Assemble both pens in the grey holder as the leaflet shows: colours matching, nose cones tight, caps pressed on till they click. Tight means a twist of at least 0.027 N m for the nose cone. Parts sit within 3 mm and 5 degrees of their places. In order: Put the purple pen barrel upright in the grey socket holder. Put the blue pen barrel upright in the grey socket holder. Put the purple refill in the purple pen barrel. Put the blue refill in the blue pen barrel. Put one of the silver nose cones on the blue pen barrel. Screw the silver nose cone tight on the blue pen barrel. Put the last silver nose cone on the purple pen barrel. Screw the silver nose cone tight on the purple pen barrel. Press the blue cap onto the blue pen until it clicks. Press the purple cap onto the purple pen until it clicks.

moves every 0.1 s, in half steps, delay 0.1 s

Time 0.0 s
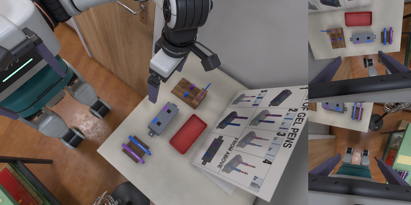C569 R436596292500600500440500420128e396563239 L516616311500600500440500420128e496581376

hold
Le497490504
Le490474509
Le486464512
Le484464512
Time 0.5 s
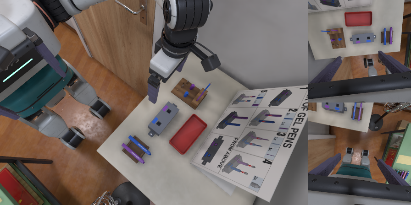C569 R436596292500600500440500420128e396563239 L516616311500600500440500420128e494576377

Le484464510
Le483464507
Le481462505
Le479464503
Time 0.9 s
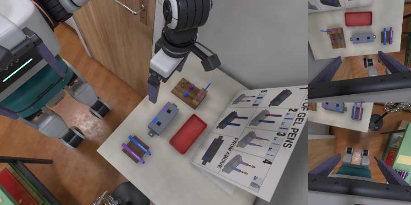C569 R436596292500600500440500420128e396563239 L516616311500600500440500420128e490568379

Le478464500
Le476464498
Le480472497
hold
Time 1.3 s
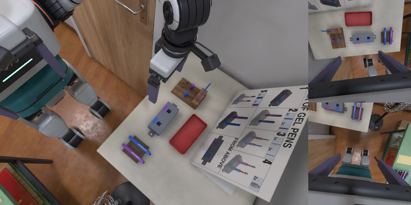C569 R436596292500600500440500420128e396563239 L516616311500600500440500420128e486562379

hold
hold
hold
Re475472504
Re454450509
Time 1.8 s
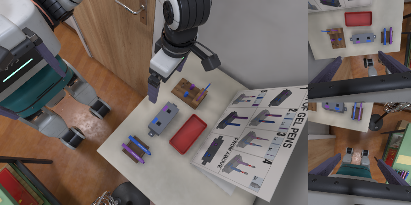C569 R436596292500600500440500420128e396563239 L516616311500600500440500420128e485561378

Re449446514
Re450448520
Re451450526
Re452454531
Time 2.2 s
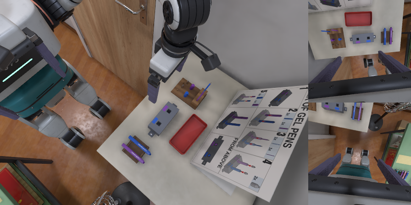C569 R436596292500600500440500420128e383549244 L516616311500600500440500420128e485561378

Re456456535
Re457458542
Re460460548
Re463464551
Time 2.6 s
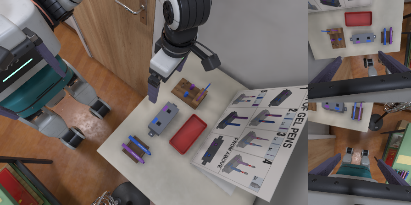C569 R436596292500600500440500420128e373540253 L516616311500600500440500420128e485561378

Re465468555
Re468472560
Re478480547
hold
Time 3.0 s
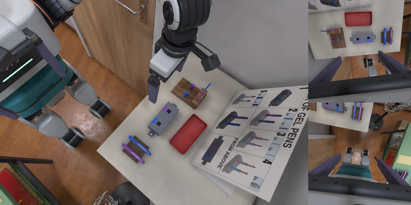C569 R436596292500600500440500420128e367534264 L516616311500600500440500420128e485561378

hold
hold
L503504484495500493460
L506508464490500486460
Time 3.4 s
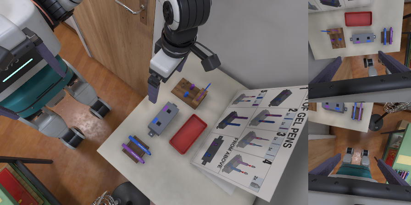C569 R436596292500600500440500420128e367533265 L516616311501600499440500420128e485561379

L511512435484500477460
L515518409475500467500
L517520395470500461460e489488490
L518518389468500458460e487486480
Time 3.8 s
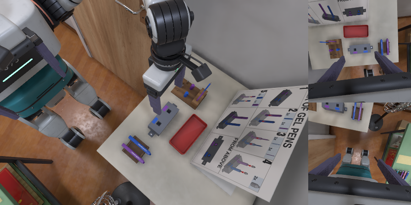C569 R436596292500600500440500420128e367533265 L519620294521597485440500420081e484559376

L518516393468500458460e488488472
L516516403470502463471e495500469
L510510427478502472500e504510474
L505506454485502483500
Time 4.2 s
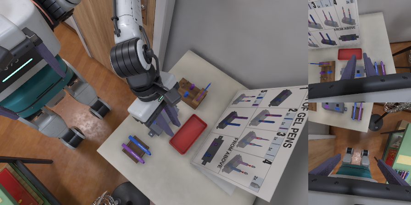C569 R436596292500600500440500420128e367533265 L523623272547581466440501420024e483559369

L502502476
L501500494496500497500
hold
hold
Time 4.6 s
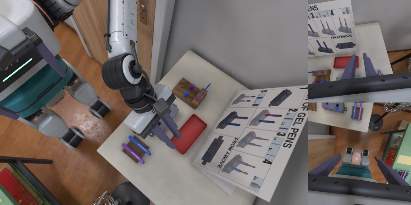C569 R436596292500600500440500420128e367533265 L523623268551577461440500420024e483559368

hold
hold
B496500503
B483500512
B468499523
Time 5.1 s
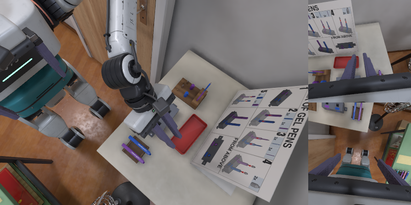C569 R436596293500600500441500419128e365533266 L523624270551577462441500420024e480559371

B458499531
B457499532
R502500500 B465499526
B480499515
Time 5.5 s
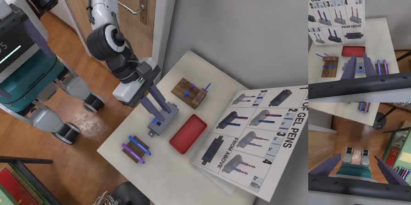C569 R425596310500600500448500414128e357533276 L513623294555576466448500415024e462559391

R503502494 B497500509
B512500517
R504502499 B523501535
L504504503 B530501550
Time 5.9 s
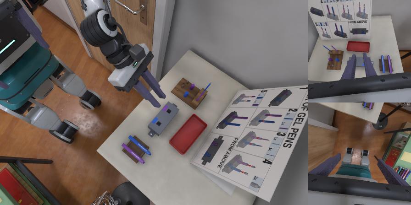C569 R425596312500600500452500412128e360533275 L514623300556576469451500413024e461559394

L503502505 B533502557
R502500502 B531502555
B525501546
R498500500 B516500530
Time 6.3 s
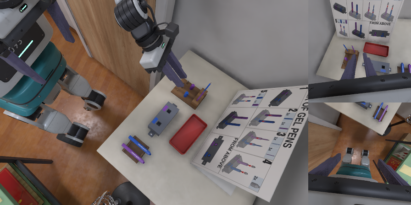C569 R444596318500600500467500406128e385533271 L534624321560577478466500406024e466559405

L496496497
L497498495
L496498497
hold
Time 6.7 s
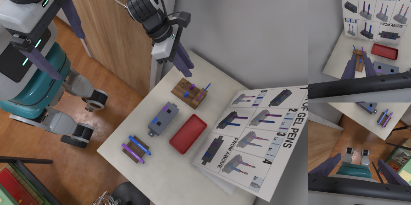C569 R449596320500600500472500404128e393533270 L539624328561577481471500404024e466560408

hold
hold
hold
R508510489500502500460e513506484
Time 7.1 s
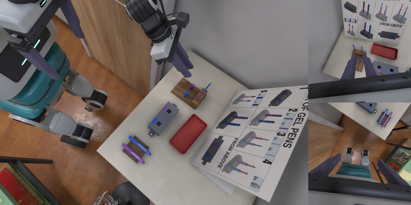C569 R449596320500600500472500404128e393533270 L539623328562577481471500404024e466559408

R518524477502504502460e530516466
R531542459503508505460e548532445
R544558444503510505500e558544432
R551570433503512505460e551544439
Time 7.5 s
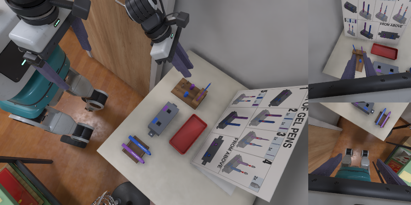C569 R455605312497600502466501406098e403540259 L539623328562577481471500404024e466559408

R554572430503512505460e538540454
R552574428503512507460e534538463
R554574428501514506460
R556574428501514504460
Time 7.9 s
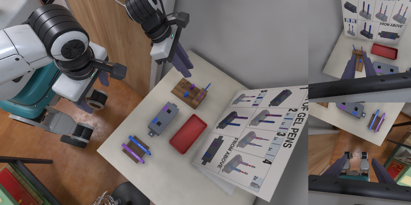C569 R467622296492600505457501410063e411549250 L539623328562577481471500404024e466559408

R556574428503512505469
R554574428503512505500e538560464
R554574428501514504500e540566466
R554574428501514504500e539572470
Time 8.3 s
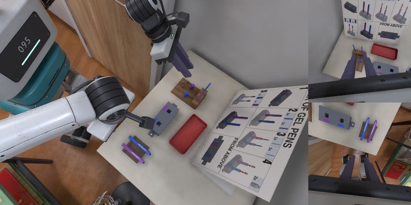C569 R478636281489599508449501414032e418558244 L539623328562577481471500404024e466559408

R554574428503512505500
R554574428503512505500
R554572432501512504500
R546566445502510502500e534568502
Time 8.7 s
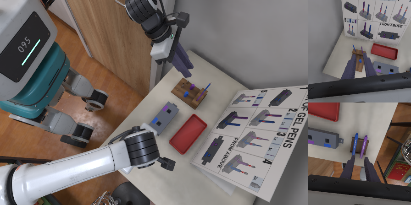C569 R492655263484598512440500420032e430578240 L539623328562577481471500404024e466559408

R533556459500508502500e526560502
R520540475500506500500e515536505
R510522491
R505508497
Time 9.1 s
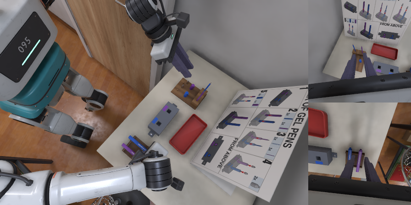C569 R497665257483598514436500423032e434587241 L539624328561577482471500404024e466559408

hold
R500500502
R500500502
R500502500
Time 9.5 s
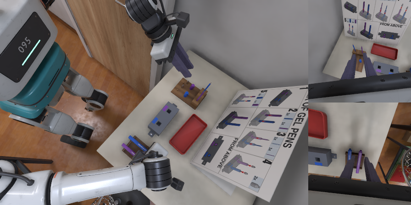C569 R497665257484598514437500423032e434588241 L539623328562577481471500404024e466560408

R500512500
R500526500
R500536498498498500500
R500538498
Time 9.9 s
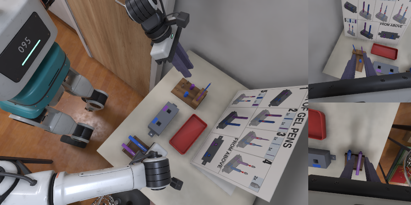C569 R497669257484598513437500423032e434589241 L539623328562577481471500404024e466560408

R500526500500500500500
R500510500
hold
R500500500500500500468
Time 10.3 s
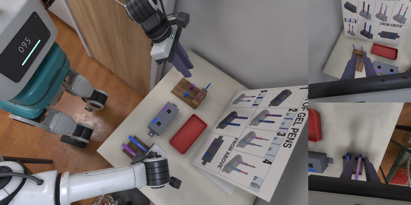C569 R497674257484598513437500422032e435592241 L539623328562577481471500404024e466560408

hold
hold
hold
hold
hold
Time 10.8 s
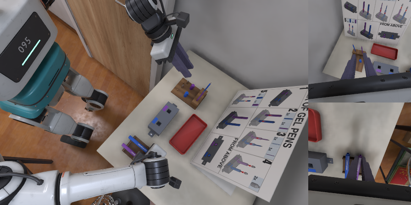C569 R497674257484598513437500422012e435592241 L539623328562577481471500404024e466560408

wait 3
R500500502e499516492
Re496528485
Re496534485
Re500532490
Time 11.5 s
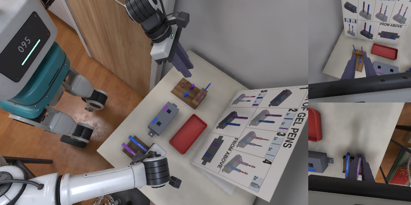C569 R497674257484598513437500422012e434595239 L539623328562577481471500404024e466559408

Re499532492
Re499528494
R500500500e501528496
R500492500e497518495
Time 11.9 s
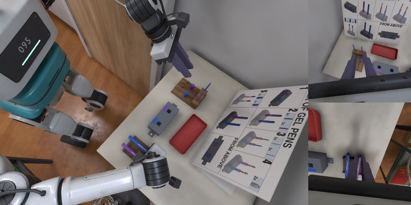C569 R497674257484598513437500422012e434602237 L539624328561577481471500404024e466560408

R502482500498500498500
R507466509493500491500
R513450518486500484500
R523438530476500472500
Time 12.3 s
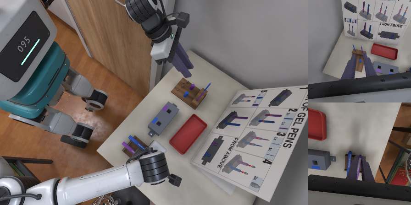C569 R498668258489599509437500422012e433602235 L539624328561577481471500404024e466559408

R532434540468500462500
R537440545465500456500
R539450547463498453500
R539460549463498453500
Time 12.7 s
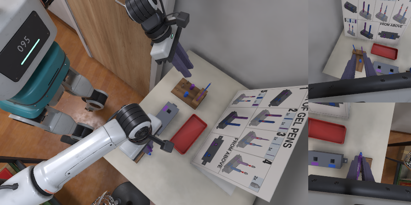C569 R505654267519597484437500422012e430591235 L539623328562577481471500404024e466559408

R538466551463500453500
R538468551461500451500
R538466553461500451500
R536466555463500453500
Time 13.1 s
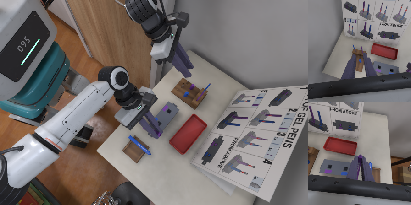C569 R514646279552574458437500422012e435584244 L539623328561577482471500404024e466559408

R535468558463500455500
R538472567466500458500
R540480576470500463500
R535494571475500469500
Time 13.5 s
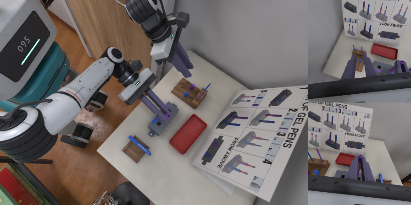C569 R523639295572536441437500422012e445585272 L539623328562577482472500404024e466559407

R526506561482498477500
R518510539490498486500
R507510517
R501508504498500500500
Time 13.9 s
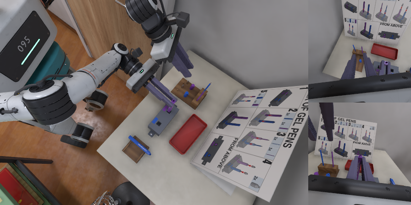C569 R527641304576521439437500422012e447591285 L539623328561577482472500404024e466559408

hold
R500502500500500500500
hold
R500500498
hold
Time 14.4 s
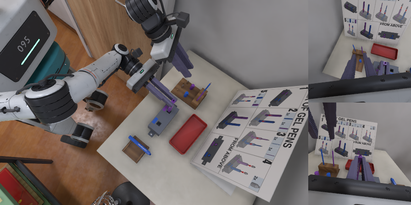C569 R527641304576521439437500422012e448592286 L539623328562577481471500404024e466559408

hold
R500500498
hold
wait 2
R500504500
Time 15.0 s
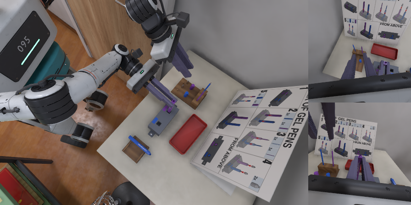C569 R527641304576521439437500422012e448592286 L539623328562577481471500404024e466559408

R500508500
R500518502500500498500
R500528502
R500534500
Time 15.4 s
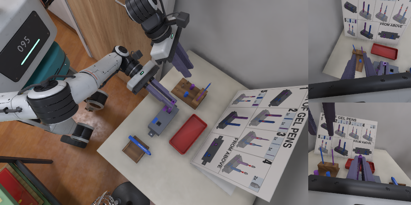C569 R527645304576520438437501422012e448595287 L539623328562577481471500404024e466559408

R500534500
R500528500
R500518500
R500508500
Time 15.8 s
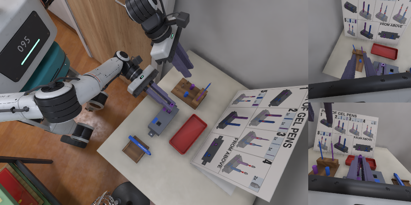C569 R527651304576520439437501422012e448598288 L539623328562577481471500404024e466559408

hold
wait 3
R500500502
hold
hold
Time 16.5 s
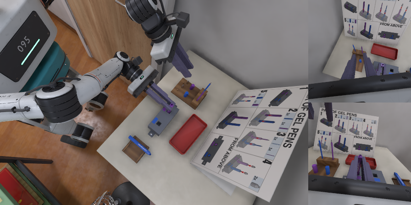C569 R527652305576520439437501422012e448599288 L539623328562577481471500404024e466559408

R500500500500500500520
hold
hold
hold
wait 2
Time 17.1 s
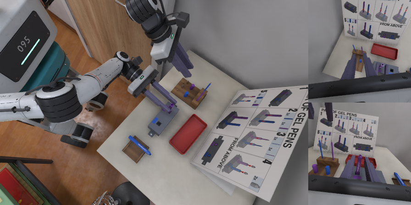C569 R527652305576520438437501422032e448599288 L539623328562577481471500404024e466559408

R498500502
R491498507
R482494513500500502500
R467492513505500507500
R455492505512500514500
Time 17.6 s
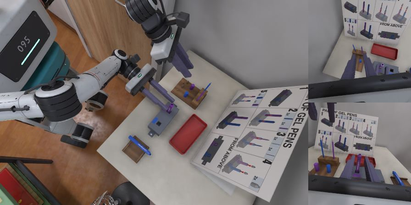C569 R523651307576523439437500422032e448597288 L539623328561577481471500404024e466559408

R451494480522502526500
R454500458532502540500
R463510443537500549500
R470518434540500551500
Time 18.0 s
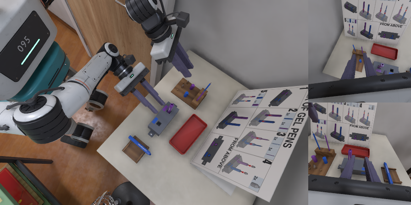C569 R513651299565555448437500422032e445588268 L539623328562577481471500404024e466559408

R477522431542502552500e463506380
R483524430544502552500
R483524430542500552500
R481520432542500552500
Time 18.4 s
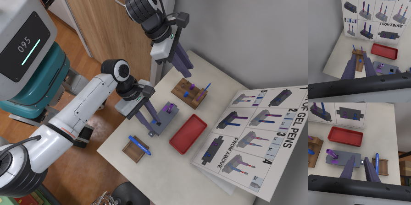C569 R509656284535589471437500422032e437591245 L539623328562577481471500404024e466559408

R480520434542500552500
R482520436539500549500
R483526442535500546500
R487530453530500539500
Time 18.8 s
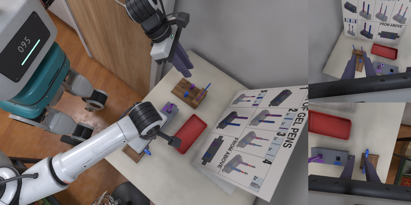C569 R505660271502600498437500422032e435596240 L539623328562577481471500404024e466559408

R491526468522500526500
R495518481512500514500
R498510489505500507500
R501504496
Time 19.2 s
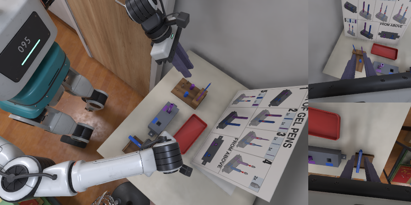C569 R503665265484598514437500422032e440602246 L539623328562577481471500404024e466559408

hold
hold
R500512500498502500500
R500528498
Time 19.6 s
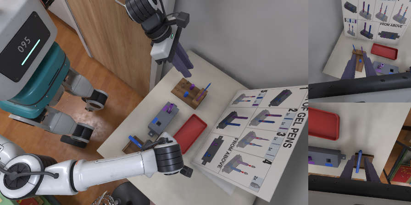C569 R503666265484598513437500423032e440603246 L539623328562577481471500404024e466559408

R500538498498500500500
R500540498
R500528500
R500510500
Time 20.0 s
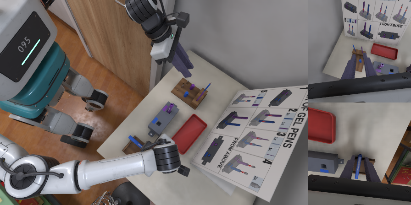C569 R503673264484598512437499423032e440606246 L539624328561577481471500404024e466559408

hold
hold
R500500500500500500468
hold
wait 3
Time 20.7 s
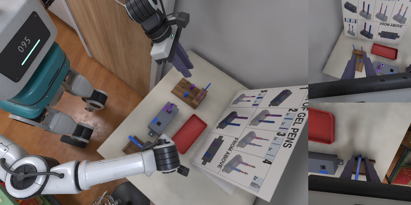C569 R503674265484598512437499423015e440606246 L539623328562577481471500404024e466559408

hold
hold
hold
R500490500
R502478502497500495500
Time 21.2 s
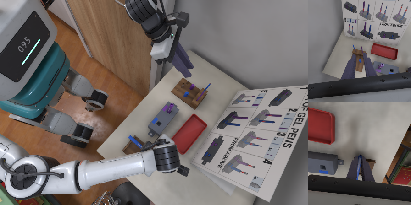C569 R503673264484598512437499423012e440606246 L539623328561577481471500404024e466559408

R505458507490500486500
R510440512482500477500
R515432517473500467500
R518434523464500458500
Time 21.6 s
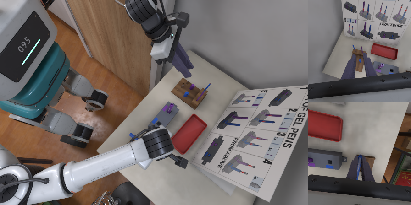C569 R505661267501600498437499423012e435598240 L539623328561577481471500404024e466559408

R520442526461500451500
R520454528461498451500
R519462530461498451500
R519464532459500451500
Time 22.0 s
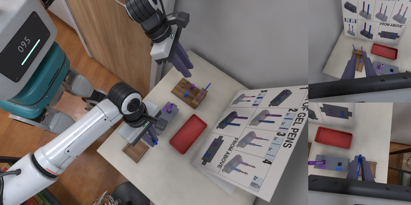C569 R509651272534590472437500422012e432590238 L539623328561577481471500404024e466559408

R517464529459500451500
R517464531459500451500
R518466537459500451500
R517470547459500451500
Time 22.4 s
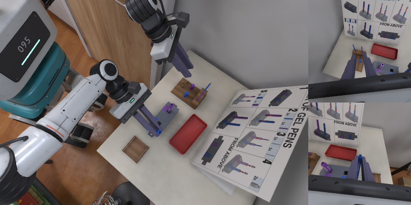C569 R514642280566553447437500422012e439584252 L539623328562577482471500404024e466559408

R514486553464500458500e537500605
R510500548473500467500e527494608
R507504532485500479500e514496575
R504508515493500491500e506498539
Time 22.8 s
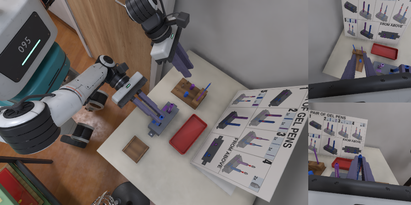C569 R516640290576523439437500422012e444584269 L539624328561577482472500404024e466560408

hold
hold
hold
R500504500
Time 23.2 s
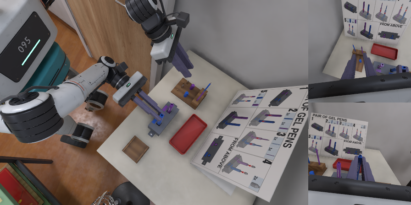C569 R516641291576520438437500422012e445584274 L539623328562577481471500404024e466559408

R500510502
R500520502
R498528500502500500500
R498534500
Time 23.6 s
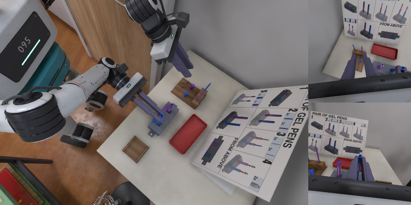C569 R516644291576520438437500422012e446586275 L539623328562577481471500404024e466559408

R500536502
R500528502
R500518500
R500510500
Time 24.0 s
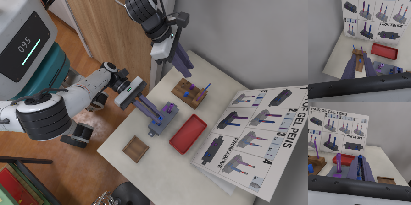C569 R516651291576521438437501422012e447590276 L539624328561577481471500404024e466559408

hold
hold
hold
R500500500500500500520
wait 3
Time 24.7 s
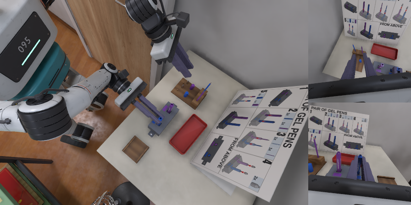C569 R516652291576521438437500422013e447591277 L539623328562577481471500404024e466559408

hold
hold
R495498503
R489496508
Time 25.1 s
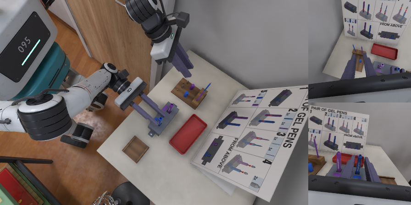C569 R516652291576521438437500422032e447591277 L539623328562577481471500404024e466559408

R480494513500498500500
R471490517500494502500
R464486510501484504496
R458482495503472505500
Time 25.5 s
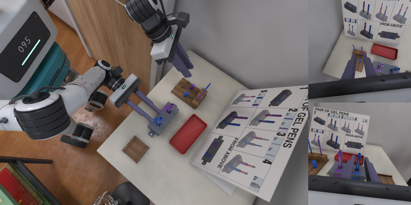C569 R511650294578522442440500420032e447589277 L539624328561577481471500404024e466559408

R461480481503462507500
R464480472503458507506
R468484474503464507500
R476490484503474505500
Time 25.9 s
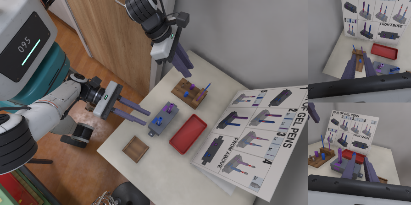C569 R502646290591527467466500406028e439577260 L539623328562577481471500404024e466559408

R489496492502486502500
R497500495500494502500
hold
hold
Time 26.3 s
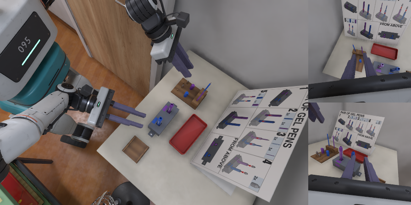C569 R500645288593529477476500403028e433572251 L539623328561577481471500404024e466559408

hold
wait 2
B500500495
B501500481
L500500498 B503500466
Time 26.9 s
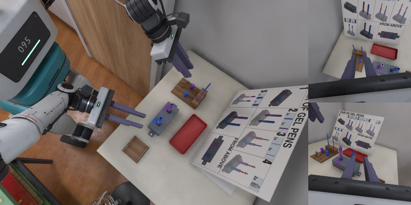C569 R499645288593529476475500403028e432572251 L539623327561577481471500404024e467559407

R498500498 B504500461
B503500469
B501500485
R502498502
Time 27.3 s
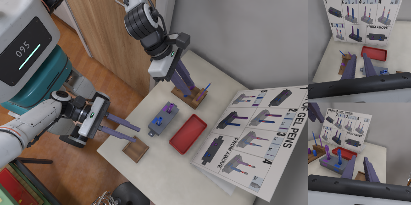C569 R494645274590529466465500406028e423572245 L537624308559577475461500408024e474559396

hold
hold
L500500500
hold
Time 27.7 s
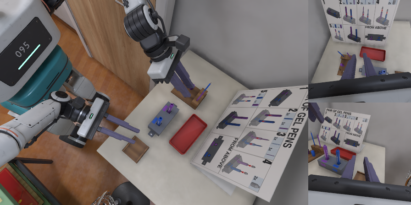C569 R494645274590529466465500406028e423572245 L537623309559577475461500408024e474560397

hold
L515508507503506505500
L532518515508512511500
L555532525513520520500
L572540532516526527500
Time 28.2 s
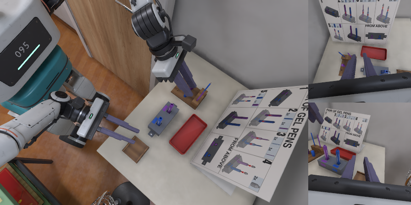C569 R494645274590529466465500406028e423572245 L542626311552581475455501411024e478566397

L573546534516528527500
L562548528515524523500
L538536516508516513500
L517522507503508505500
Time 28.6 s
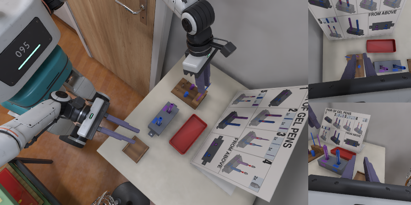C569 R494645274590529466465500406028e423572245 L556636318530592476439500421024e485579389

L507510505
hold
hold
hold
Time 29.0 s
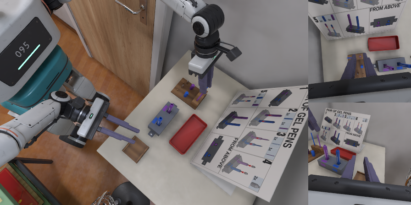C569 R494645274590529466465500406028e423572245 L557639319528593476437499422024e485580388

hold
L502512498
L502528498
L500538500
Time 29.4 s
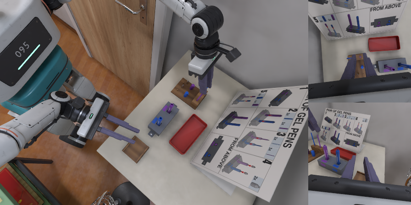C569 R494645274590529466465500406028e423572245 L558642318529593476437500422024e486582388

L500540500e504508503
L500526500500500498500
L498510500
hold
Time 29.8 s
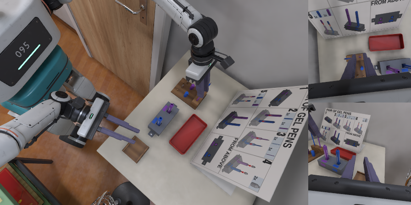C569 R494645274590529466465500406028e423572245 L558647318530593477437500422024e486583389

hold
L500500500500500500476
hold
hold
hold
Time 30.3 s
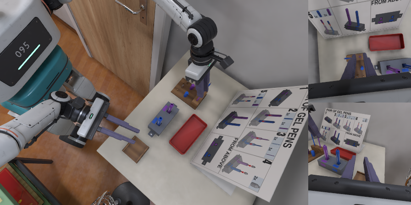C569 R494645274590529466465500406028e423572245 L558647319530593477437500422020e486583389

hold
hold
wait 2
L500490498
L500476498
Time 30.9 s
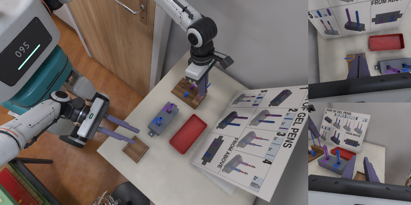C569 R494645274590529466465500406028e423572245 L558647319530593477437500422004e486583389

L498456500
L494442499
L479434491
L459432481
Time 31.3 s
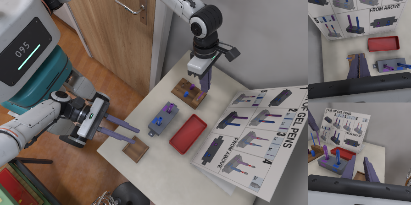C569 R494645274590529466465500406028e423572245 L557637318530592476437500422004e485580389

L434434473e479450505
L416438466e473446506
L409440463500500502500e473452502
L411448463e476458498
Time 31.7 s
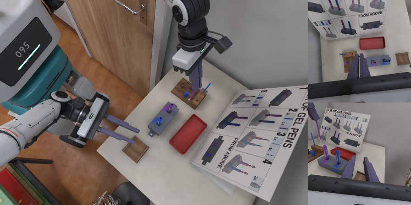C569 R494645274590529466465500406028e423572245 L541622311530592477437501422004e480569390

L428468472e482470497
L448488481e488482498
L473504490
L491510494
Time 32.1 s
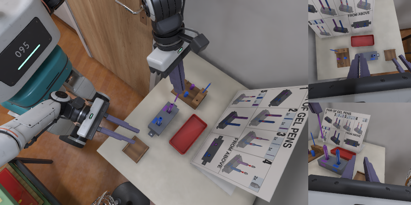C569 R494645274590529466465500406028e423572245 L526616306530593476437500422004e476562390

L498510498
L500504500
hold
hold
hold
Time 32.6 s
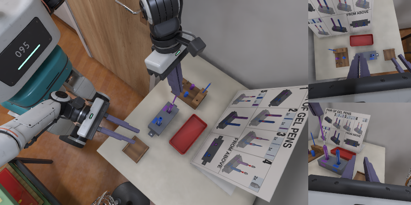C569 R494645274590529466465500406028e423572245 L526617305529593476437500422004e476562390

L500502500
L500506500
L500508502
L502508502
L502510500
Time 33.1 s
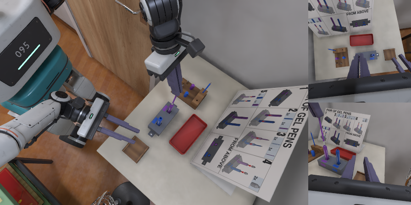C569 R494645274590529466465500406028e423572245 L526619306529593476437500422004e476563390

L500510500
hold
hold
hold
L500508500
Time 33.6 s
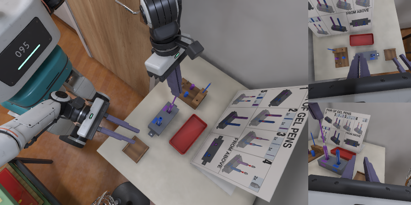C569 R494645274590529466465500406028e423572245 L526620306529593476437500422004e477563391

L500520500
L500538500
L500552498
L500560500e510514504
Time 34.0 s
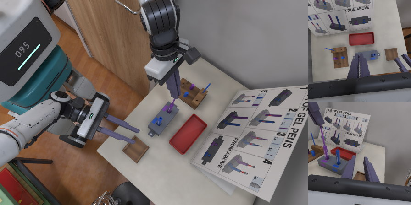C569 R494645274590529466465500406028e423572245 L526628306529593477437500422004e479566391

L498562500e508514501
L500562500e510518502
L500558500e510518500
L500546500
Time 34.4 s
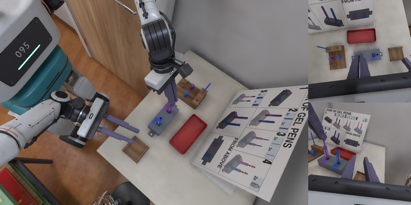C569 R494645274590529466465500406028e423572245 L526642305529593476437500422004e481569391

L500532500
L500516500
L500506500500500500520
hold
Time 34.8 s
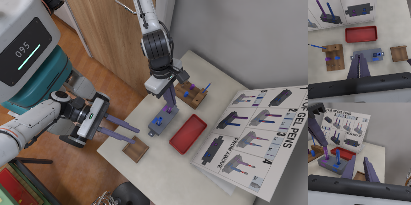C569 R494645274590529466465500406028e423572245 L526646305529593476437500422004e482571391

hold
hold
hold
hold
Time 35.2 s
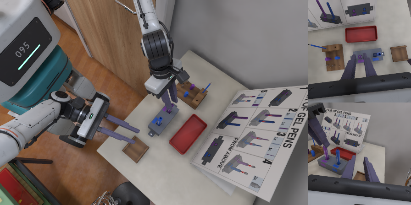C569 R494645274590529466465500406028e423572245 L526646306529593476437500422024e482571391

hold
L500490500
L502480502
L513470508
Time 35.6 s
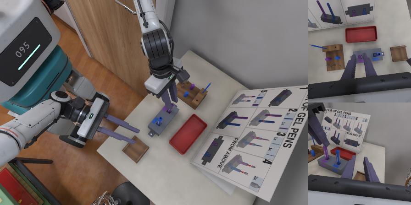C569 R494645274590529466465500406028e423572245 L526644306529593476437500422024e481571392

L528464515
L550470529
L570478542e506510513
L585486550e509516510
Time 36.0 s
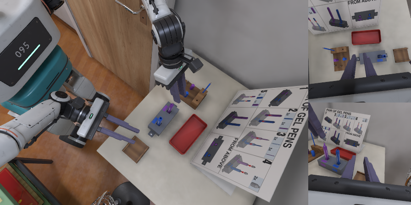C569 R494645274590529466465500406028e423572245 L535638310529593476437500422024e482571393

L593492554e514526500
L594494554e515530492
L591496553e513528484
L574502543
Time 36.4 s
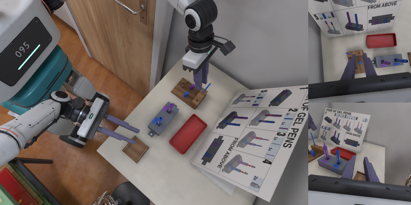C569 R494645274590529466465500406028e423572245 L557636324528593476437499422024e485578393

L552508529
L530512517502500498500
L513510506
L504506501
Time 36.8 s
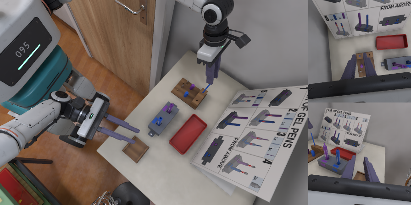C569 R494645274590529466465500406028e423572245 L565638328528593477437500422024e486582390

hold
hold
hold
L502514498
L502528498498500500500
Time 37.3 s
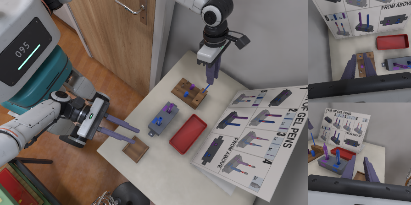C569 R494645274590529466465500406028e423572245 L565639328529593477437500422024e486583390

L502538498
L500540500
L500528500
hold
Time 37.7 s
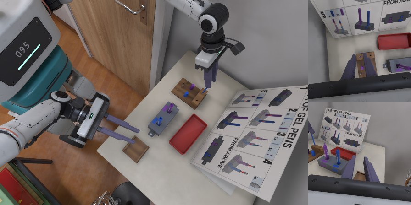C569 R494645274590529466465500406028e423572245 L565646328529593476437500422024e487585391

L500502500
L500500500500500500476
hold
hold
hold
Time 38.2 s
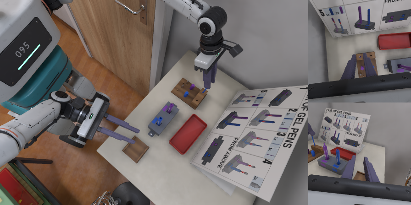C569 R494645274590529466465500406028e423572245 L566647328529593476437500422024e487586392

hold
hold
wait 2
L500490500
L500476500
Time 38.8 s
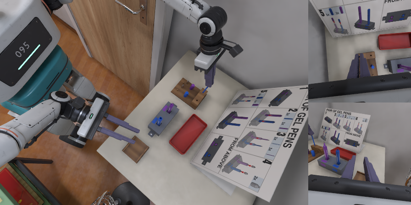C569 R494645274590529466465500406028e423572245 L566647328529593476437500422004e487586392

L498456498
L495442495e490472486
L478434486e487462492
L460434471e485460495
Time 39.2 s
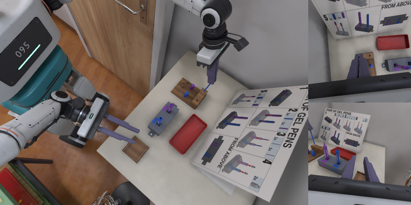C569 R494645274590529466465500406028e423572245 L565636328529593476437500422004e485580390

L440438456e482456497
L422440445e479452494
L415442439
L413444437
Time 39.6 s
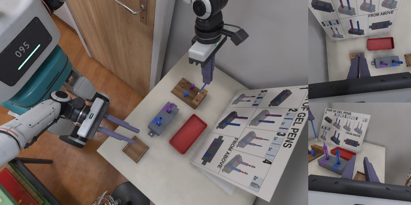C569 R494645274590529466465500406028e423572245 L550622317530592476437500422004e481570389

L411450437
L411458435e472462471
L409476434e473466469
L411496435e477476470
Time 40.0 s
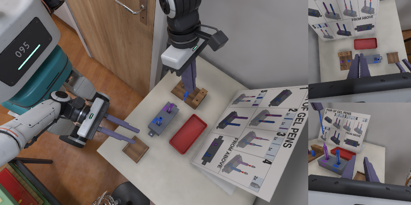C569 R494644274590529466465500406028e423572245 L530612302530593476437500422004e475562383

L428514448
L447524463
L473524479
L491518492
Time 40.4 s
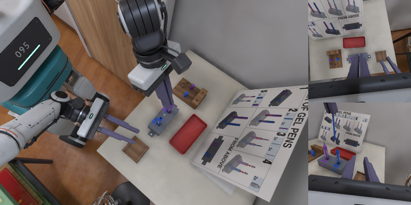C569 R494645274590529466465500406028e423572245 L516615292530593476437500422004e473560379

L498510500
hold
hold
hold
L502504502
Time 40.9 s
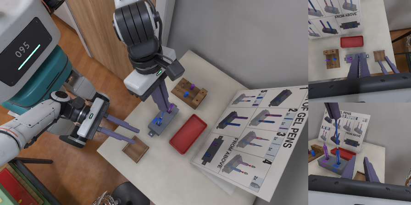C569 R494645274590529466465500406028e423572245 L515617292529593476437500422004e473560379

L500508502500500502500
L500508500
L500508500
L500508500
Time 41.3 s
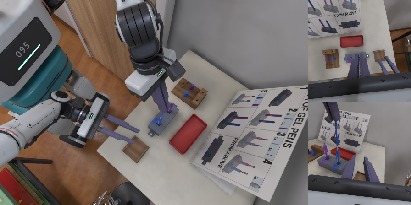C569 R494645274590529466465500406028e423572245 L515619292528593476437499422004e473561380

L500508500
L500506500
hold
hold
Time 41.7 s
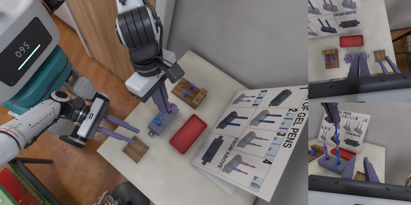C569 R494645274590529466465500406028e423572245 L515620292528593476437499422004e474562380

hold
L500508500
L500520500
L500536500
L500550500e506508501
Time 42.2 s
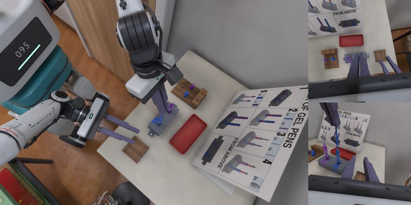C569 R494645274590529466465500406028e423572245 L515625292528593476437499422004e475563380

L500560500
L500564500
L500564502
L500558502
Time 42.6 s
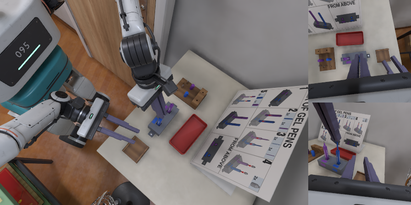C569 R494645274590529466465500406028e423572245 L515639292528593476437499422004e478567380

L500544500
L498532500e503506494
L500516500
L500504498500500500520
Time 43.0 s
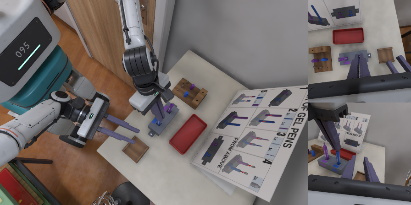C569 R494645274590529466465500406028e423572245 L515646292528593476437499422004e479569380

hold
hold
hold
hold
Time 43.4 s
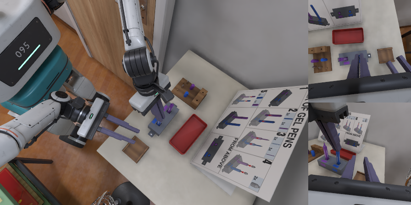C569 R494645274590529466465500406028e423572245 L515646292528593476437499422023e479569380

hold
hold
hold
L500490502
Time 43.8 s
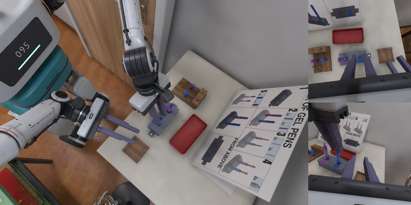C569 R494645274590529466465500406028e423572245 L515646292528593476437499422024e479569380

L501478504500500500503
L510468514502500502500
L519466530505500505500
L535476556509500510496
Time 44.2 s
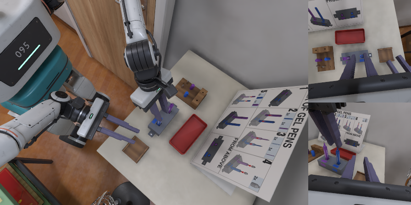C569 R494645274590529466465500406028e423572245 L517640295527594478437500422027e479568382

L550488579510500512500e510508536
L556504590512500514500e513514533
L558520591514500514500e516526525
L555544586514500514500e519536517
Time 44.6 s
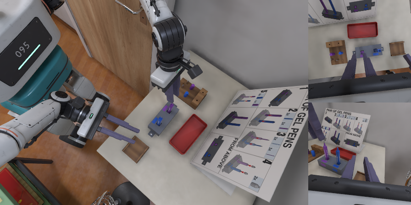C569 R494644274590529467465500406028e423572245 L528639312518597485437500422023e481570388

L551560581514500514500e521544508
L548570577514500514500e521548497
L545576572514500514500e518550489
L537570559512500512500
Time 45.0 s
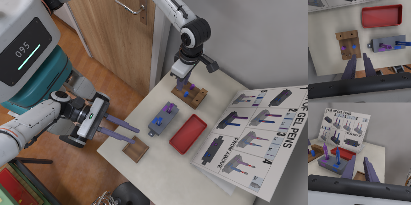C569 R494645274590529466465500406028e423571245 L540655332504600496437500422023e486582390

L527560545509500508500
L516542525506500503500
L508524511
hold
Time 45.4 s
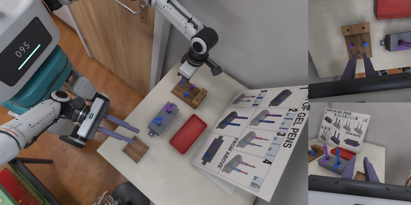C569 R494645274590529466465500406028e423572245 L544665338500600500437500423023e488589388

L502502500500498500500
hold
L500500500500500500500
L500500500
L500512500
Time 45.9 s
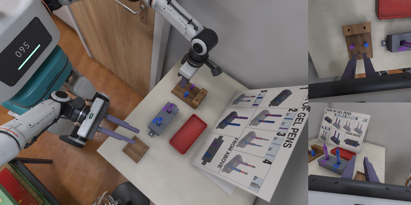C569 R494645274590529466465500406028e423572245 L544666339500600500437500422023e488590387

L500524498
L500532498
L500532500
L500522500
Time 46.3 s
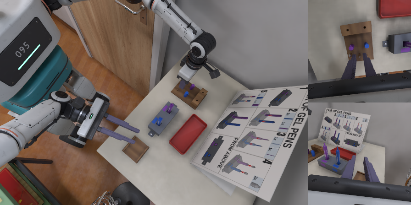C569 R494645274590529466465500406028e423572245 L544671338500600500437500422023e489593387

hold
hold
L500500500498500500477
hold
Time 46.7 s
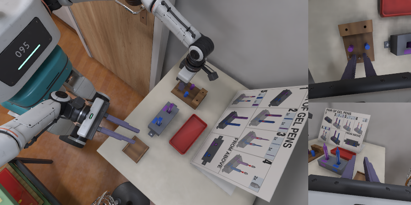C569 R494645274590529466465500406028e423572245 L544673338500600500437500422023e489593388

hold
hold
hold
hold
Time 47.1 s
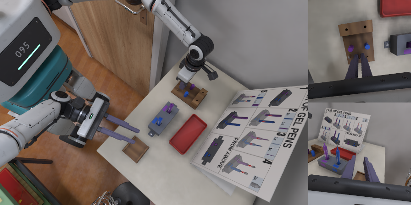C569 R494645274590529466465500406028e423572245 L544673338500600500437500422010e489593388

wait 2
L500488500
L498476500
L495456493500488500500e495474495
L490440484502472500500e490466484
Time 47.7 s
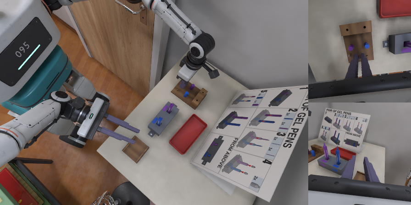C569 R494645274590529466465500406028e423572245 L544668338500600499440500420010e488590388

L481428468502446500500e488462476
L471424455500424500500e485456469
L465424444500412500500e480458460
L460426437500404500500e478464452
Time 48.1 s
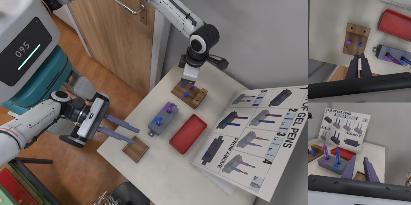C569 R494645274590529466465500406028e423572245 L538651328501600500489500401010e485581381

L458432432500400500500e475468445
L457438430500400500500e477480443
L452454423500400500500e473490441
L449470419500400500500
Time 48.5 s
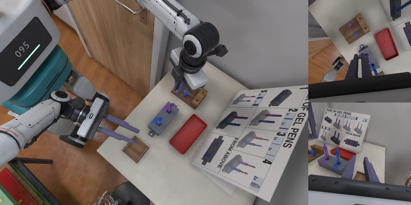C569 R494644274590529466465500406028e423571245 L530638315500600501554501416010e481576372

L447482416500402500500
L449492419498408500500
L460504435498426498500
L471512453500448500500
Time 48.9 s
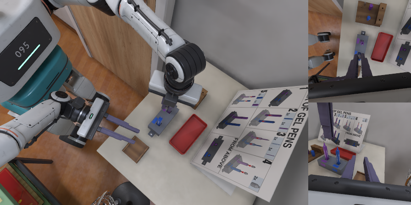C569 R494645274590529466465500406028e423572245 L517635295500600501597500478010e472578354

L486516475500472500500
L495516491498490500500
L500508500
hold
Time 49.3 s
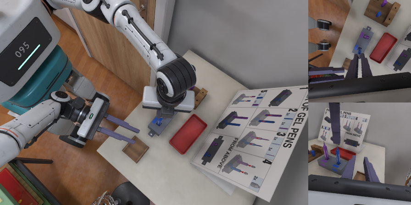C569 R494645274590529466465500406028e423572245 L515638292500600501600500491010e472579352

L500500498500500500500
hold
hold
L500502502
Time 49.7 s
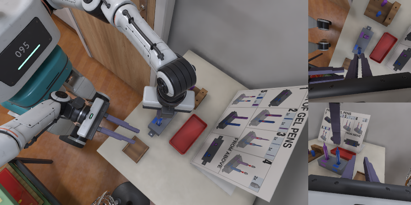C569 R494645274590529466465500406028e423572245 L515638292500600501600500491010e472580352

L500504502
L500510502
L500516500
L500522500
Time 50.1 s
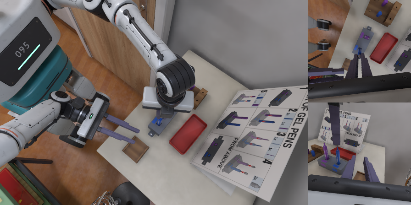C569 R494645274590529466465500406028e423572245 L515640292500600501600500491010e472580353

L500524500
L500520500
L500514500
L500508500
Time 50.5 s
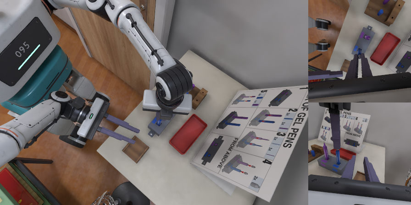C569 R494645274590529466465500406028e423572245 L515645292500600501600500491010e474581354

L500504500
L500502500
hold
hold
L500502500500550500500
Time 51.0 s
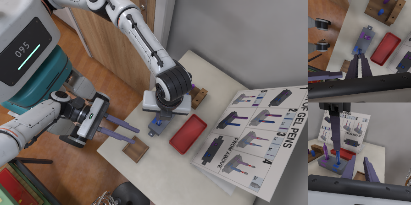C569 R494645274590529466465500406028e423572245 L515645292500600501600500491010e474581354

L500502500500600500500
L500502500500614500500
L500502500500614500500e503502505
L500502500500614500500
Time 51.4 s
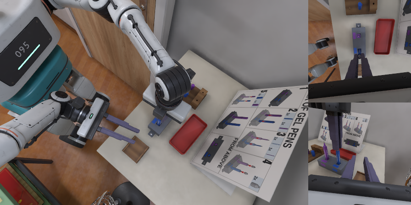C569 R494645274590529466465500406028e423572245 L515645292501600500577500436010e475582355

L500502500500616500500
L500502500500616500500e504504501
L500502500500616500500
L500502500500616500500
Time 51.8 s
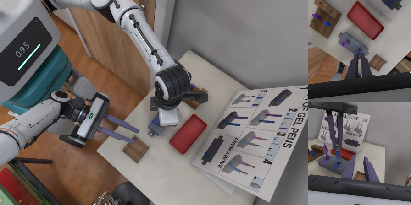C569 R494645274590529466465500406028e423572245 L515645292500600499499499400010e476583356

L500502500500614500500e504506499
L500502500500614500500
L500502500500616500500
L500502500500616500500e500504500
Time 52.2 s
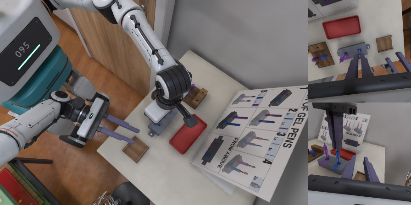C569 R494644274590529466465500406028e423572245 L515645292500600499415499448010e477585357

L500502500500616500500
L500502500500616498500
L500502500500616498500
L500502500500616500500e499502496
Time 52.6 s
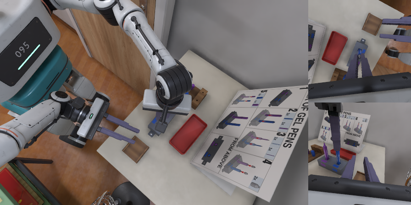C569 R494645274590529466465500406028e423572245 L515645292500600499403500523010e477586357

L500500500500614500500
L500500500500614500500
L500502500500616500500
L500502500500616500500e499500496
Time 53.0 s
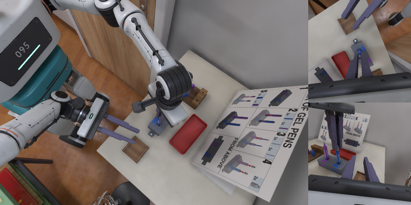C569 R494645274590529466465500406028e423572245 L515645292499600500467500594010e477588356

L500502500500608500515
L500502500500566500509
L500500500500522500500
hold
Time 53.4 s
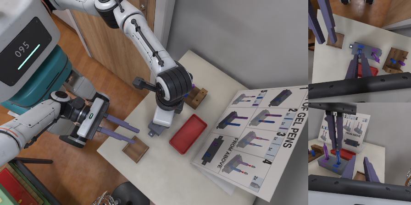C569 R494645274590529466465500406028e423571245 L515646292499600500528500596010e477587356

L500500500500492500500
L500500500500450500500
L500500500500404500500
L502500500500386500500e498494502
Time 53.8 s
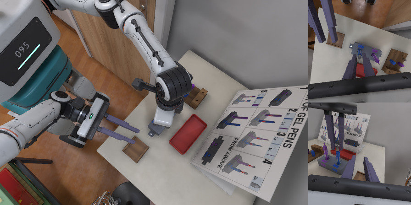C569 R494645274590529466465500406028e423571245 L515646292499600500503500600019e477588356

L500500500500386500500
L500500500500386500500
L500500500500384500500e500492502
L500500500500384500500
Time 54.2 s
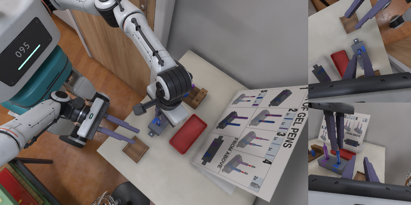C569 R494645274590529466465500406028e423572245 L515646292499600500432500574019e477587356

L500500500500384500500
L500502500500384500500e498494500
L500502500500384500500
L498498500500384500500
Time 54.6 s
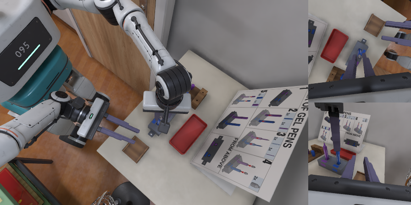C569 R494645274590529466465500406028e423572245 L515646292500600499402500482019e477585357

L500498500500384502500e496492497
L500500500500386502500
L500502500500386500500
L500502500500384500500
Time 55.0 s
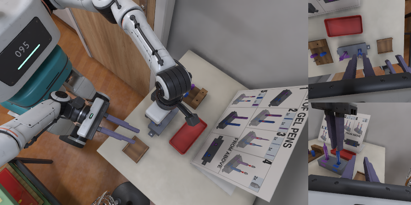C569 R494645274590529466465500406028e423571245 L515646292500600500452500412019e476584357

L502500500500384500500e493492495
L500500500500384500500
L500498500500384500500
L500500502500384500500e496494497
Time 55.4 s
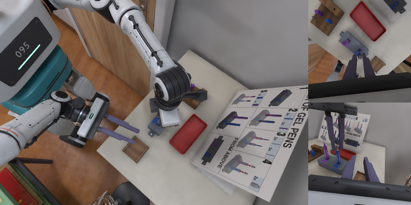C569 R494645274590529466465500406028e423572245 L515646292501600500539500408019e475583356

L500502500500386500500
L498500500500386500500
L500500500500392500481e494492497
L500500500500434500500
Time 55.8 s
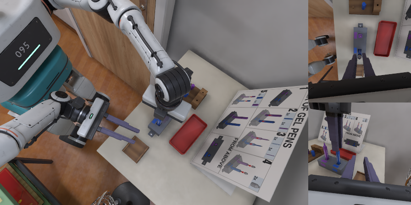C569 R494645274590529466465500406028e423571245 L515646292500600501596500472019e474581355

L500500500500478500500
hold
hold
hold
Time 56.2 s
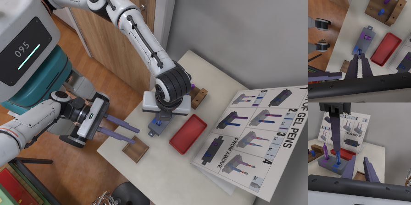C569 R494645274590529466465500406028e423571245 L515646292500600501600500491010e474581354

hold
hold
L500500500498550500500
L500500500498600500500
L500500500500614500500e504506501
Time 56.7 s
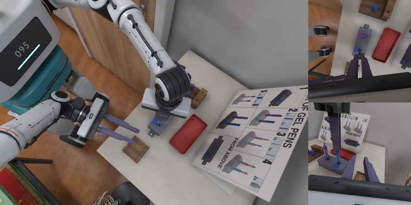C569 R494645274590529466465500406028e423571245 L515646292500600500594500465010e475581355

L500500498500614500500
L500500498500616500500
L500500500500616500500e504504501
L500500500500614500500
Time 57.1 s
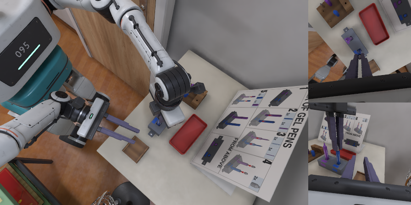C569 R494645274590529466465500406028e423572245 L515646292501600500531500405010e476583356

L500500500500616500500
L500500500500616500500e502504500
L500500500500614500500
L498500500500616500500
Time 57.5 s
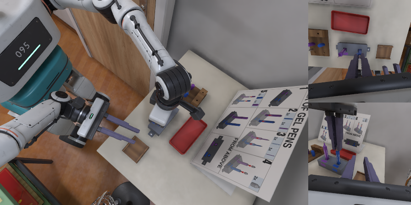C569 R494645274590529466465500406028e423572245 L515646292500600499446500416010e476584357

L500500500500616500500e502504500
L500500500500616500500
L498500500500616500500
L500502500500616500500e498504498
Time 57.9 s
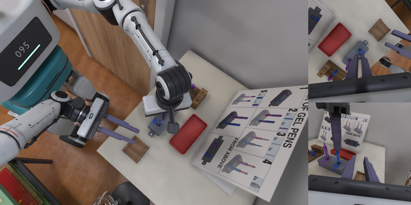C569 R494645274590529466465500406028e423572245 L515646292500600499400500501010e477586357

L500502500500614500500
L500500500500614498500
L500500500500616498500
L500500502500616500500e500502498
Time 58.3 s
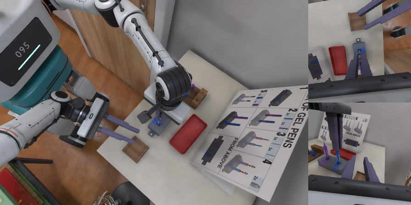C569 R494645274590529466465500406028e423572245 L515646292500600500430500571010e477587356

L500500500500616500500
L500500500500616500500
L500500500500608500515
L500500500500566500509e500498500
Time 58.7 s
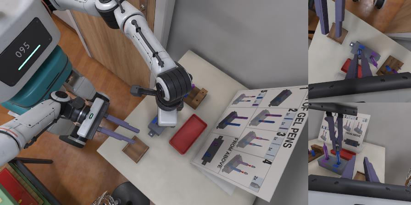C569 R494645274590529466465500406028e423572245 L515646292499600500511500599010e477588356

hold
L500500500500502500500
hold
hold
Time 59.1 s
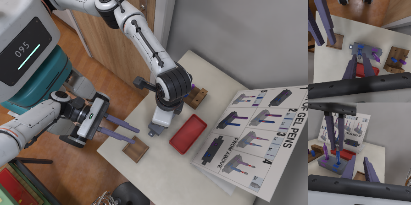C569 R494645274590529466465500406028e423571245 L515646292499600500529500596019e477588356

L500500500500492500500
L500500500500450500500
L500500500500406500500
L500500500500388500500e498492502
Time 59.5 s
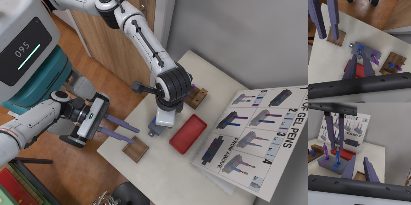C569 R494645274590529466465500406028e423571245 L515646292499600500503500600019e477588356

L500500500500386500500
L500498500500384500500
L500498500500384500500
L500500500500384500500e500492500
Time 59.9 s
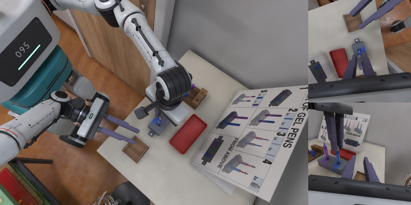C569 R494645274590529466465500406028e423572245 L515646292500600499424500565019e477587357

L500500500500384500500
L500500500500384500500
L500502500500384500500e498494498
L500500500500386500500
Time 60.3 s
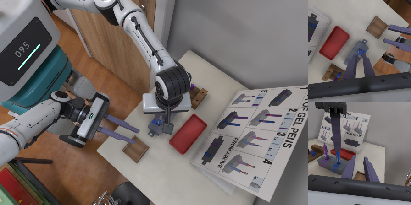C569 R494645274590529466465500406028e423571245 L515646292500600499404500470019e477585357

L500498500500386500500e494492497
L500500500500384502500
L500500500500384502500
L500500500500384500500e496492497
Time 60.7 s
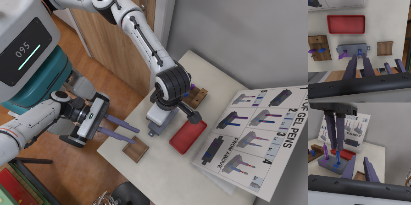C569 R494645274590529466465500406028e423572245 L515646292500600500463500407019e476584356

L500500500500384500500
L500500500500386500500
L500502500500386500500e494492497
L500500500500384500500
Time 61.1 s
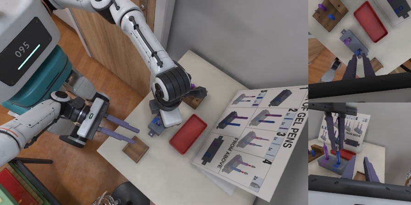C569 R494645274590529466465500406028e423572245 L515646292500600500539500408019e476583356

L500498500500384500500
L500500502500384500500e496494497
L500502502500392500481
L500500500500434500500
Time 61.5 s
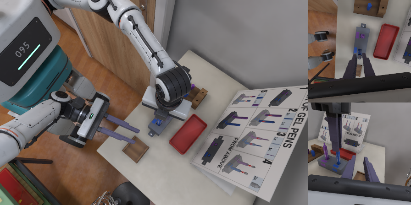C569 R494645274590529466465500406028e423572245 L515646292500600501596500472019e475582355

hold
L500500500500498500500
hold
hold
hold
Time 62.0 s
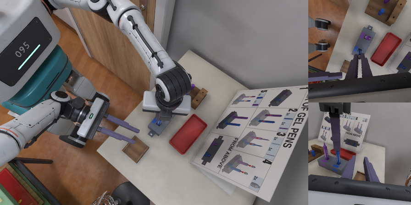C569 R494645274590529466465500406028e423572245 L515646292500600501600500491010e474582355

hold
L500500500500550500500
L500500500500598500500e501500504
L500500500500614500500
L500500500500616500500
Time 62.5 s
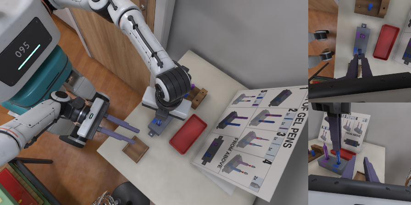C569 R494645274590529466465500406028e423571245 L515646292500600501584500445010e475582355

L500500500500616500500
L500500500500614500500e502500502
L500500500500614500500
L500500500500616500500
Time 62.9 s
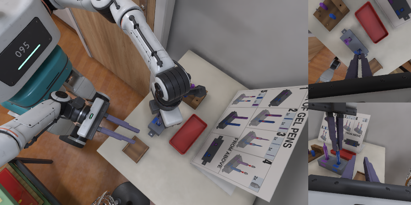C569 R494645274590529466465500406028e423572245 L515646292501600500521500402010e476583356

L500500500500616500500
L500500500500616500500e502502498
L500500500500616500500
L498500500500616500500
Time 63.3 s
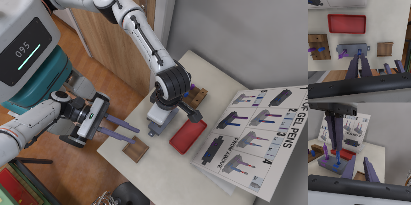C569 R494644274590529466465500406028e423571245 L515646292500600499428500430010e477584357

L500502500502614500500
L500502500502614500500e497506493
L498500500500616500500
L500500500500616500500
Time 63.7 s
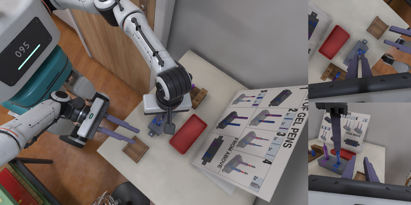C569 R494645274590529466465500406028e423571245 L515646292500600500401500512010e477586357

L500500500500616500500e498504498
L500500500500616500500
L500500502500616500500
L500500502500616500500e502502500
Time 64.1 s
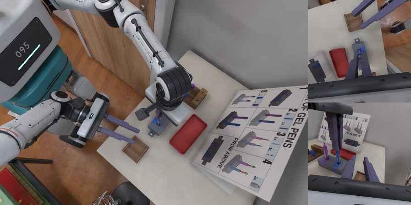C569 R494645274590529466465500406028e423572245 L515646292499600500447500585010e477588356

L500500500500616500500
L500500500500606500514
L500502500500566500508
hold
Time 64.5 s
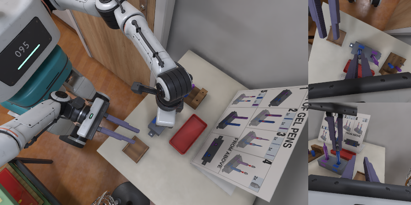C569 R494645274590529466465500406028e423571245 L515646292499600500520500598010e477588356

hold
hold
L500500500500500500500
hold
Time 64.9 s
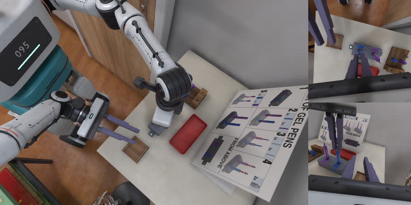C569 R494645274590529466465500406028e423571245 L515646292499600500529500596010e478589356

hold
L500500500500492500500
L500500500500450500500e498492500
L500500500500406500500
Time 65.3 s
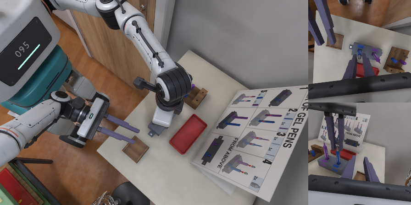C569 R494645274590529466465500406028e423572245 L515647292499600500522500598018e477588356

L500498500500388500500
L500500500500384500500
L500500500500384500500e498492502
L500500500500384500500
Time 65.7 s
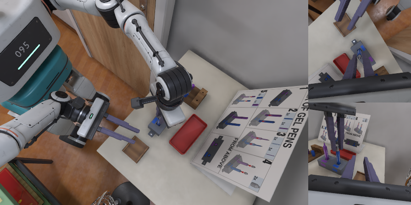C569 R494645274590529466465500406028e423572245 L515646292499600500440500580018e477587357

L500500500500384500500
L500500500500386500500e500494500
L500500500500386500500
L498500500500384500500e498492498
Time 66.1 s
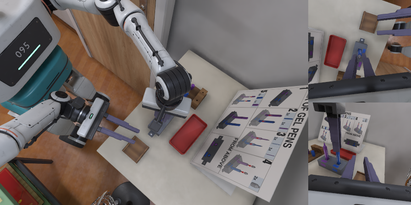C569 R494644274590529466465500406028e423571245 L515646292500600499400500504018e477586357

L500500500500384502500
L500500500500384502500
L500500500500384500500e496490497
L500500500500386500500
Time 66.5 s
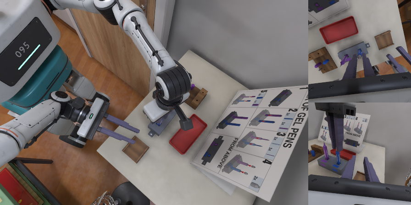C569 R494645274590529466465500406028e423571245 L515647292500600499435500424018e477584357

L500498500500386500500
L500502502500384500500e497492495
L500502500500384500500
L500498500500384500500
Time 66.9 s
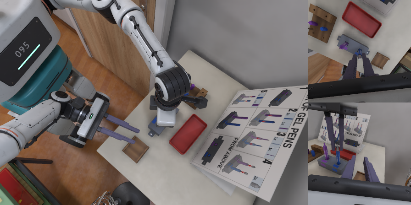C569 R494645274590529466465500406028e423572245 L515647292501600500518500402018e476583356

L500500500500384500500
L500500500500384500500e492492497
L500500500500384500500
L500498500500394500481
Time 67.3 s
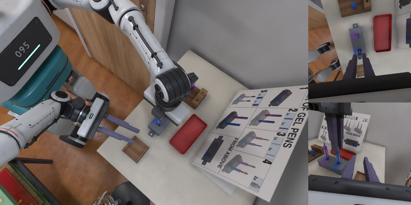C569 R494645274590529466465500406028e423572245 L515646292500600501588500453018e475582355

L500500500500434500500
hold
hold
hold
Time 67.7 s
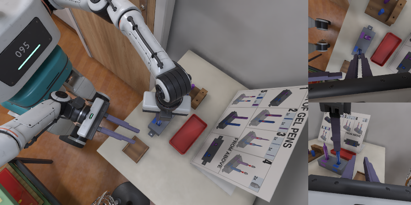C569 R494645274590529466465500406028e423572245 L515646292500600501600500491010e474582354

hold
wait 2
L500500500500548500500e499498504
L500500500500598500500
L500500500500614500500
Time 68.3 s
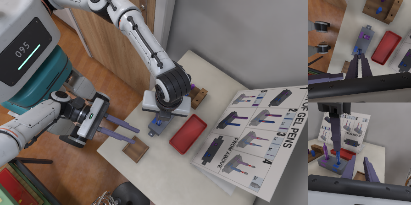C569 R494645274590529466465500406028e423572245 L515646292500600501597500476010e474582355

L500502500500616502500e503504507
L500502500500616502500
L500500500500614500500
L500500500500614500500e503504505
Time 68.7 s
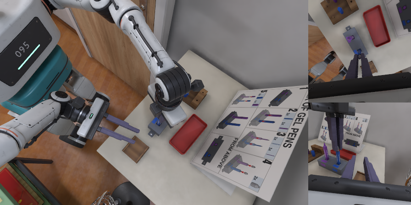C569 R494645274590529466465500406028e423571245 L515646292500600500532500405010e476583356

L500500500500616500500
L500500500500616500500
L500502500500616500500e502504500
L500502500500616500500
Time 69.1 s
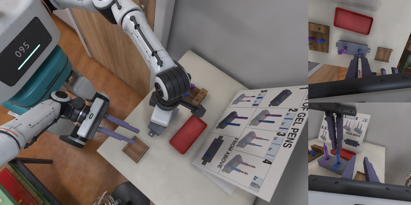C569 R494645274590529466465500406028e423572245 L515646292500600499456500410010e477584357

L500500500500614500500
L500500500500614500500e502506498
L500500500500616500500
L498500500500616500500
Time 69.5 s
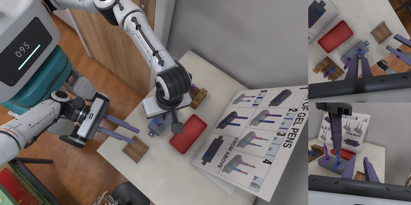C569 R494645274590529466465500406028e423571245 L515646292500600499401499489010e477586357

L500500500500616498500e500502498
L500500500500616500500
L500500500500616500500
L500502500500614500500e498500500
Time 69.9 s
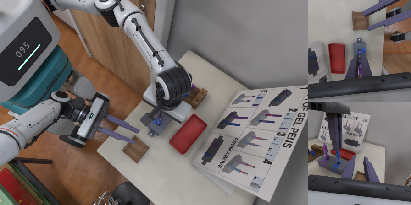C569 R494645274590529466465500406028e423572245 L515646292499600499422500563010e477587356

L500500502500614500500
L500500500500616500500
L500500500500616500500
L500500500500616500500e500502502
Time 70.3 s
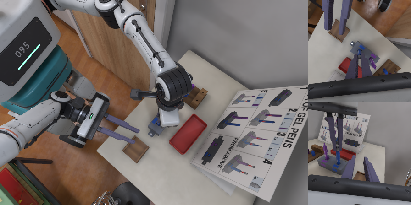C569 R494645274590529466465500406028e423572245 L515646292499600500510500599011e477588356

L500502500500608500500
L500500500500566500500
L500500500500524500500
hold
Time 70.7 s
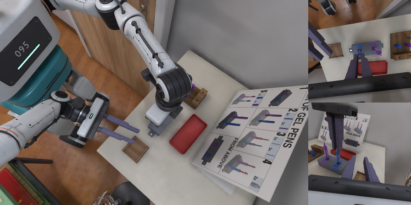C569 R494645274590529466465500406028e423571245 L515646292500600501567500574010e477589356

hold
L500500500500476500500
L500500500500458500515
L500500500500470500513
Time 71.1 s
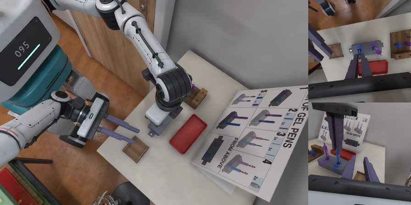C569 R494645274590529466465500406028e423571245 L515647292499600501558500582010e478589356

hold
hold
hold
hold
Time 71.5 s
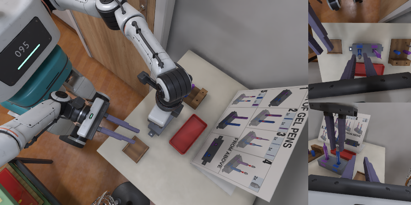C569 R494645274590529466465500406028e423571245 L515647292499600501551500586023e478589356

hold
hold
L500490500
L502478502500498500500
L505468509500486500500
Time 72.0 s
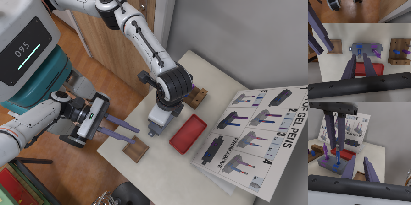C569 R494645274590529466465500406028e423571245 L515644292499600501550500586023e477588355

L511464518500472500500
L525472534500448500500e504482523
L536484551500424500500e514482539
L543494562500410500500e520490548
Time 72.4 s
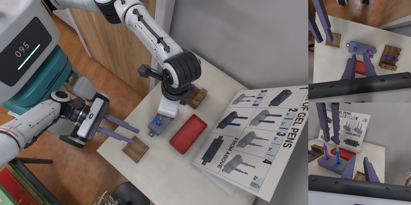C569 R494645274590529466465500406028e423572245 L519638298499600500521500598023e477585358

L546500566500404500500e522494550
L546506566500402500500e520498548
L544512564500400500500e519502546
L541522559500400500500e518508541
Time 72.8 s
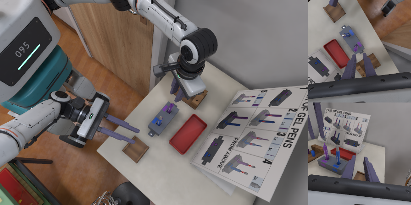C569 R494645274590529467465500406028e423572245 L530639314500600499441500581023e483583372

L539534557502402500500e514514539
L537542557502402500500e514516537
L538544555500400500500e514518537
L538544555500400500500e511518534
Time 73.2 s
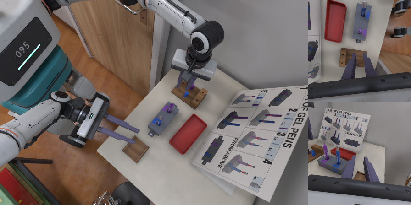C569 R494645274590529467465500406028e423571245 L538647325500600500404500527023e486586378

L538546555500402500500e510518528
L538544553500402500500e506518525
L536546553500404500500e509522520
L529544543500420500500e508522515
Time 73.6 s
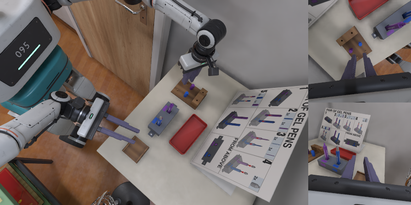C569 R494644274590529466465500406028e423571245 L547658339500600499417499445023e488591386

L523540534500442500500e504518511
L513530518500466498500e505512505
L505518507500486500500
L502508502500496500500
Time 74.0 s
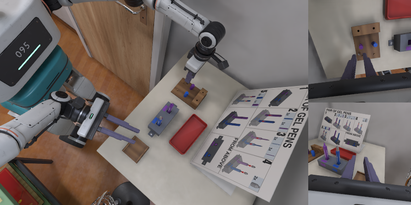C569 R494645274590529466465500406028e423572245 L551665344500600499437499422023e489595387

hold
L500500500
hold
L500502500
L500512502
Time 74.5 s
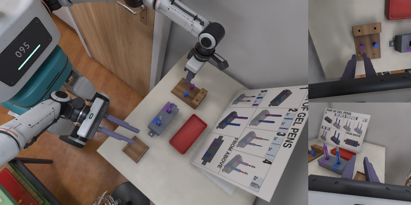C569 R494645274590529466465500406028e423572245 L551665344500600499437500422023e489595387

L500524502502500500500
L500532502
L500532500
L500522502
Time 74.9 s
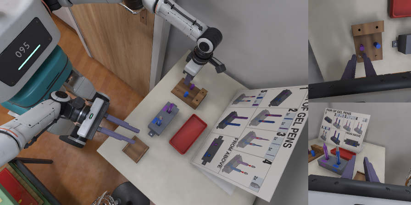C569 R494645274590529466465500406028e423572245 L551671344500600500437500422023e489597387

L500508500
hold
hold
L500500500500500500477
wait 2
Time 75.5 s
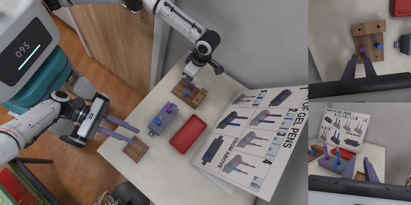C569 R494645274590529466465500406028e423572245 L551673344500600500437500422023e489599387

hold
hold
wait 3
L500488500
L500474500
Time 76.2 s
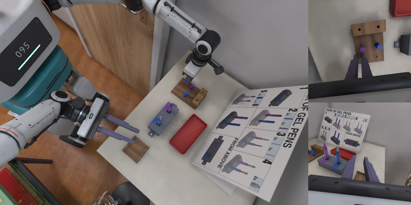C569 R494645274590529466465500406028e423572245 L551673344500600500437500422010e489599387

L497454495500494500500
L494440489500482500500
L484438475500458500500
L474442461500432500500e493462479
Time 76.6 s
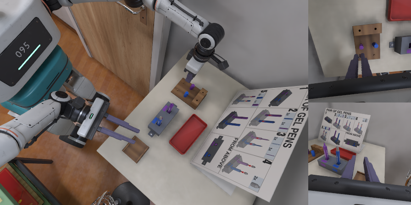C569 R494645274590529466465500406028e423572245 L550663343500600500442500418010e489594387

L466446448500412500500e491462470
L461448441500398500500e487466466
L459450439500394502500e484470461
L462450437500394502500
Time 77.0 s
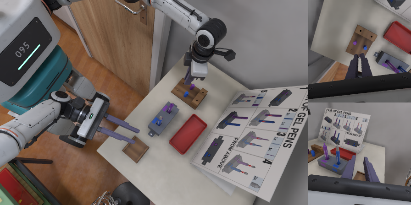C569 R494645274590529466465500406028e423572245 L542650331500600501514501401010e485584379

L462450437500394500500
L460452437500394500500
L460458437498394500500e475478453
L461468439498398500500e476482451
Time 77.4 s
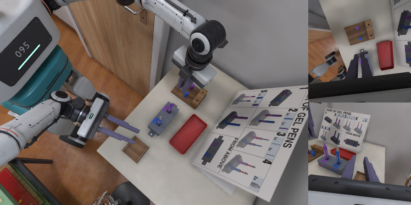C569 R494645274590529466465500406028e423572245 L534640318500600501575501434010e482581371

L468486446500416500500e478494460
L474504459500440500500e488500472
L487514478500466500500
L495514491498486500500
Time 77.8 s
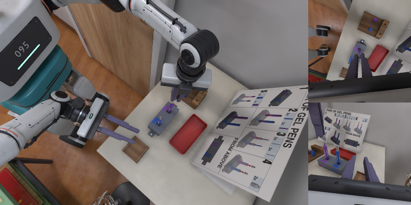C569 R494645274590529466465500406028e423572245 L526637306500600500600500495010e477579361

hold
L500502502
hold
hold
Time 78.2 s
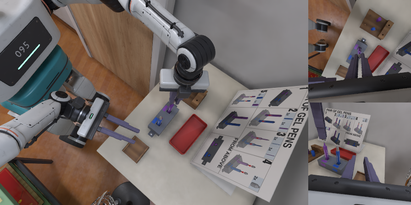C569 R494645274590529466465500406028e423571245 L526638305500600500600500499010e478579363

L500502500
L500506500502500500500
L500512500
L500518498
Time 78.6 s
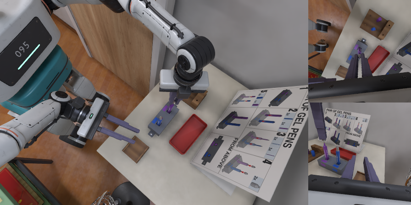C569 R494645274590529466465500406028e423571245 L526639305500600500600500499010e478580362

L500522500
L500522500
L500518500
L500512500
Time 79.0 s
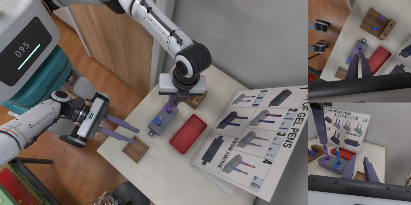C569 R494645274590529466465500406028e423571245 L526644305500600500600500498010e479581363

L502508500
hold
hold
L500500500
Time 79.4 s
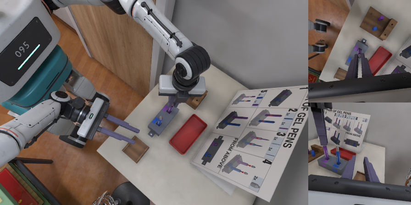C569 R494645274590529466465500406028e423571245 L526645305500600500600500499010e479582364

hold
hold
L498500500500550500500
L498500500500600500500
L500500502500614500500e501500504
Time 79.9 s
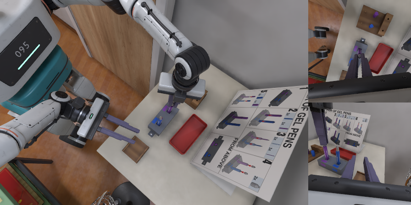C569 R494645274590529466465500406028e423571245 L526645305500600500592500462010e480583364

L500500502500614500500
L498500502500614500500
L498500502500614500500
L500500502500616500500e501502504
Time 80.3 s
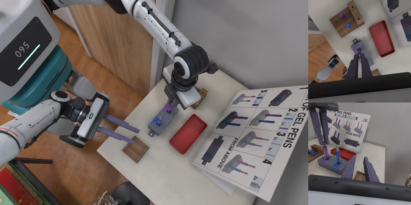C569 R494645274590529466465500406028e423571245 L526645306500600500529500404010e481583366

L500500502500616500500
L500500502500616500500
L502500502502614500500e500506500
L502500502502614500500
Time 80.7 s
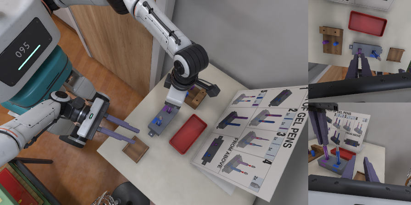C569 R494644274590529466465500406028e423571245 L526645306500600500443500418010e481584367

L500500500500616500500
L502500500500616500500e500504500
L502500500500616500500
L502500500500616500500
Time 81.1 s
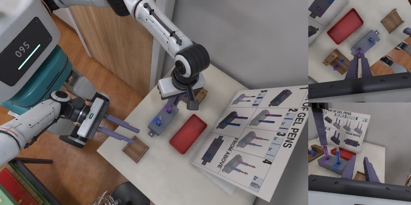C569 R494645274590529466465500406028e423571245 L526645306500600500402500482010e482585366

L502502500500616500500e500504498
L502502500500614500500
L500500498500614500500
L500500498500616500500e499504494
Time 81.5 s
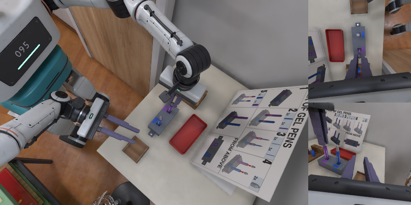C569 R494645274590529466465500406028e423571245 L527645306499600500424500565010e482587366

L500500498500616500500
L500500498500616500500
L500500500500608502514e497500495
L500500500500568502509
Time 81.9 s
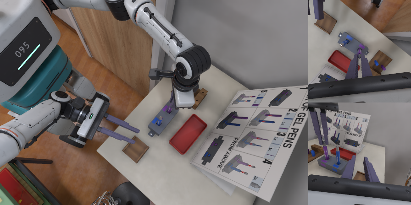C569 R494645274590529466465500406028e423572245 L527645306499600500502500600010e482588365

hold
hold
L500500500500492500500
L500500500500450500500
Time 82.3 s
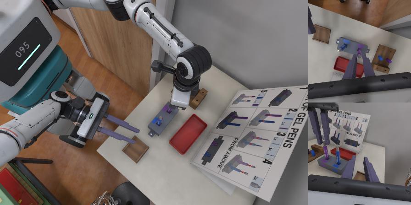C569 R494645274590529466465500406028e423572245 L527645306499600500521500598019e481588364

L500500502500406500500
L500502502500388500500
L500502502500384500500e501492506
L498500502502384500500
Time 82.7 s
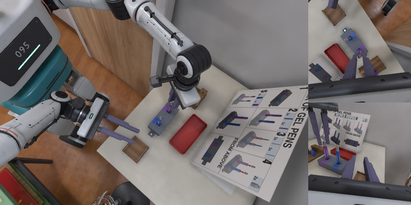C569 R494645274590529466465500406028e423572245 L527646306499600500443500582019e482587366

L498498502502384500500
L498500500500384500500
L500500502500384500500e501490506
L500500502500384500500
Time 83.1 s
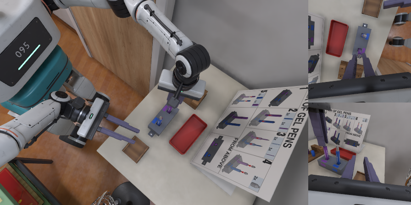C569 R494644274590529466465500406028e423571245 L526646306499600499400499507019e482586367

L498500500500384500500
L498502500502386500500e494492499
L498500500502386500500
L498498498500384500500
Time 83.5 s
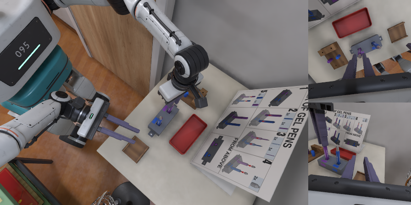C569 R494645274590529466465500406028e423572245 L526646306500600500432500427019e482584367

L500500500500384500500
L500502500500384500500e496492497
L500502498500384500500
L500500498500384500500
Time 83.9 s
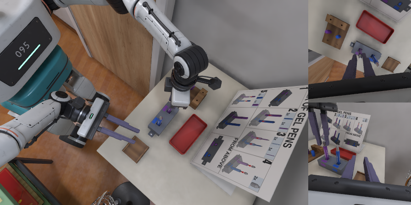C569 R494645274590529466465500406028e423572245 L526646306500600500515500401019e481583366

L500500500500384500500e494492497
L500500500500386500500
L500500498500386500500
L502502500500384500500
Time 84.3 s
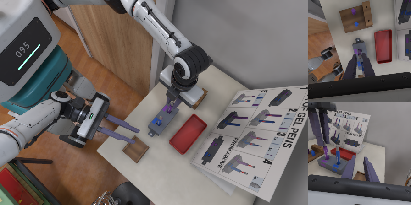C569 R494645274590529466465500406028e423572245 L526646306500600501580500440019e480582365

L502500500500392500481e494492497
L500500500500434500500
hold
L500500500500498500500
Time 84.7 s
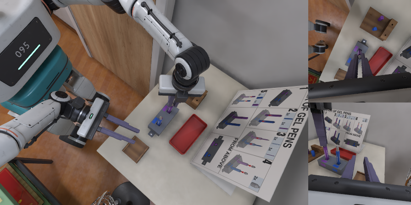C569 R494644274590529466465500406028e423572245 L526646306500600501600500499010e479582364

hold
hold
L500500500500550500500
L500500500500600500500
L500502500500614500500e503502505
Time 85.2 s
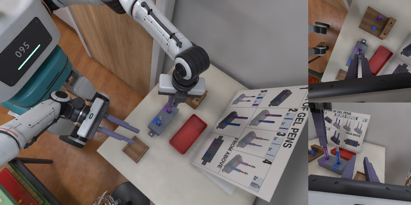C569 R494645274590529466465500406028e423572245 L526646306500600501596500472010e480583364

L500502500500614500500
L500500500500616500500
L500500500500616502500
L500500500500614502500e500504500
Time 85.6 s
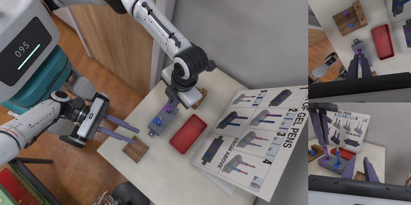C569 R494645274590529466465500406028e423571245 L526646306501600500539500408010e481584366

L498502500500614500500
L498500500500616500500
L500500500500616500500
L500500500500616500500e502504498
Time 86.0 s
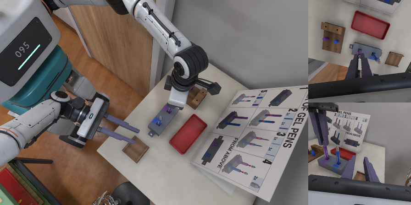C569 R494645274590529466465500406028e423572245 L526646306500600499463500407010e481585366

L500500500500616500500
L500500500500616500500
L500502502500616500500e501502496
L500502502500614500500
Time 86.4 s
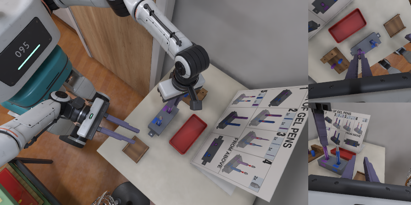C569 R494645274590529466465500406028e423572245 L526646306500600499402499482010e482586366

L500500500500614500500
L500500500500616500500
L500500500500616500500e498502498
L500500500500616498500
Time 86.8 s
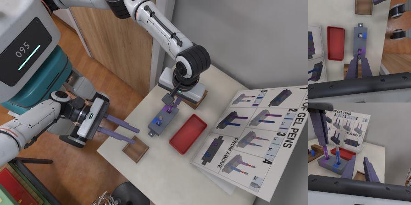C569 R494645274590529466465500406028e423572245 L526646306499600499424500565010e482587366

L500500500500616498500
L500502502500616500500
L500502502500608500514e500498498
L500500500500566500509
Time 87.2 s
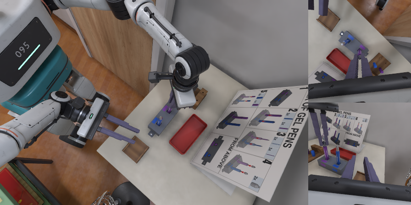C569 R494645274590529466465500406028e423572245 L526646306499600500503500600010e482588366

hold
hold
L500500500500492500500
L500500500500450500500
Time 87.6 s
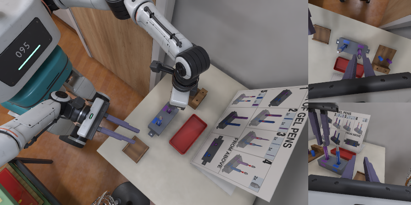C569 R494645274590529466465500406028e423572245 L526646306499600500521500598019e482588365

L500500500502406500500
L500500500502388500500
L498500498500386500500e499492504
L500500500500384500500
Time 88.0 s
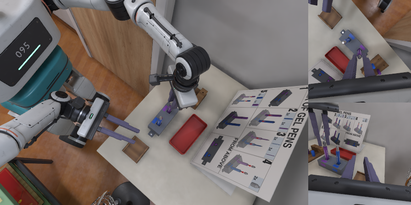C569 R494645274590529466465500406028e423572245 L526646306499600500463499593019e482588365

L500500502500384500500
L500502500500384500500e500494502
L502500500500384500500
L500498500500384500500
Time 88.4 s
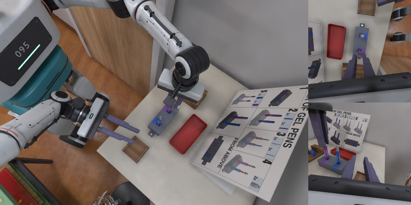C569 R494645274590529466465500406028e423572245 L526646306499600500404499529019e482587366

L500500500500384500500e498490502
L500500500502386500500
L500500500502386500500
L500500500500384500500
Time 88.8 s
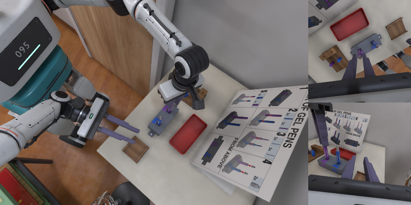C569 R494644274590529466465500406028e423572245 L526646306500600500424500435019e481585366

L500500500500384500500e496492501
L500498500500384500500
L500498500500384500500
L500502500500384500500e496494499
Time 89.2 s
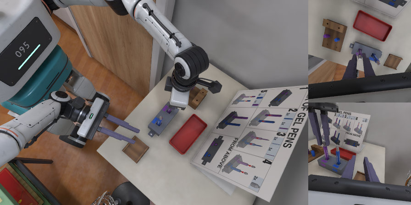C569 R494645274590529466465500406028e423572245 L526646306500600500503500400019e481584365

L500502500500384500500
L500500500500386500500
L500498500500386500500e496492497
L500500500500384500500
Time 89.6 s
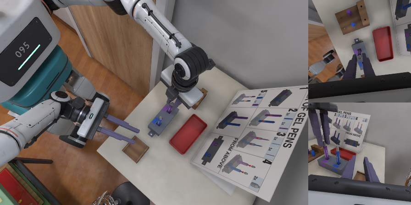C569 R494645274590529466465500406028e423571245 L526646306500600501580500440019e480583364

L500500500500392498481
L500502500500434500500
L500498500500478500500
hold
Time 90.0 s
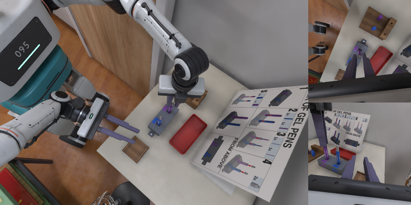C569 R494645274590529466465500406028e423571245 L526646306500600501600500498019e480582364

L500500500
hold
hold
hold
L500500500500550500500e498498502
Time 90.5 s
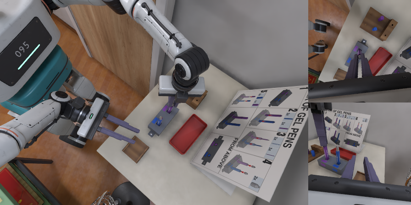C569 R494645274590529466465500406028e423571245 L526646306500600501600500499010e480582364

L500500500500600500500
L500500500500614500500
L500500500500614502500e501504504
L500500500500616502500
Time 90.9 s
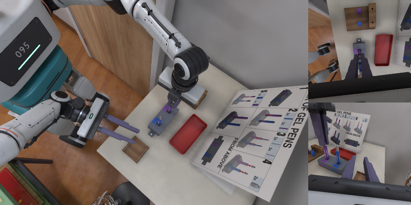C569 R494644274590529466465500406028e423571245 L526646306500600500567500426010e480583365

L500500500500616500500
L500500500500614500500
L500500500500614500500e502504502
L500500500500616500500
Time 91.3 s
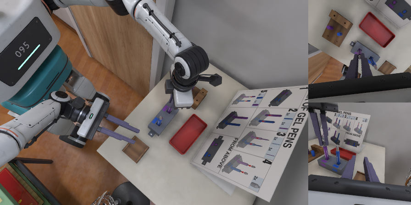C569 R494645274590529466465500406028e423571245 L526646306500600499485500401010e481584366

L500500500500616500500
L500502502500616500500e502502500
L500502502500616500500
L500500500500616500500
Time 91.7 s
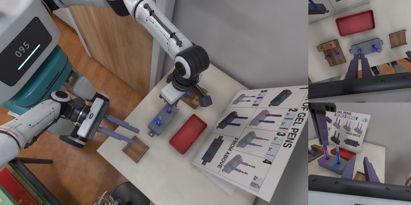C569 R494645274590529466465500406028e423571245 L526646306500600499419499441010e482585366

L500500500500616500500
L500500500500616498500e500500498
L500500500500614498500
L500500500500614500500
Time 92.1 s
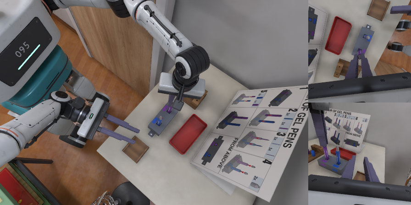C569 R494645274590529466465500406028e423572245 L526646306500600500407500537010e482587366

L500500500500616500500
L500500500500616500500e498500498
L500500502500616500500
L500500500500616500500
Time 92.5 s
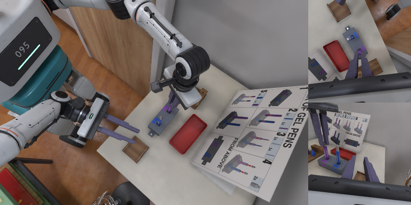C569 R494645274590529466465500406028e423571245 L526646306499600500471500596010e482588365

L500502500500608500515
L500500500500566500509
L500500502500522500500
hold
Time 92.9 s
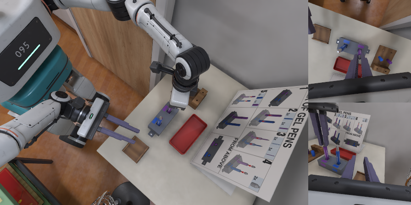C569 R494645274590529466465500406028e423571245 L526646306499600500522500597010e483589366

L500500500
hold
L500500500500490500500e498492498
L500500500500450500500e498492500
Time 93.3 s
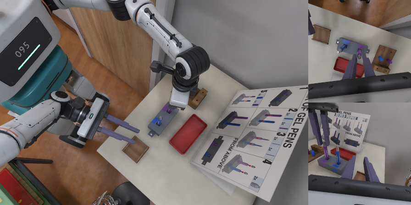C569 R494645274590529466465500406028e423571245 L526646306499600500521500598019e482589366

L498498500500408500500
L498500500500388500500
L500500500502384500500e496496497
L502500500502384500500
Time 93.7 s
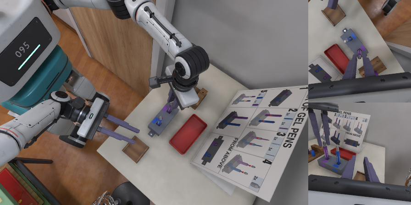C569 R494645274590529466465500406028e423572245 L526646306499600500443499582019e482588366

L500500498500384500500
L500502500500384500500e499494504
L500500502500384500500
L500498500500386500500
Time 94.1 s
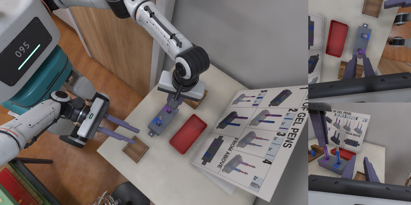C569 R494645274590529466465500406028e423571245 L526646306499600500402500518019e482587366

L500500500500386500500e498492500
L500500500500384500500
L500498500500384500500
L500500500500384500500e496492497
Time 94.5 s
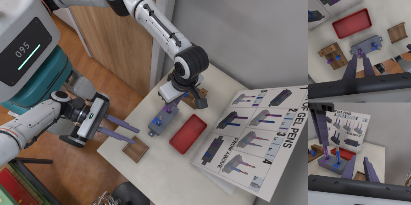C569 R494645274590529466465500406028e423572245 L526646306500600499424500435019e482586366

L500502500500384500500
L498500500500384500500
L500500500500384500500e497492495
L500500500500386500500
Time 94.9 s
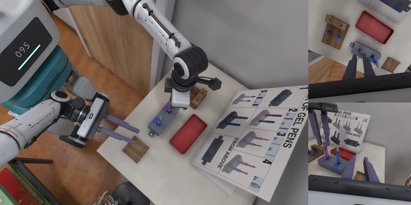C569 R494644274590529466465500406028e423571245 L526646306501600500515500401019e481584366

L500500500500386500500
L500500500500384500500e495494495
L500500500500384500500
L500498500498384500500
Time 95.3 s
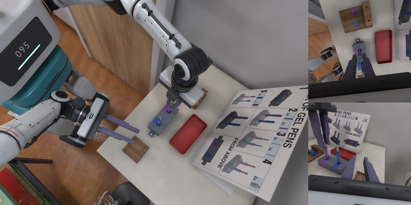C569 R494645274590529466465500406028e423572245 L526646306500600501586500449019e480583364

L500500500500392500481
L502500500500434500500e495494495
hold
L498500500500498500500
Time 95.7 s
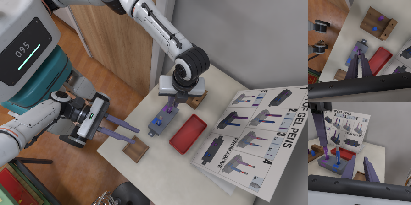C569 R494645274590529466465500406028e423572245 L526646306500600501600500499010e480582364

hold
L500500500
hold
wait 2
L500500500500550500500
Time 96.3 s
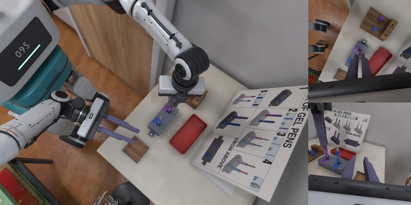C569 R494645274590529466465500406028e423572245 L526646306500600501600500499010e480582364

L500500500500600500500
L500500500500614500500
L500500500500614500500e503502505
L500500500500614502500
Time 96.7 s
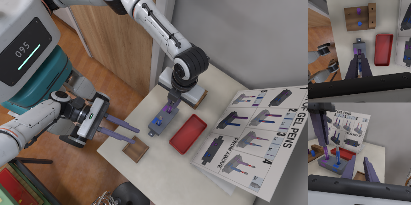C569 R494645274590529466465500406028e423571245 L526646306501600500567500426010e481583365

L500500500500614502500
L500502502500616500500e503502505
L498500502500616500500
L498500500500616500500
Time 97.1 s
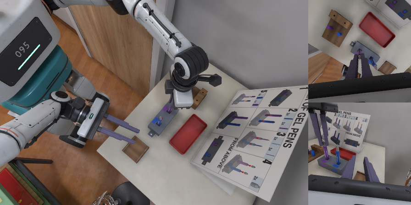C569 R494645274590529466465500406028e423572245 L526646306500600500495500400010e481584366

L500502500500616500500
L500500500500614500500e501502496
L500500500500614500500
L500500500500616500500
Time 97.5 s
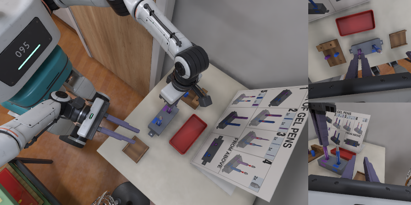C569 R494645274590529466465500406028e423572245 L526646306500600499413499450010e482586366

L500500502500616500500
L500500502500616500500e498498498
L500500500500614500500
L500500500500614498500
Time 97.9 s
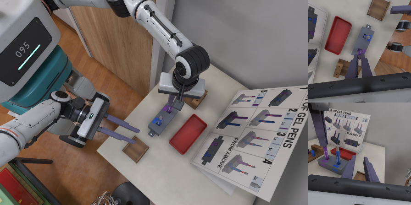C569 R494645274590529466465500406028e423572245 L526646306499600499403499526010e482587366

L500500500500616498500
L500500500500616500500
L500500500500616500500e499500496
L500500500500616500500
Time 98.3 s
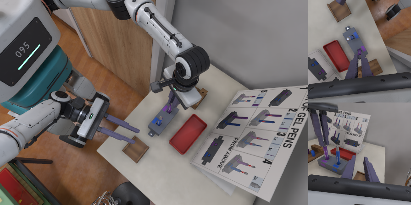C569 R494645274590529466465500406028e423572245 L526646306499600500459500591010e482588366

L500500500500616500500
L500500500500616500500
L500500502500608500500e500496502
L500500500500566500500
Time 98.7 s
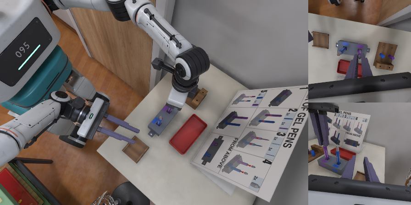C569 R494644274590529466465500406028e423572245 L526646306499600501553500585010e482589365

L500500500500522500500
hold
hold
L500500500500480500500
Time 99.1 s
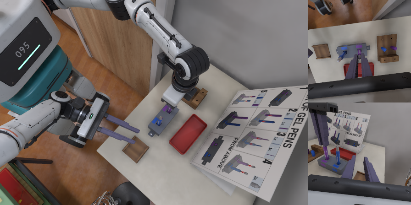C569 R494645274590529466465500406028e423572245 L526646306499600501561500579010e482588365

L500500500500464500515
L500500500500474500513
hold
hold
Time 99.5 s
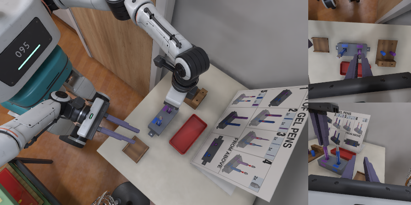C569 R494645274590529466465500406028e423572245 L526646306499600500546500589023e482588365

hold
hold
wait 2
L500488500
L502476502500496500507
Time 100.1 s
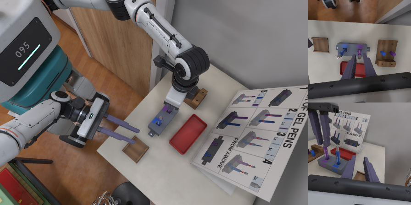C569 R494645274590529466465500406028e423572245 L526646306499600501546500589023e482588365

L505466505498482500500
L512464512496462497500
L520474524496434497500
L528488529494412497500
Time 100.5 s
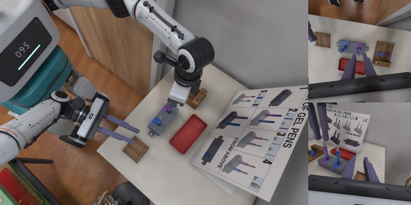C569 R494645274590529466465500406028e423572245 L528640307500600499532501595023e482586366

L531504532490400496500e516492549
L529514531488394496500e518492554
L528524529488392500500e512498551
L524532524486392502500e513506547
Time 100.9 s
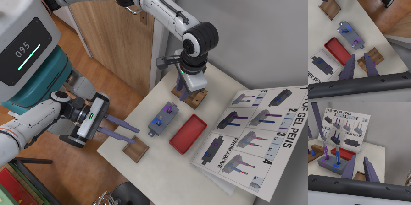C569 R494644274590529467465500406028e423571245 L535640315506600494450508586030e485584379

L524536524486392502500e513512543
L524536526485394504500e510510540
L522534526485394506500
L522536524485392508500
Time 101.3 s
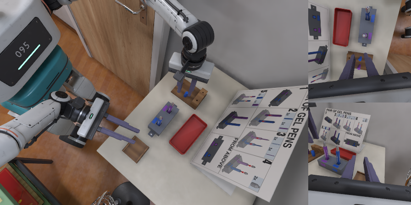C569 R494645274590529467465500406028e423571245 L540648320511599489403513521030e487586388

L522538524487392508500e505514519
L522536524486396510500e504508511
L521536520489412508500e503512509
L515536517491430507500e503512507
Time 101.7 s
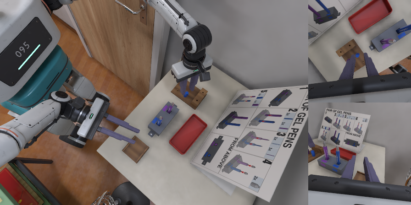C569 R494645274590529466465500406028e423571245 L545656325514598489418505443030e488589391

L509530510493456505500
L504520503498482502500
L502510500500494500500
L500502500
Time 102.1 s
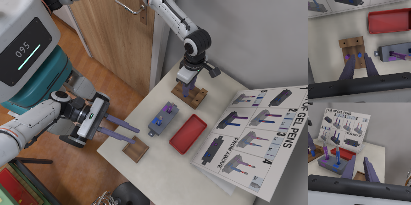C569 R494645274590529466465500406028e423572245 L547662327514598489436500423030e489591391

hold
hold
L500508500
L500518500
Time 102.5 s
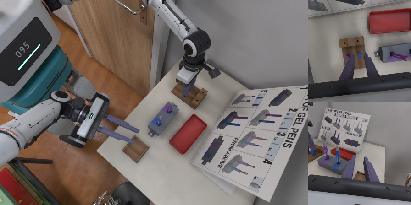C569 R494645274590529466465500406028e423572245 L547663327514598489437500422030e489591391

L500530500500500502500
L500538500
L500534498
L500524498
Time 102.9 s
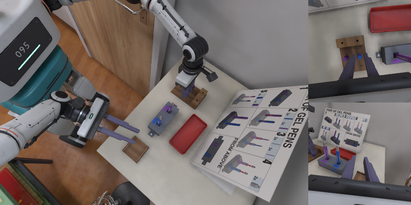C569 R494645274590529466465500406028e423572245 L547670327513599489437500422030e489594391

L500512500
hold
hold
L500500500500500500470
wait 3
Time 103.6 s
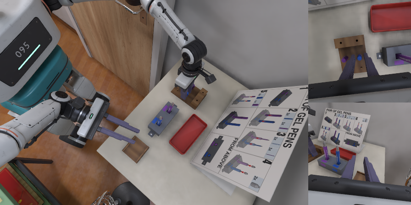C569 R494645274590529466465500406028e423572245 L547672327513599489437500422030e489596391

hold
hold
hold
hold
L500490500
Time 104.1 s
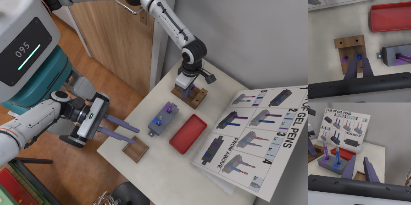C569 R494645274590529466465500406028e423572245 L547672327513599489437500422014e489596391

L498474500
L496454497
L491436490e492466497
L480422476e490458488
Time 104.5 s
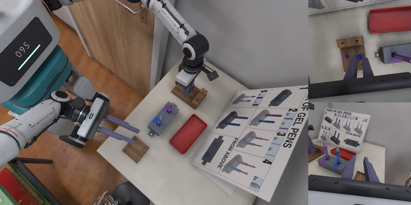C569 R494645274590529466465500406028e423572245 L546664327513598489437500422014e489594391

L467412464e487454482
L457408452e482452473
L450410445
L442426436
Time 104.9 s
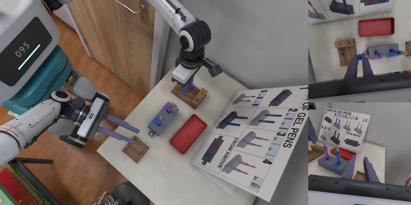C569 R494645274590529466465500406028e423572245 L537642316513598489437500422014e485581385

L435446426
L428468421e478474450
L426484419
L438500431
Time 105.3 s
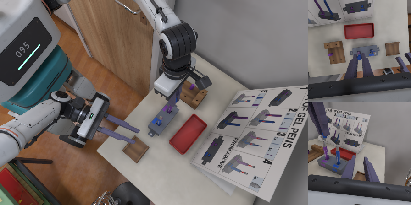C569 R494645274590529466465500406028e423572245 L523634301513599489437500422014e482576377

L455510452
L476516474
L493516491
hold
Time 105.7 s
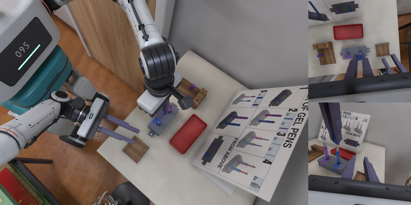C569 R494645274590529466465500406028e423572245 L515636292513599489437500422014e479577369

hold
L500500500
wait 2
L500504500
L500508500
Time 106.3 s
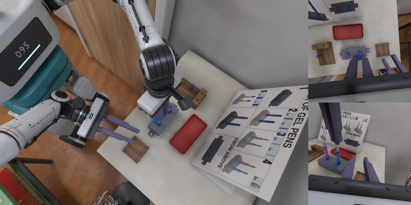C569 R494645274590529466465500406028e423572245 L515637292513599489437500422014e480577369

L500516500
L500522500
L500526500
L500528500e504506503
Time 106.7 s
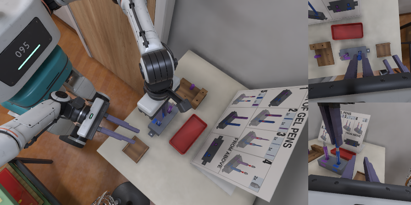C569 R494645274590529466465500406028e423572245 L515641292513599489437500422014e480578370

L500522500e502502502
L500514500
L500512500
L500512502
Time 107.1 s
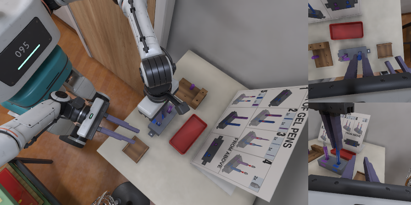C569 R494644274590529466465500406028e423571245 L515645292514598489437500422014e481579370

L500514502
L500516502
hold
L500514500
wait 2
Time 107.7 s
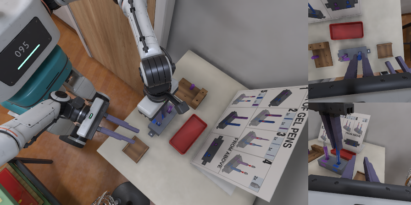C569 R494644274590529466465500406028e423572245 L515645292514598489437500422014e481579370

L500508500
L500502500502502500516
L500502500
L500502500500500500500
hold
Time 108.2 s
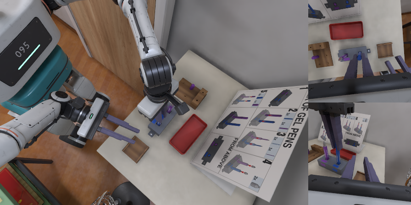C569 R494645274590529466465500406028e423572245 L515645292513599489437500423014e481579370

hold
hold
L500498500
L500488500
L502476502
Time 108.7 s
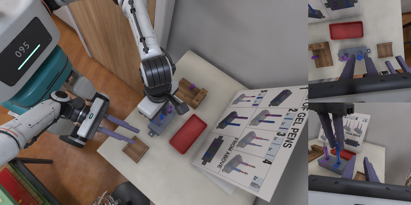C569 R494645274590529466465500406028e423571245 L515645292513599489437500423030e481579370

L509464510
L520460524
L543470548
L562490569e513498547
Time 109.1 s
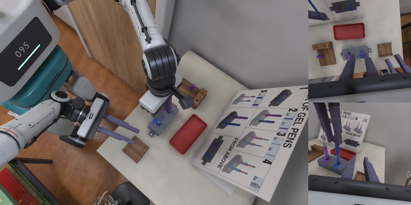C569 R494645274590529466465500406028e423571245 L519637296513598489437500423030e481577374

L573512583e516506553
L575526585
L575542585
L572554581
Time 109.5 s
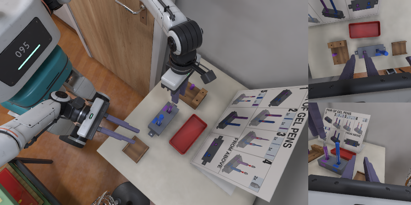C569 R494645274590529466465500406028e423572245 L533639312513599489437500423030e484579383

L570564578
L567566574e511536532
L556562564e509530522
L543556550
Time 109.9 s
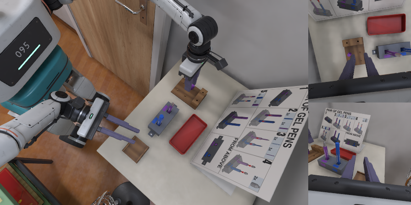C569 R494644274590529467465500406028e423571245 L550654331513599489437500423030e488589393

L526540529
L510524512
L504510503
hold
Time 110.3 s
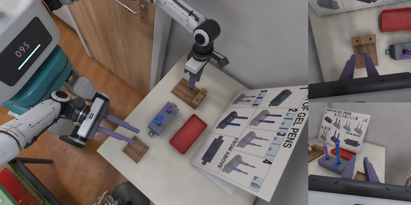C569 R494645274590529466465500406028e423571245 L555662337513599489437500423030e489593394

hold
hold
L498508500
L500518500
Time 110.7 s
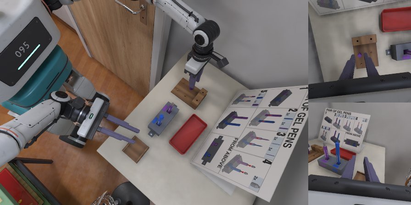C569 R494645274590529466465500406028e423571245 L555663337513598489437500423030e489593394

L502530500500498500500
L502538498
L500534500
L500522500
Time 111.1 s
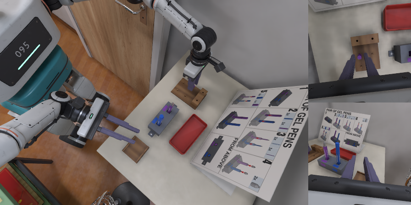C569 R494645274590529466465500406028e423571245 L555670337513599489437500422030e490597394

L500512500
hold
hold
L500500500500500500470
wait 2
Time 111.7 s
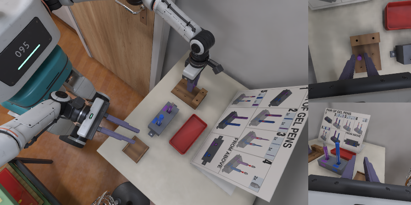C569 R494645274590529466465500406028e423571245 L555672337514598489437500422030e490598394

hold
hold
hold
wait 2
L500488500
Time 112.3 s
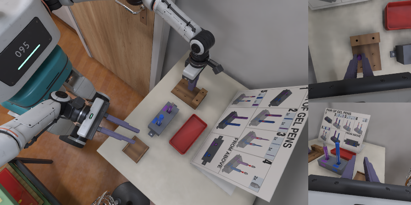C569 R494645274590529466465500406028e423571245 L555672337514598489437500422014e490598394

L498472500
L495450495e494470501
L486436486e492462497
L469424465e489458490
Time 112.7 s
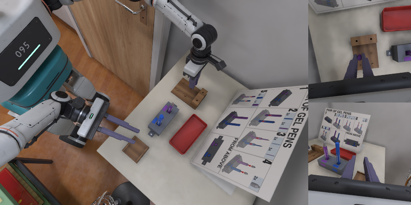C569 R494645274590529466465500406028e423572245 L554664336514598489437500422014e489594394

L452422446e489458482
L440420433e486456475
L433422428e483454469
L429428424e480458462
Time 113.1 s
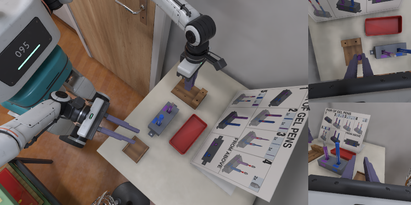C569 R494645274590529466465500406028e423572245 L541644321514598489437500422014e486582388

L429438424e479464458
L442462436
L456488450
L474506471
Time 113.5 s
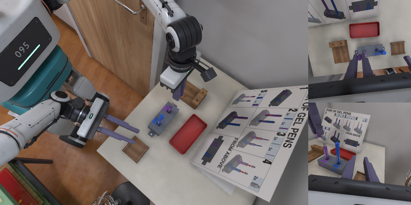C569 R494645274590529466465500406028e423572245 L529635308514598490437501422014e483577381

L490514488
hold
hold
hold
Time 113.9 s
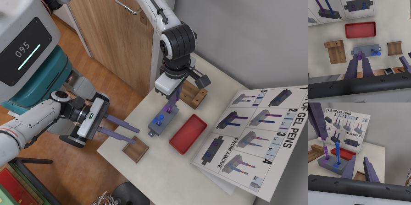C569 R494645274590529466465500406028e423571245 L526637305514599489437500422014e483577379

L500504500
L500508500
L500516500
L500524500
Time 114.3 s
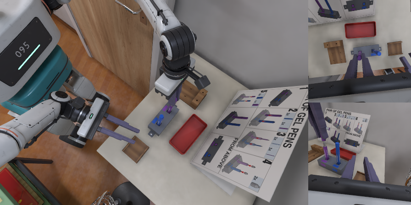C569 R494645274590529466465500406028e423572245 L526639305513598489437500422014e483578379

L500528500
L500526500
L500522500
L500516500
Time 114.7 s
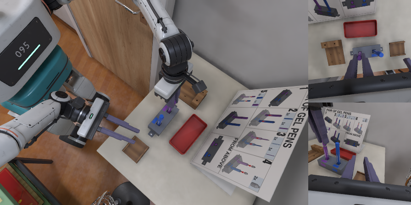C569 R494645274590529466465500406028e423572245 L526644305514598489437500422014e484581380

L500510500
L500512502
L500514502500500502500
L500516500
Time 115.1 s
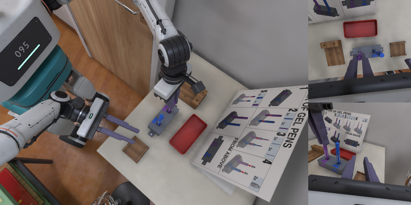C569 R494644274590529466465500406028e423571245 L526645305514598489437500422014e484581381

hold
L500514500
hold
hold
L500508500e498496498
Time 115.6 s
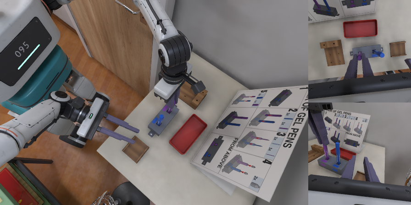C569 R494644274590529466465500406028e423572245 L526645305514598488437500422014e485581381

L500502500502500500516
L500502500500500500500
L500502500
hold
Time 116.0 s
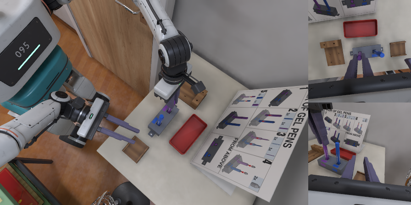C569 R494645274590529466465500406028e423572245 L526645306514598489438500422020e484580381

hold
hold
L500496500
L500490500
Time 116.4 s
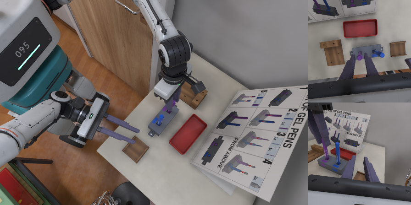C569 R494645274590529466465500406028e423571245 L526645306513598489437500422030e484580381

L500480500
L499466504
L496454510500500500530
L491446521
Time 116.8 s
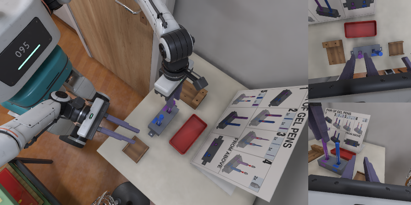C569 R494645274590529466465500406028e423571245 L526639306514598489437500422030e484579381

L487444532498500498500
L485448540e490468547
L485456542498500498500
L489468531
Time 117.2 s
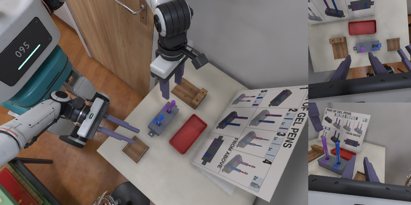C569 R494645274590529467465500406028e423572245 L523627314515598487437500422060e482572388

L493480519
hold
L498500502500500500500
hold
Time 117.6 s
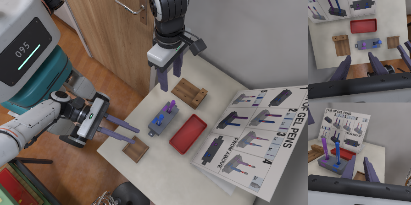C569 R494645274590529466465500406028e423572245 L522624317516598487437500422060e481570394

hold
hold
L500500500
hold
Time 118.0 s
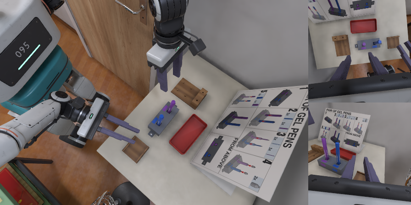C569 R494645274590529466465500406028e423572245 L522624317516598487437500422060e481570394

hold
hold
hold
hold
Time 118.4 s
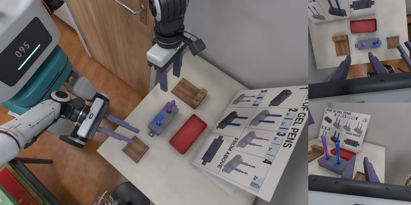C569 R494645274590529466465500406028e423572245 L522624317516598487437500422060e481570394

done
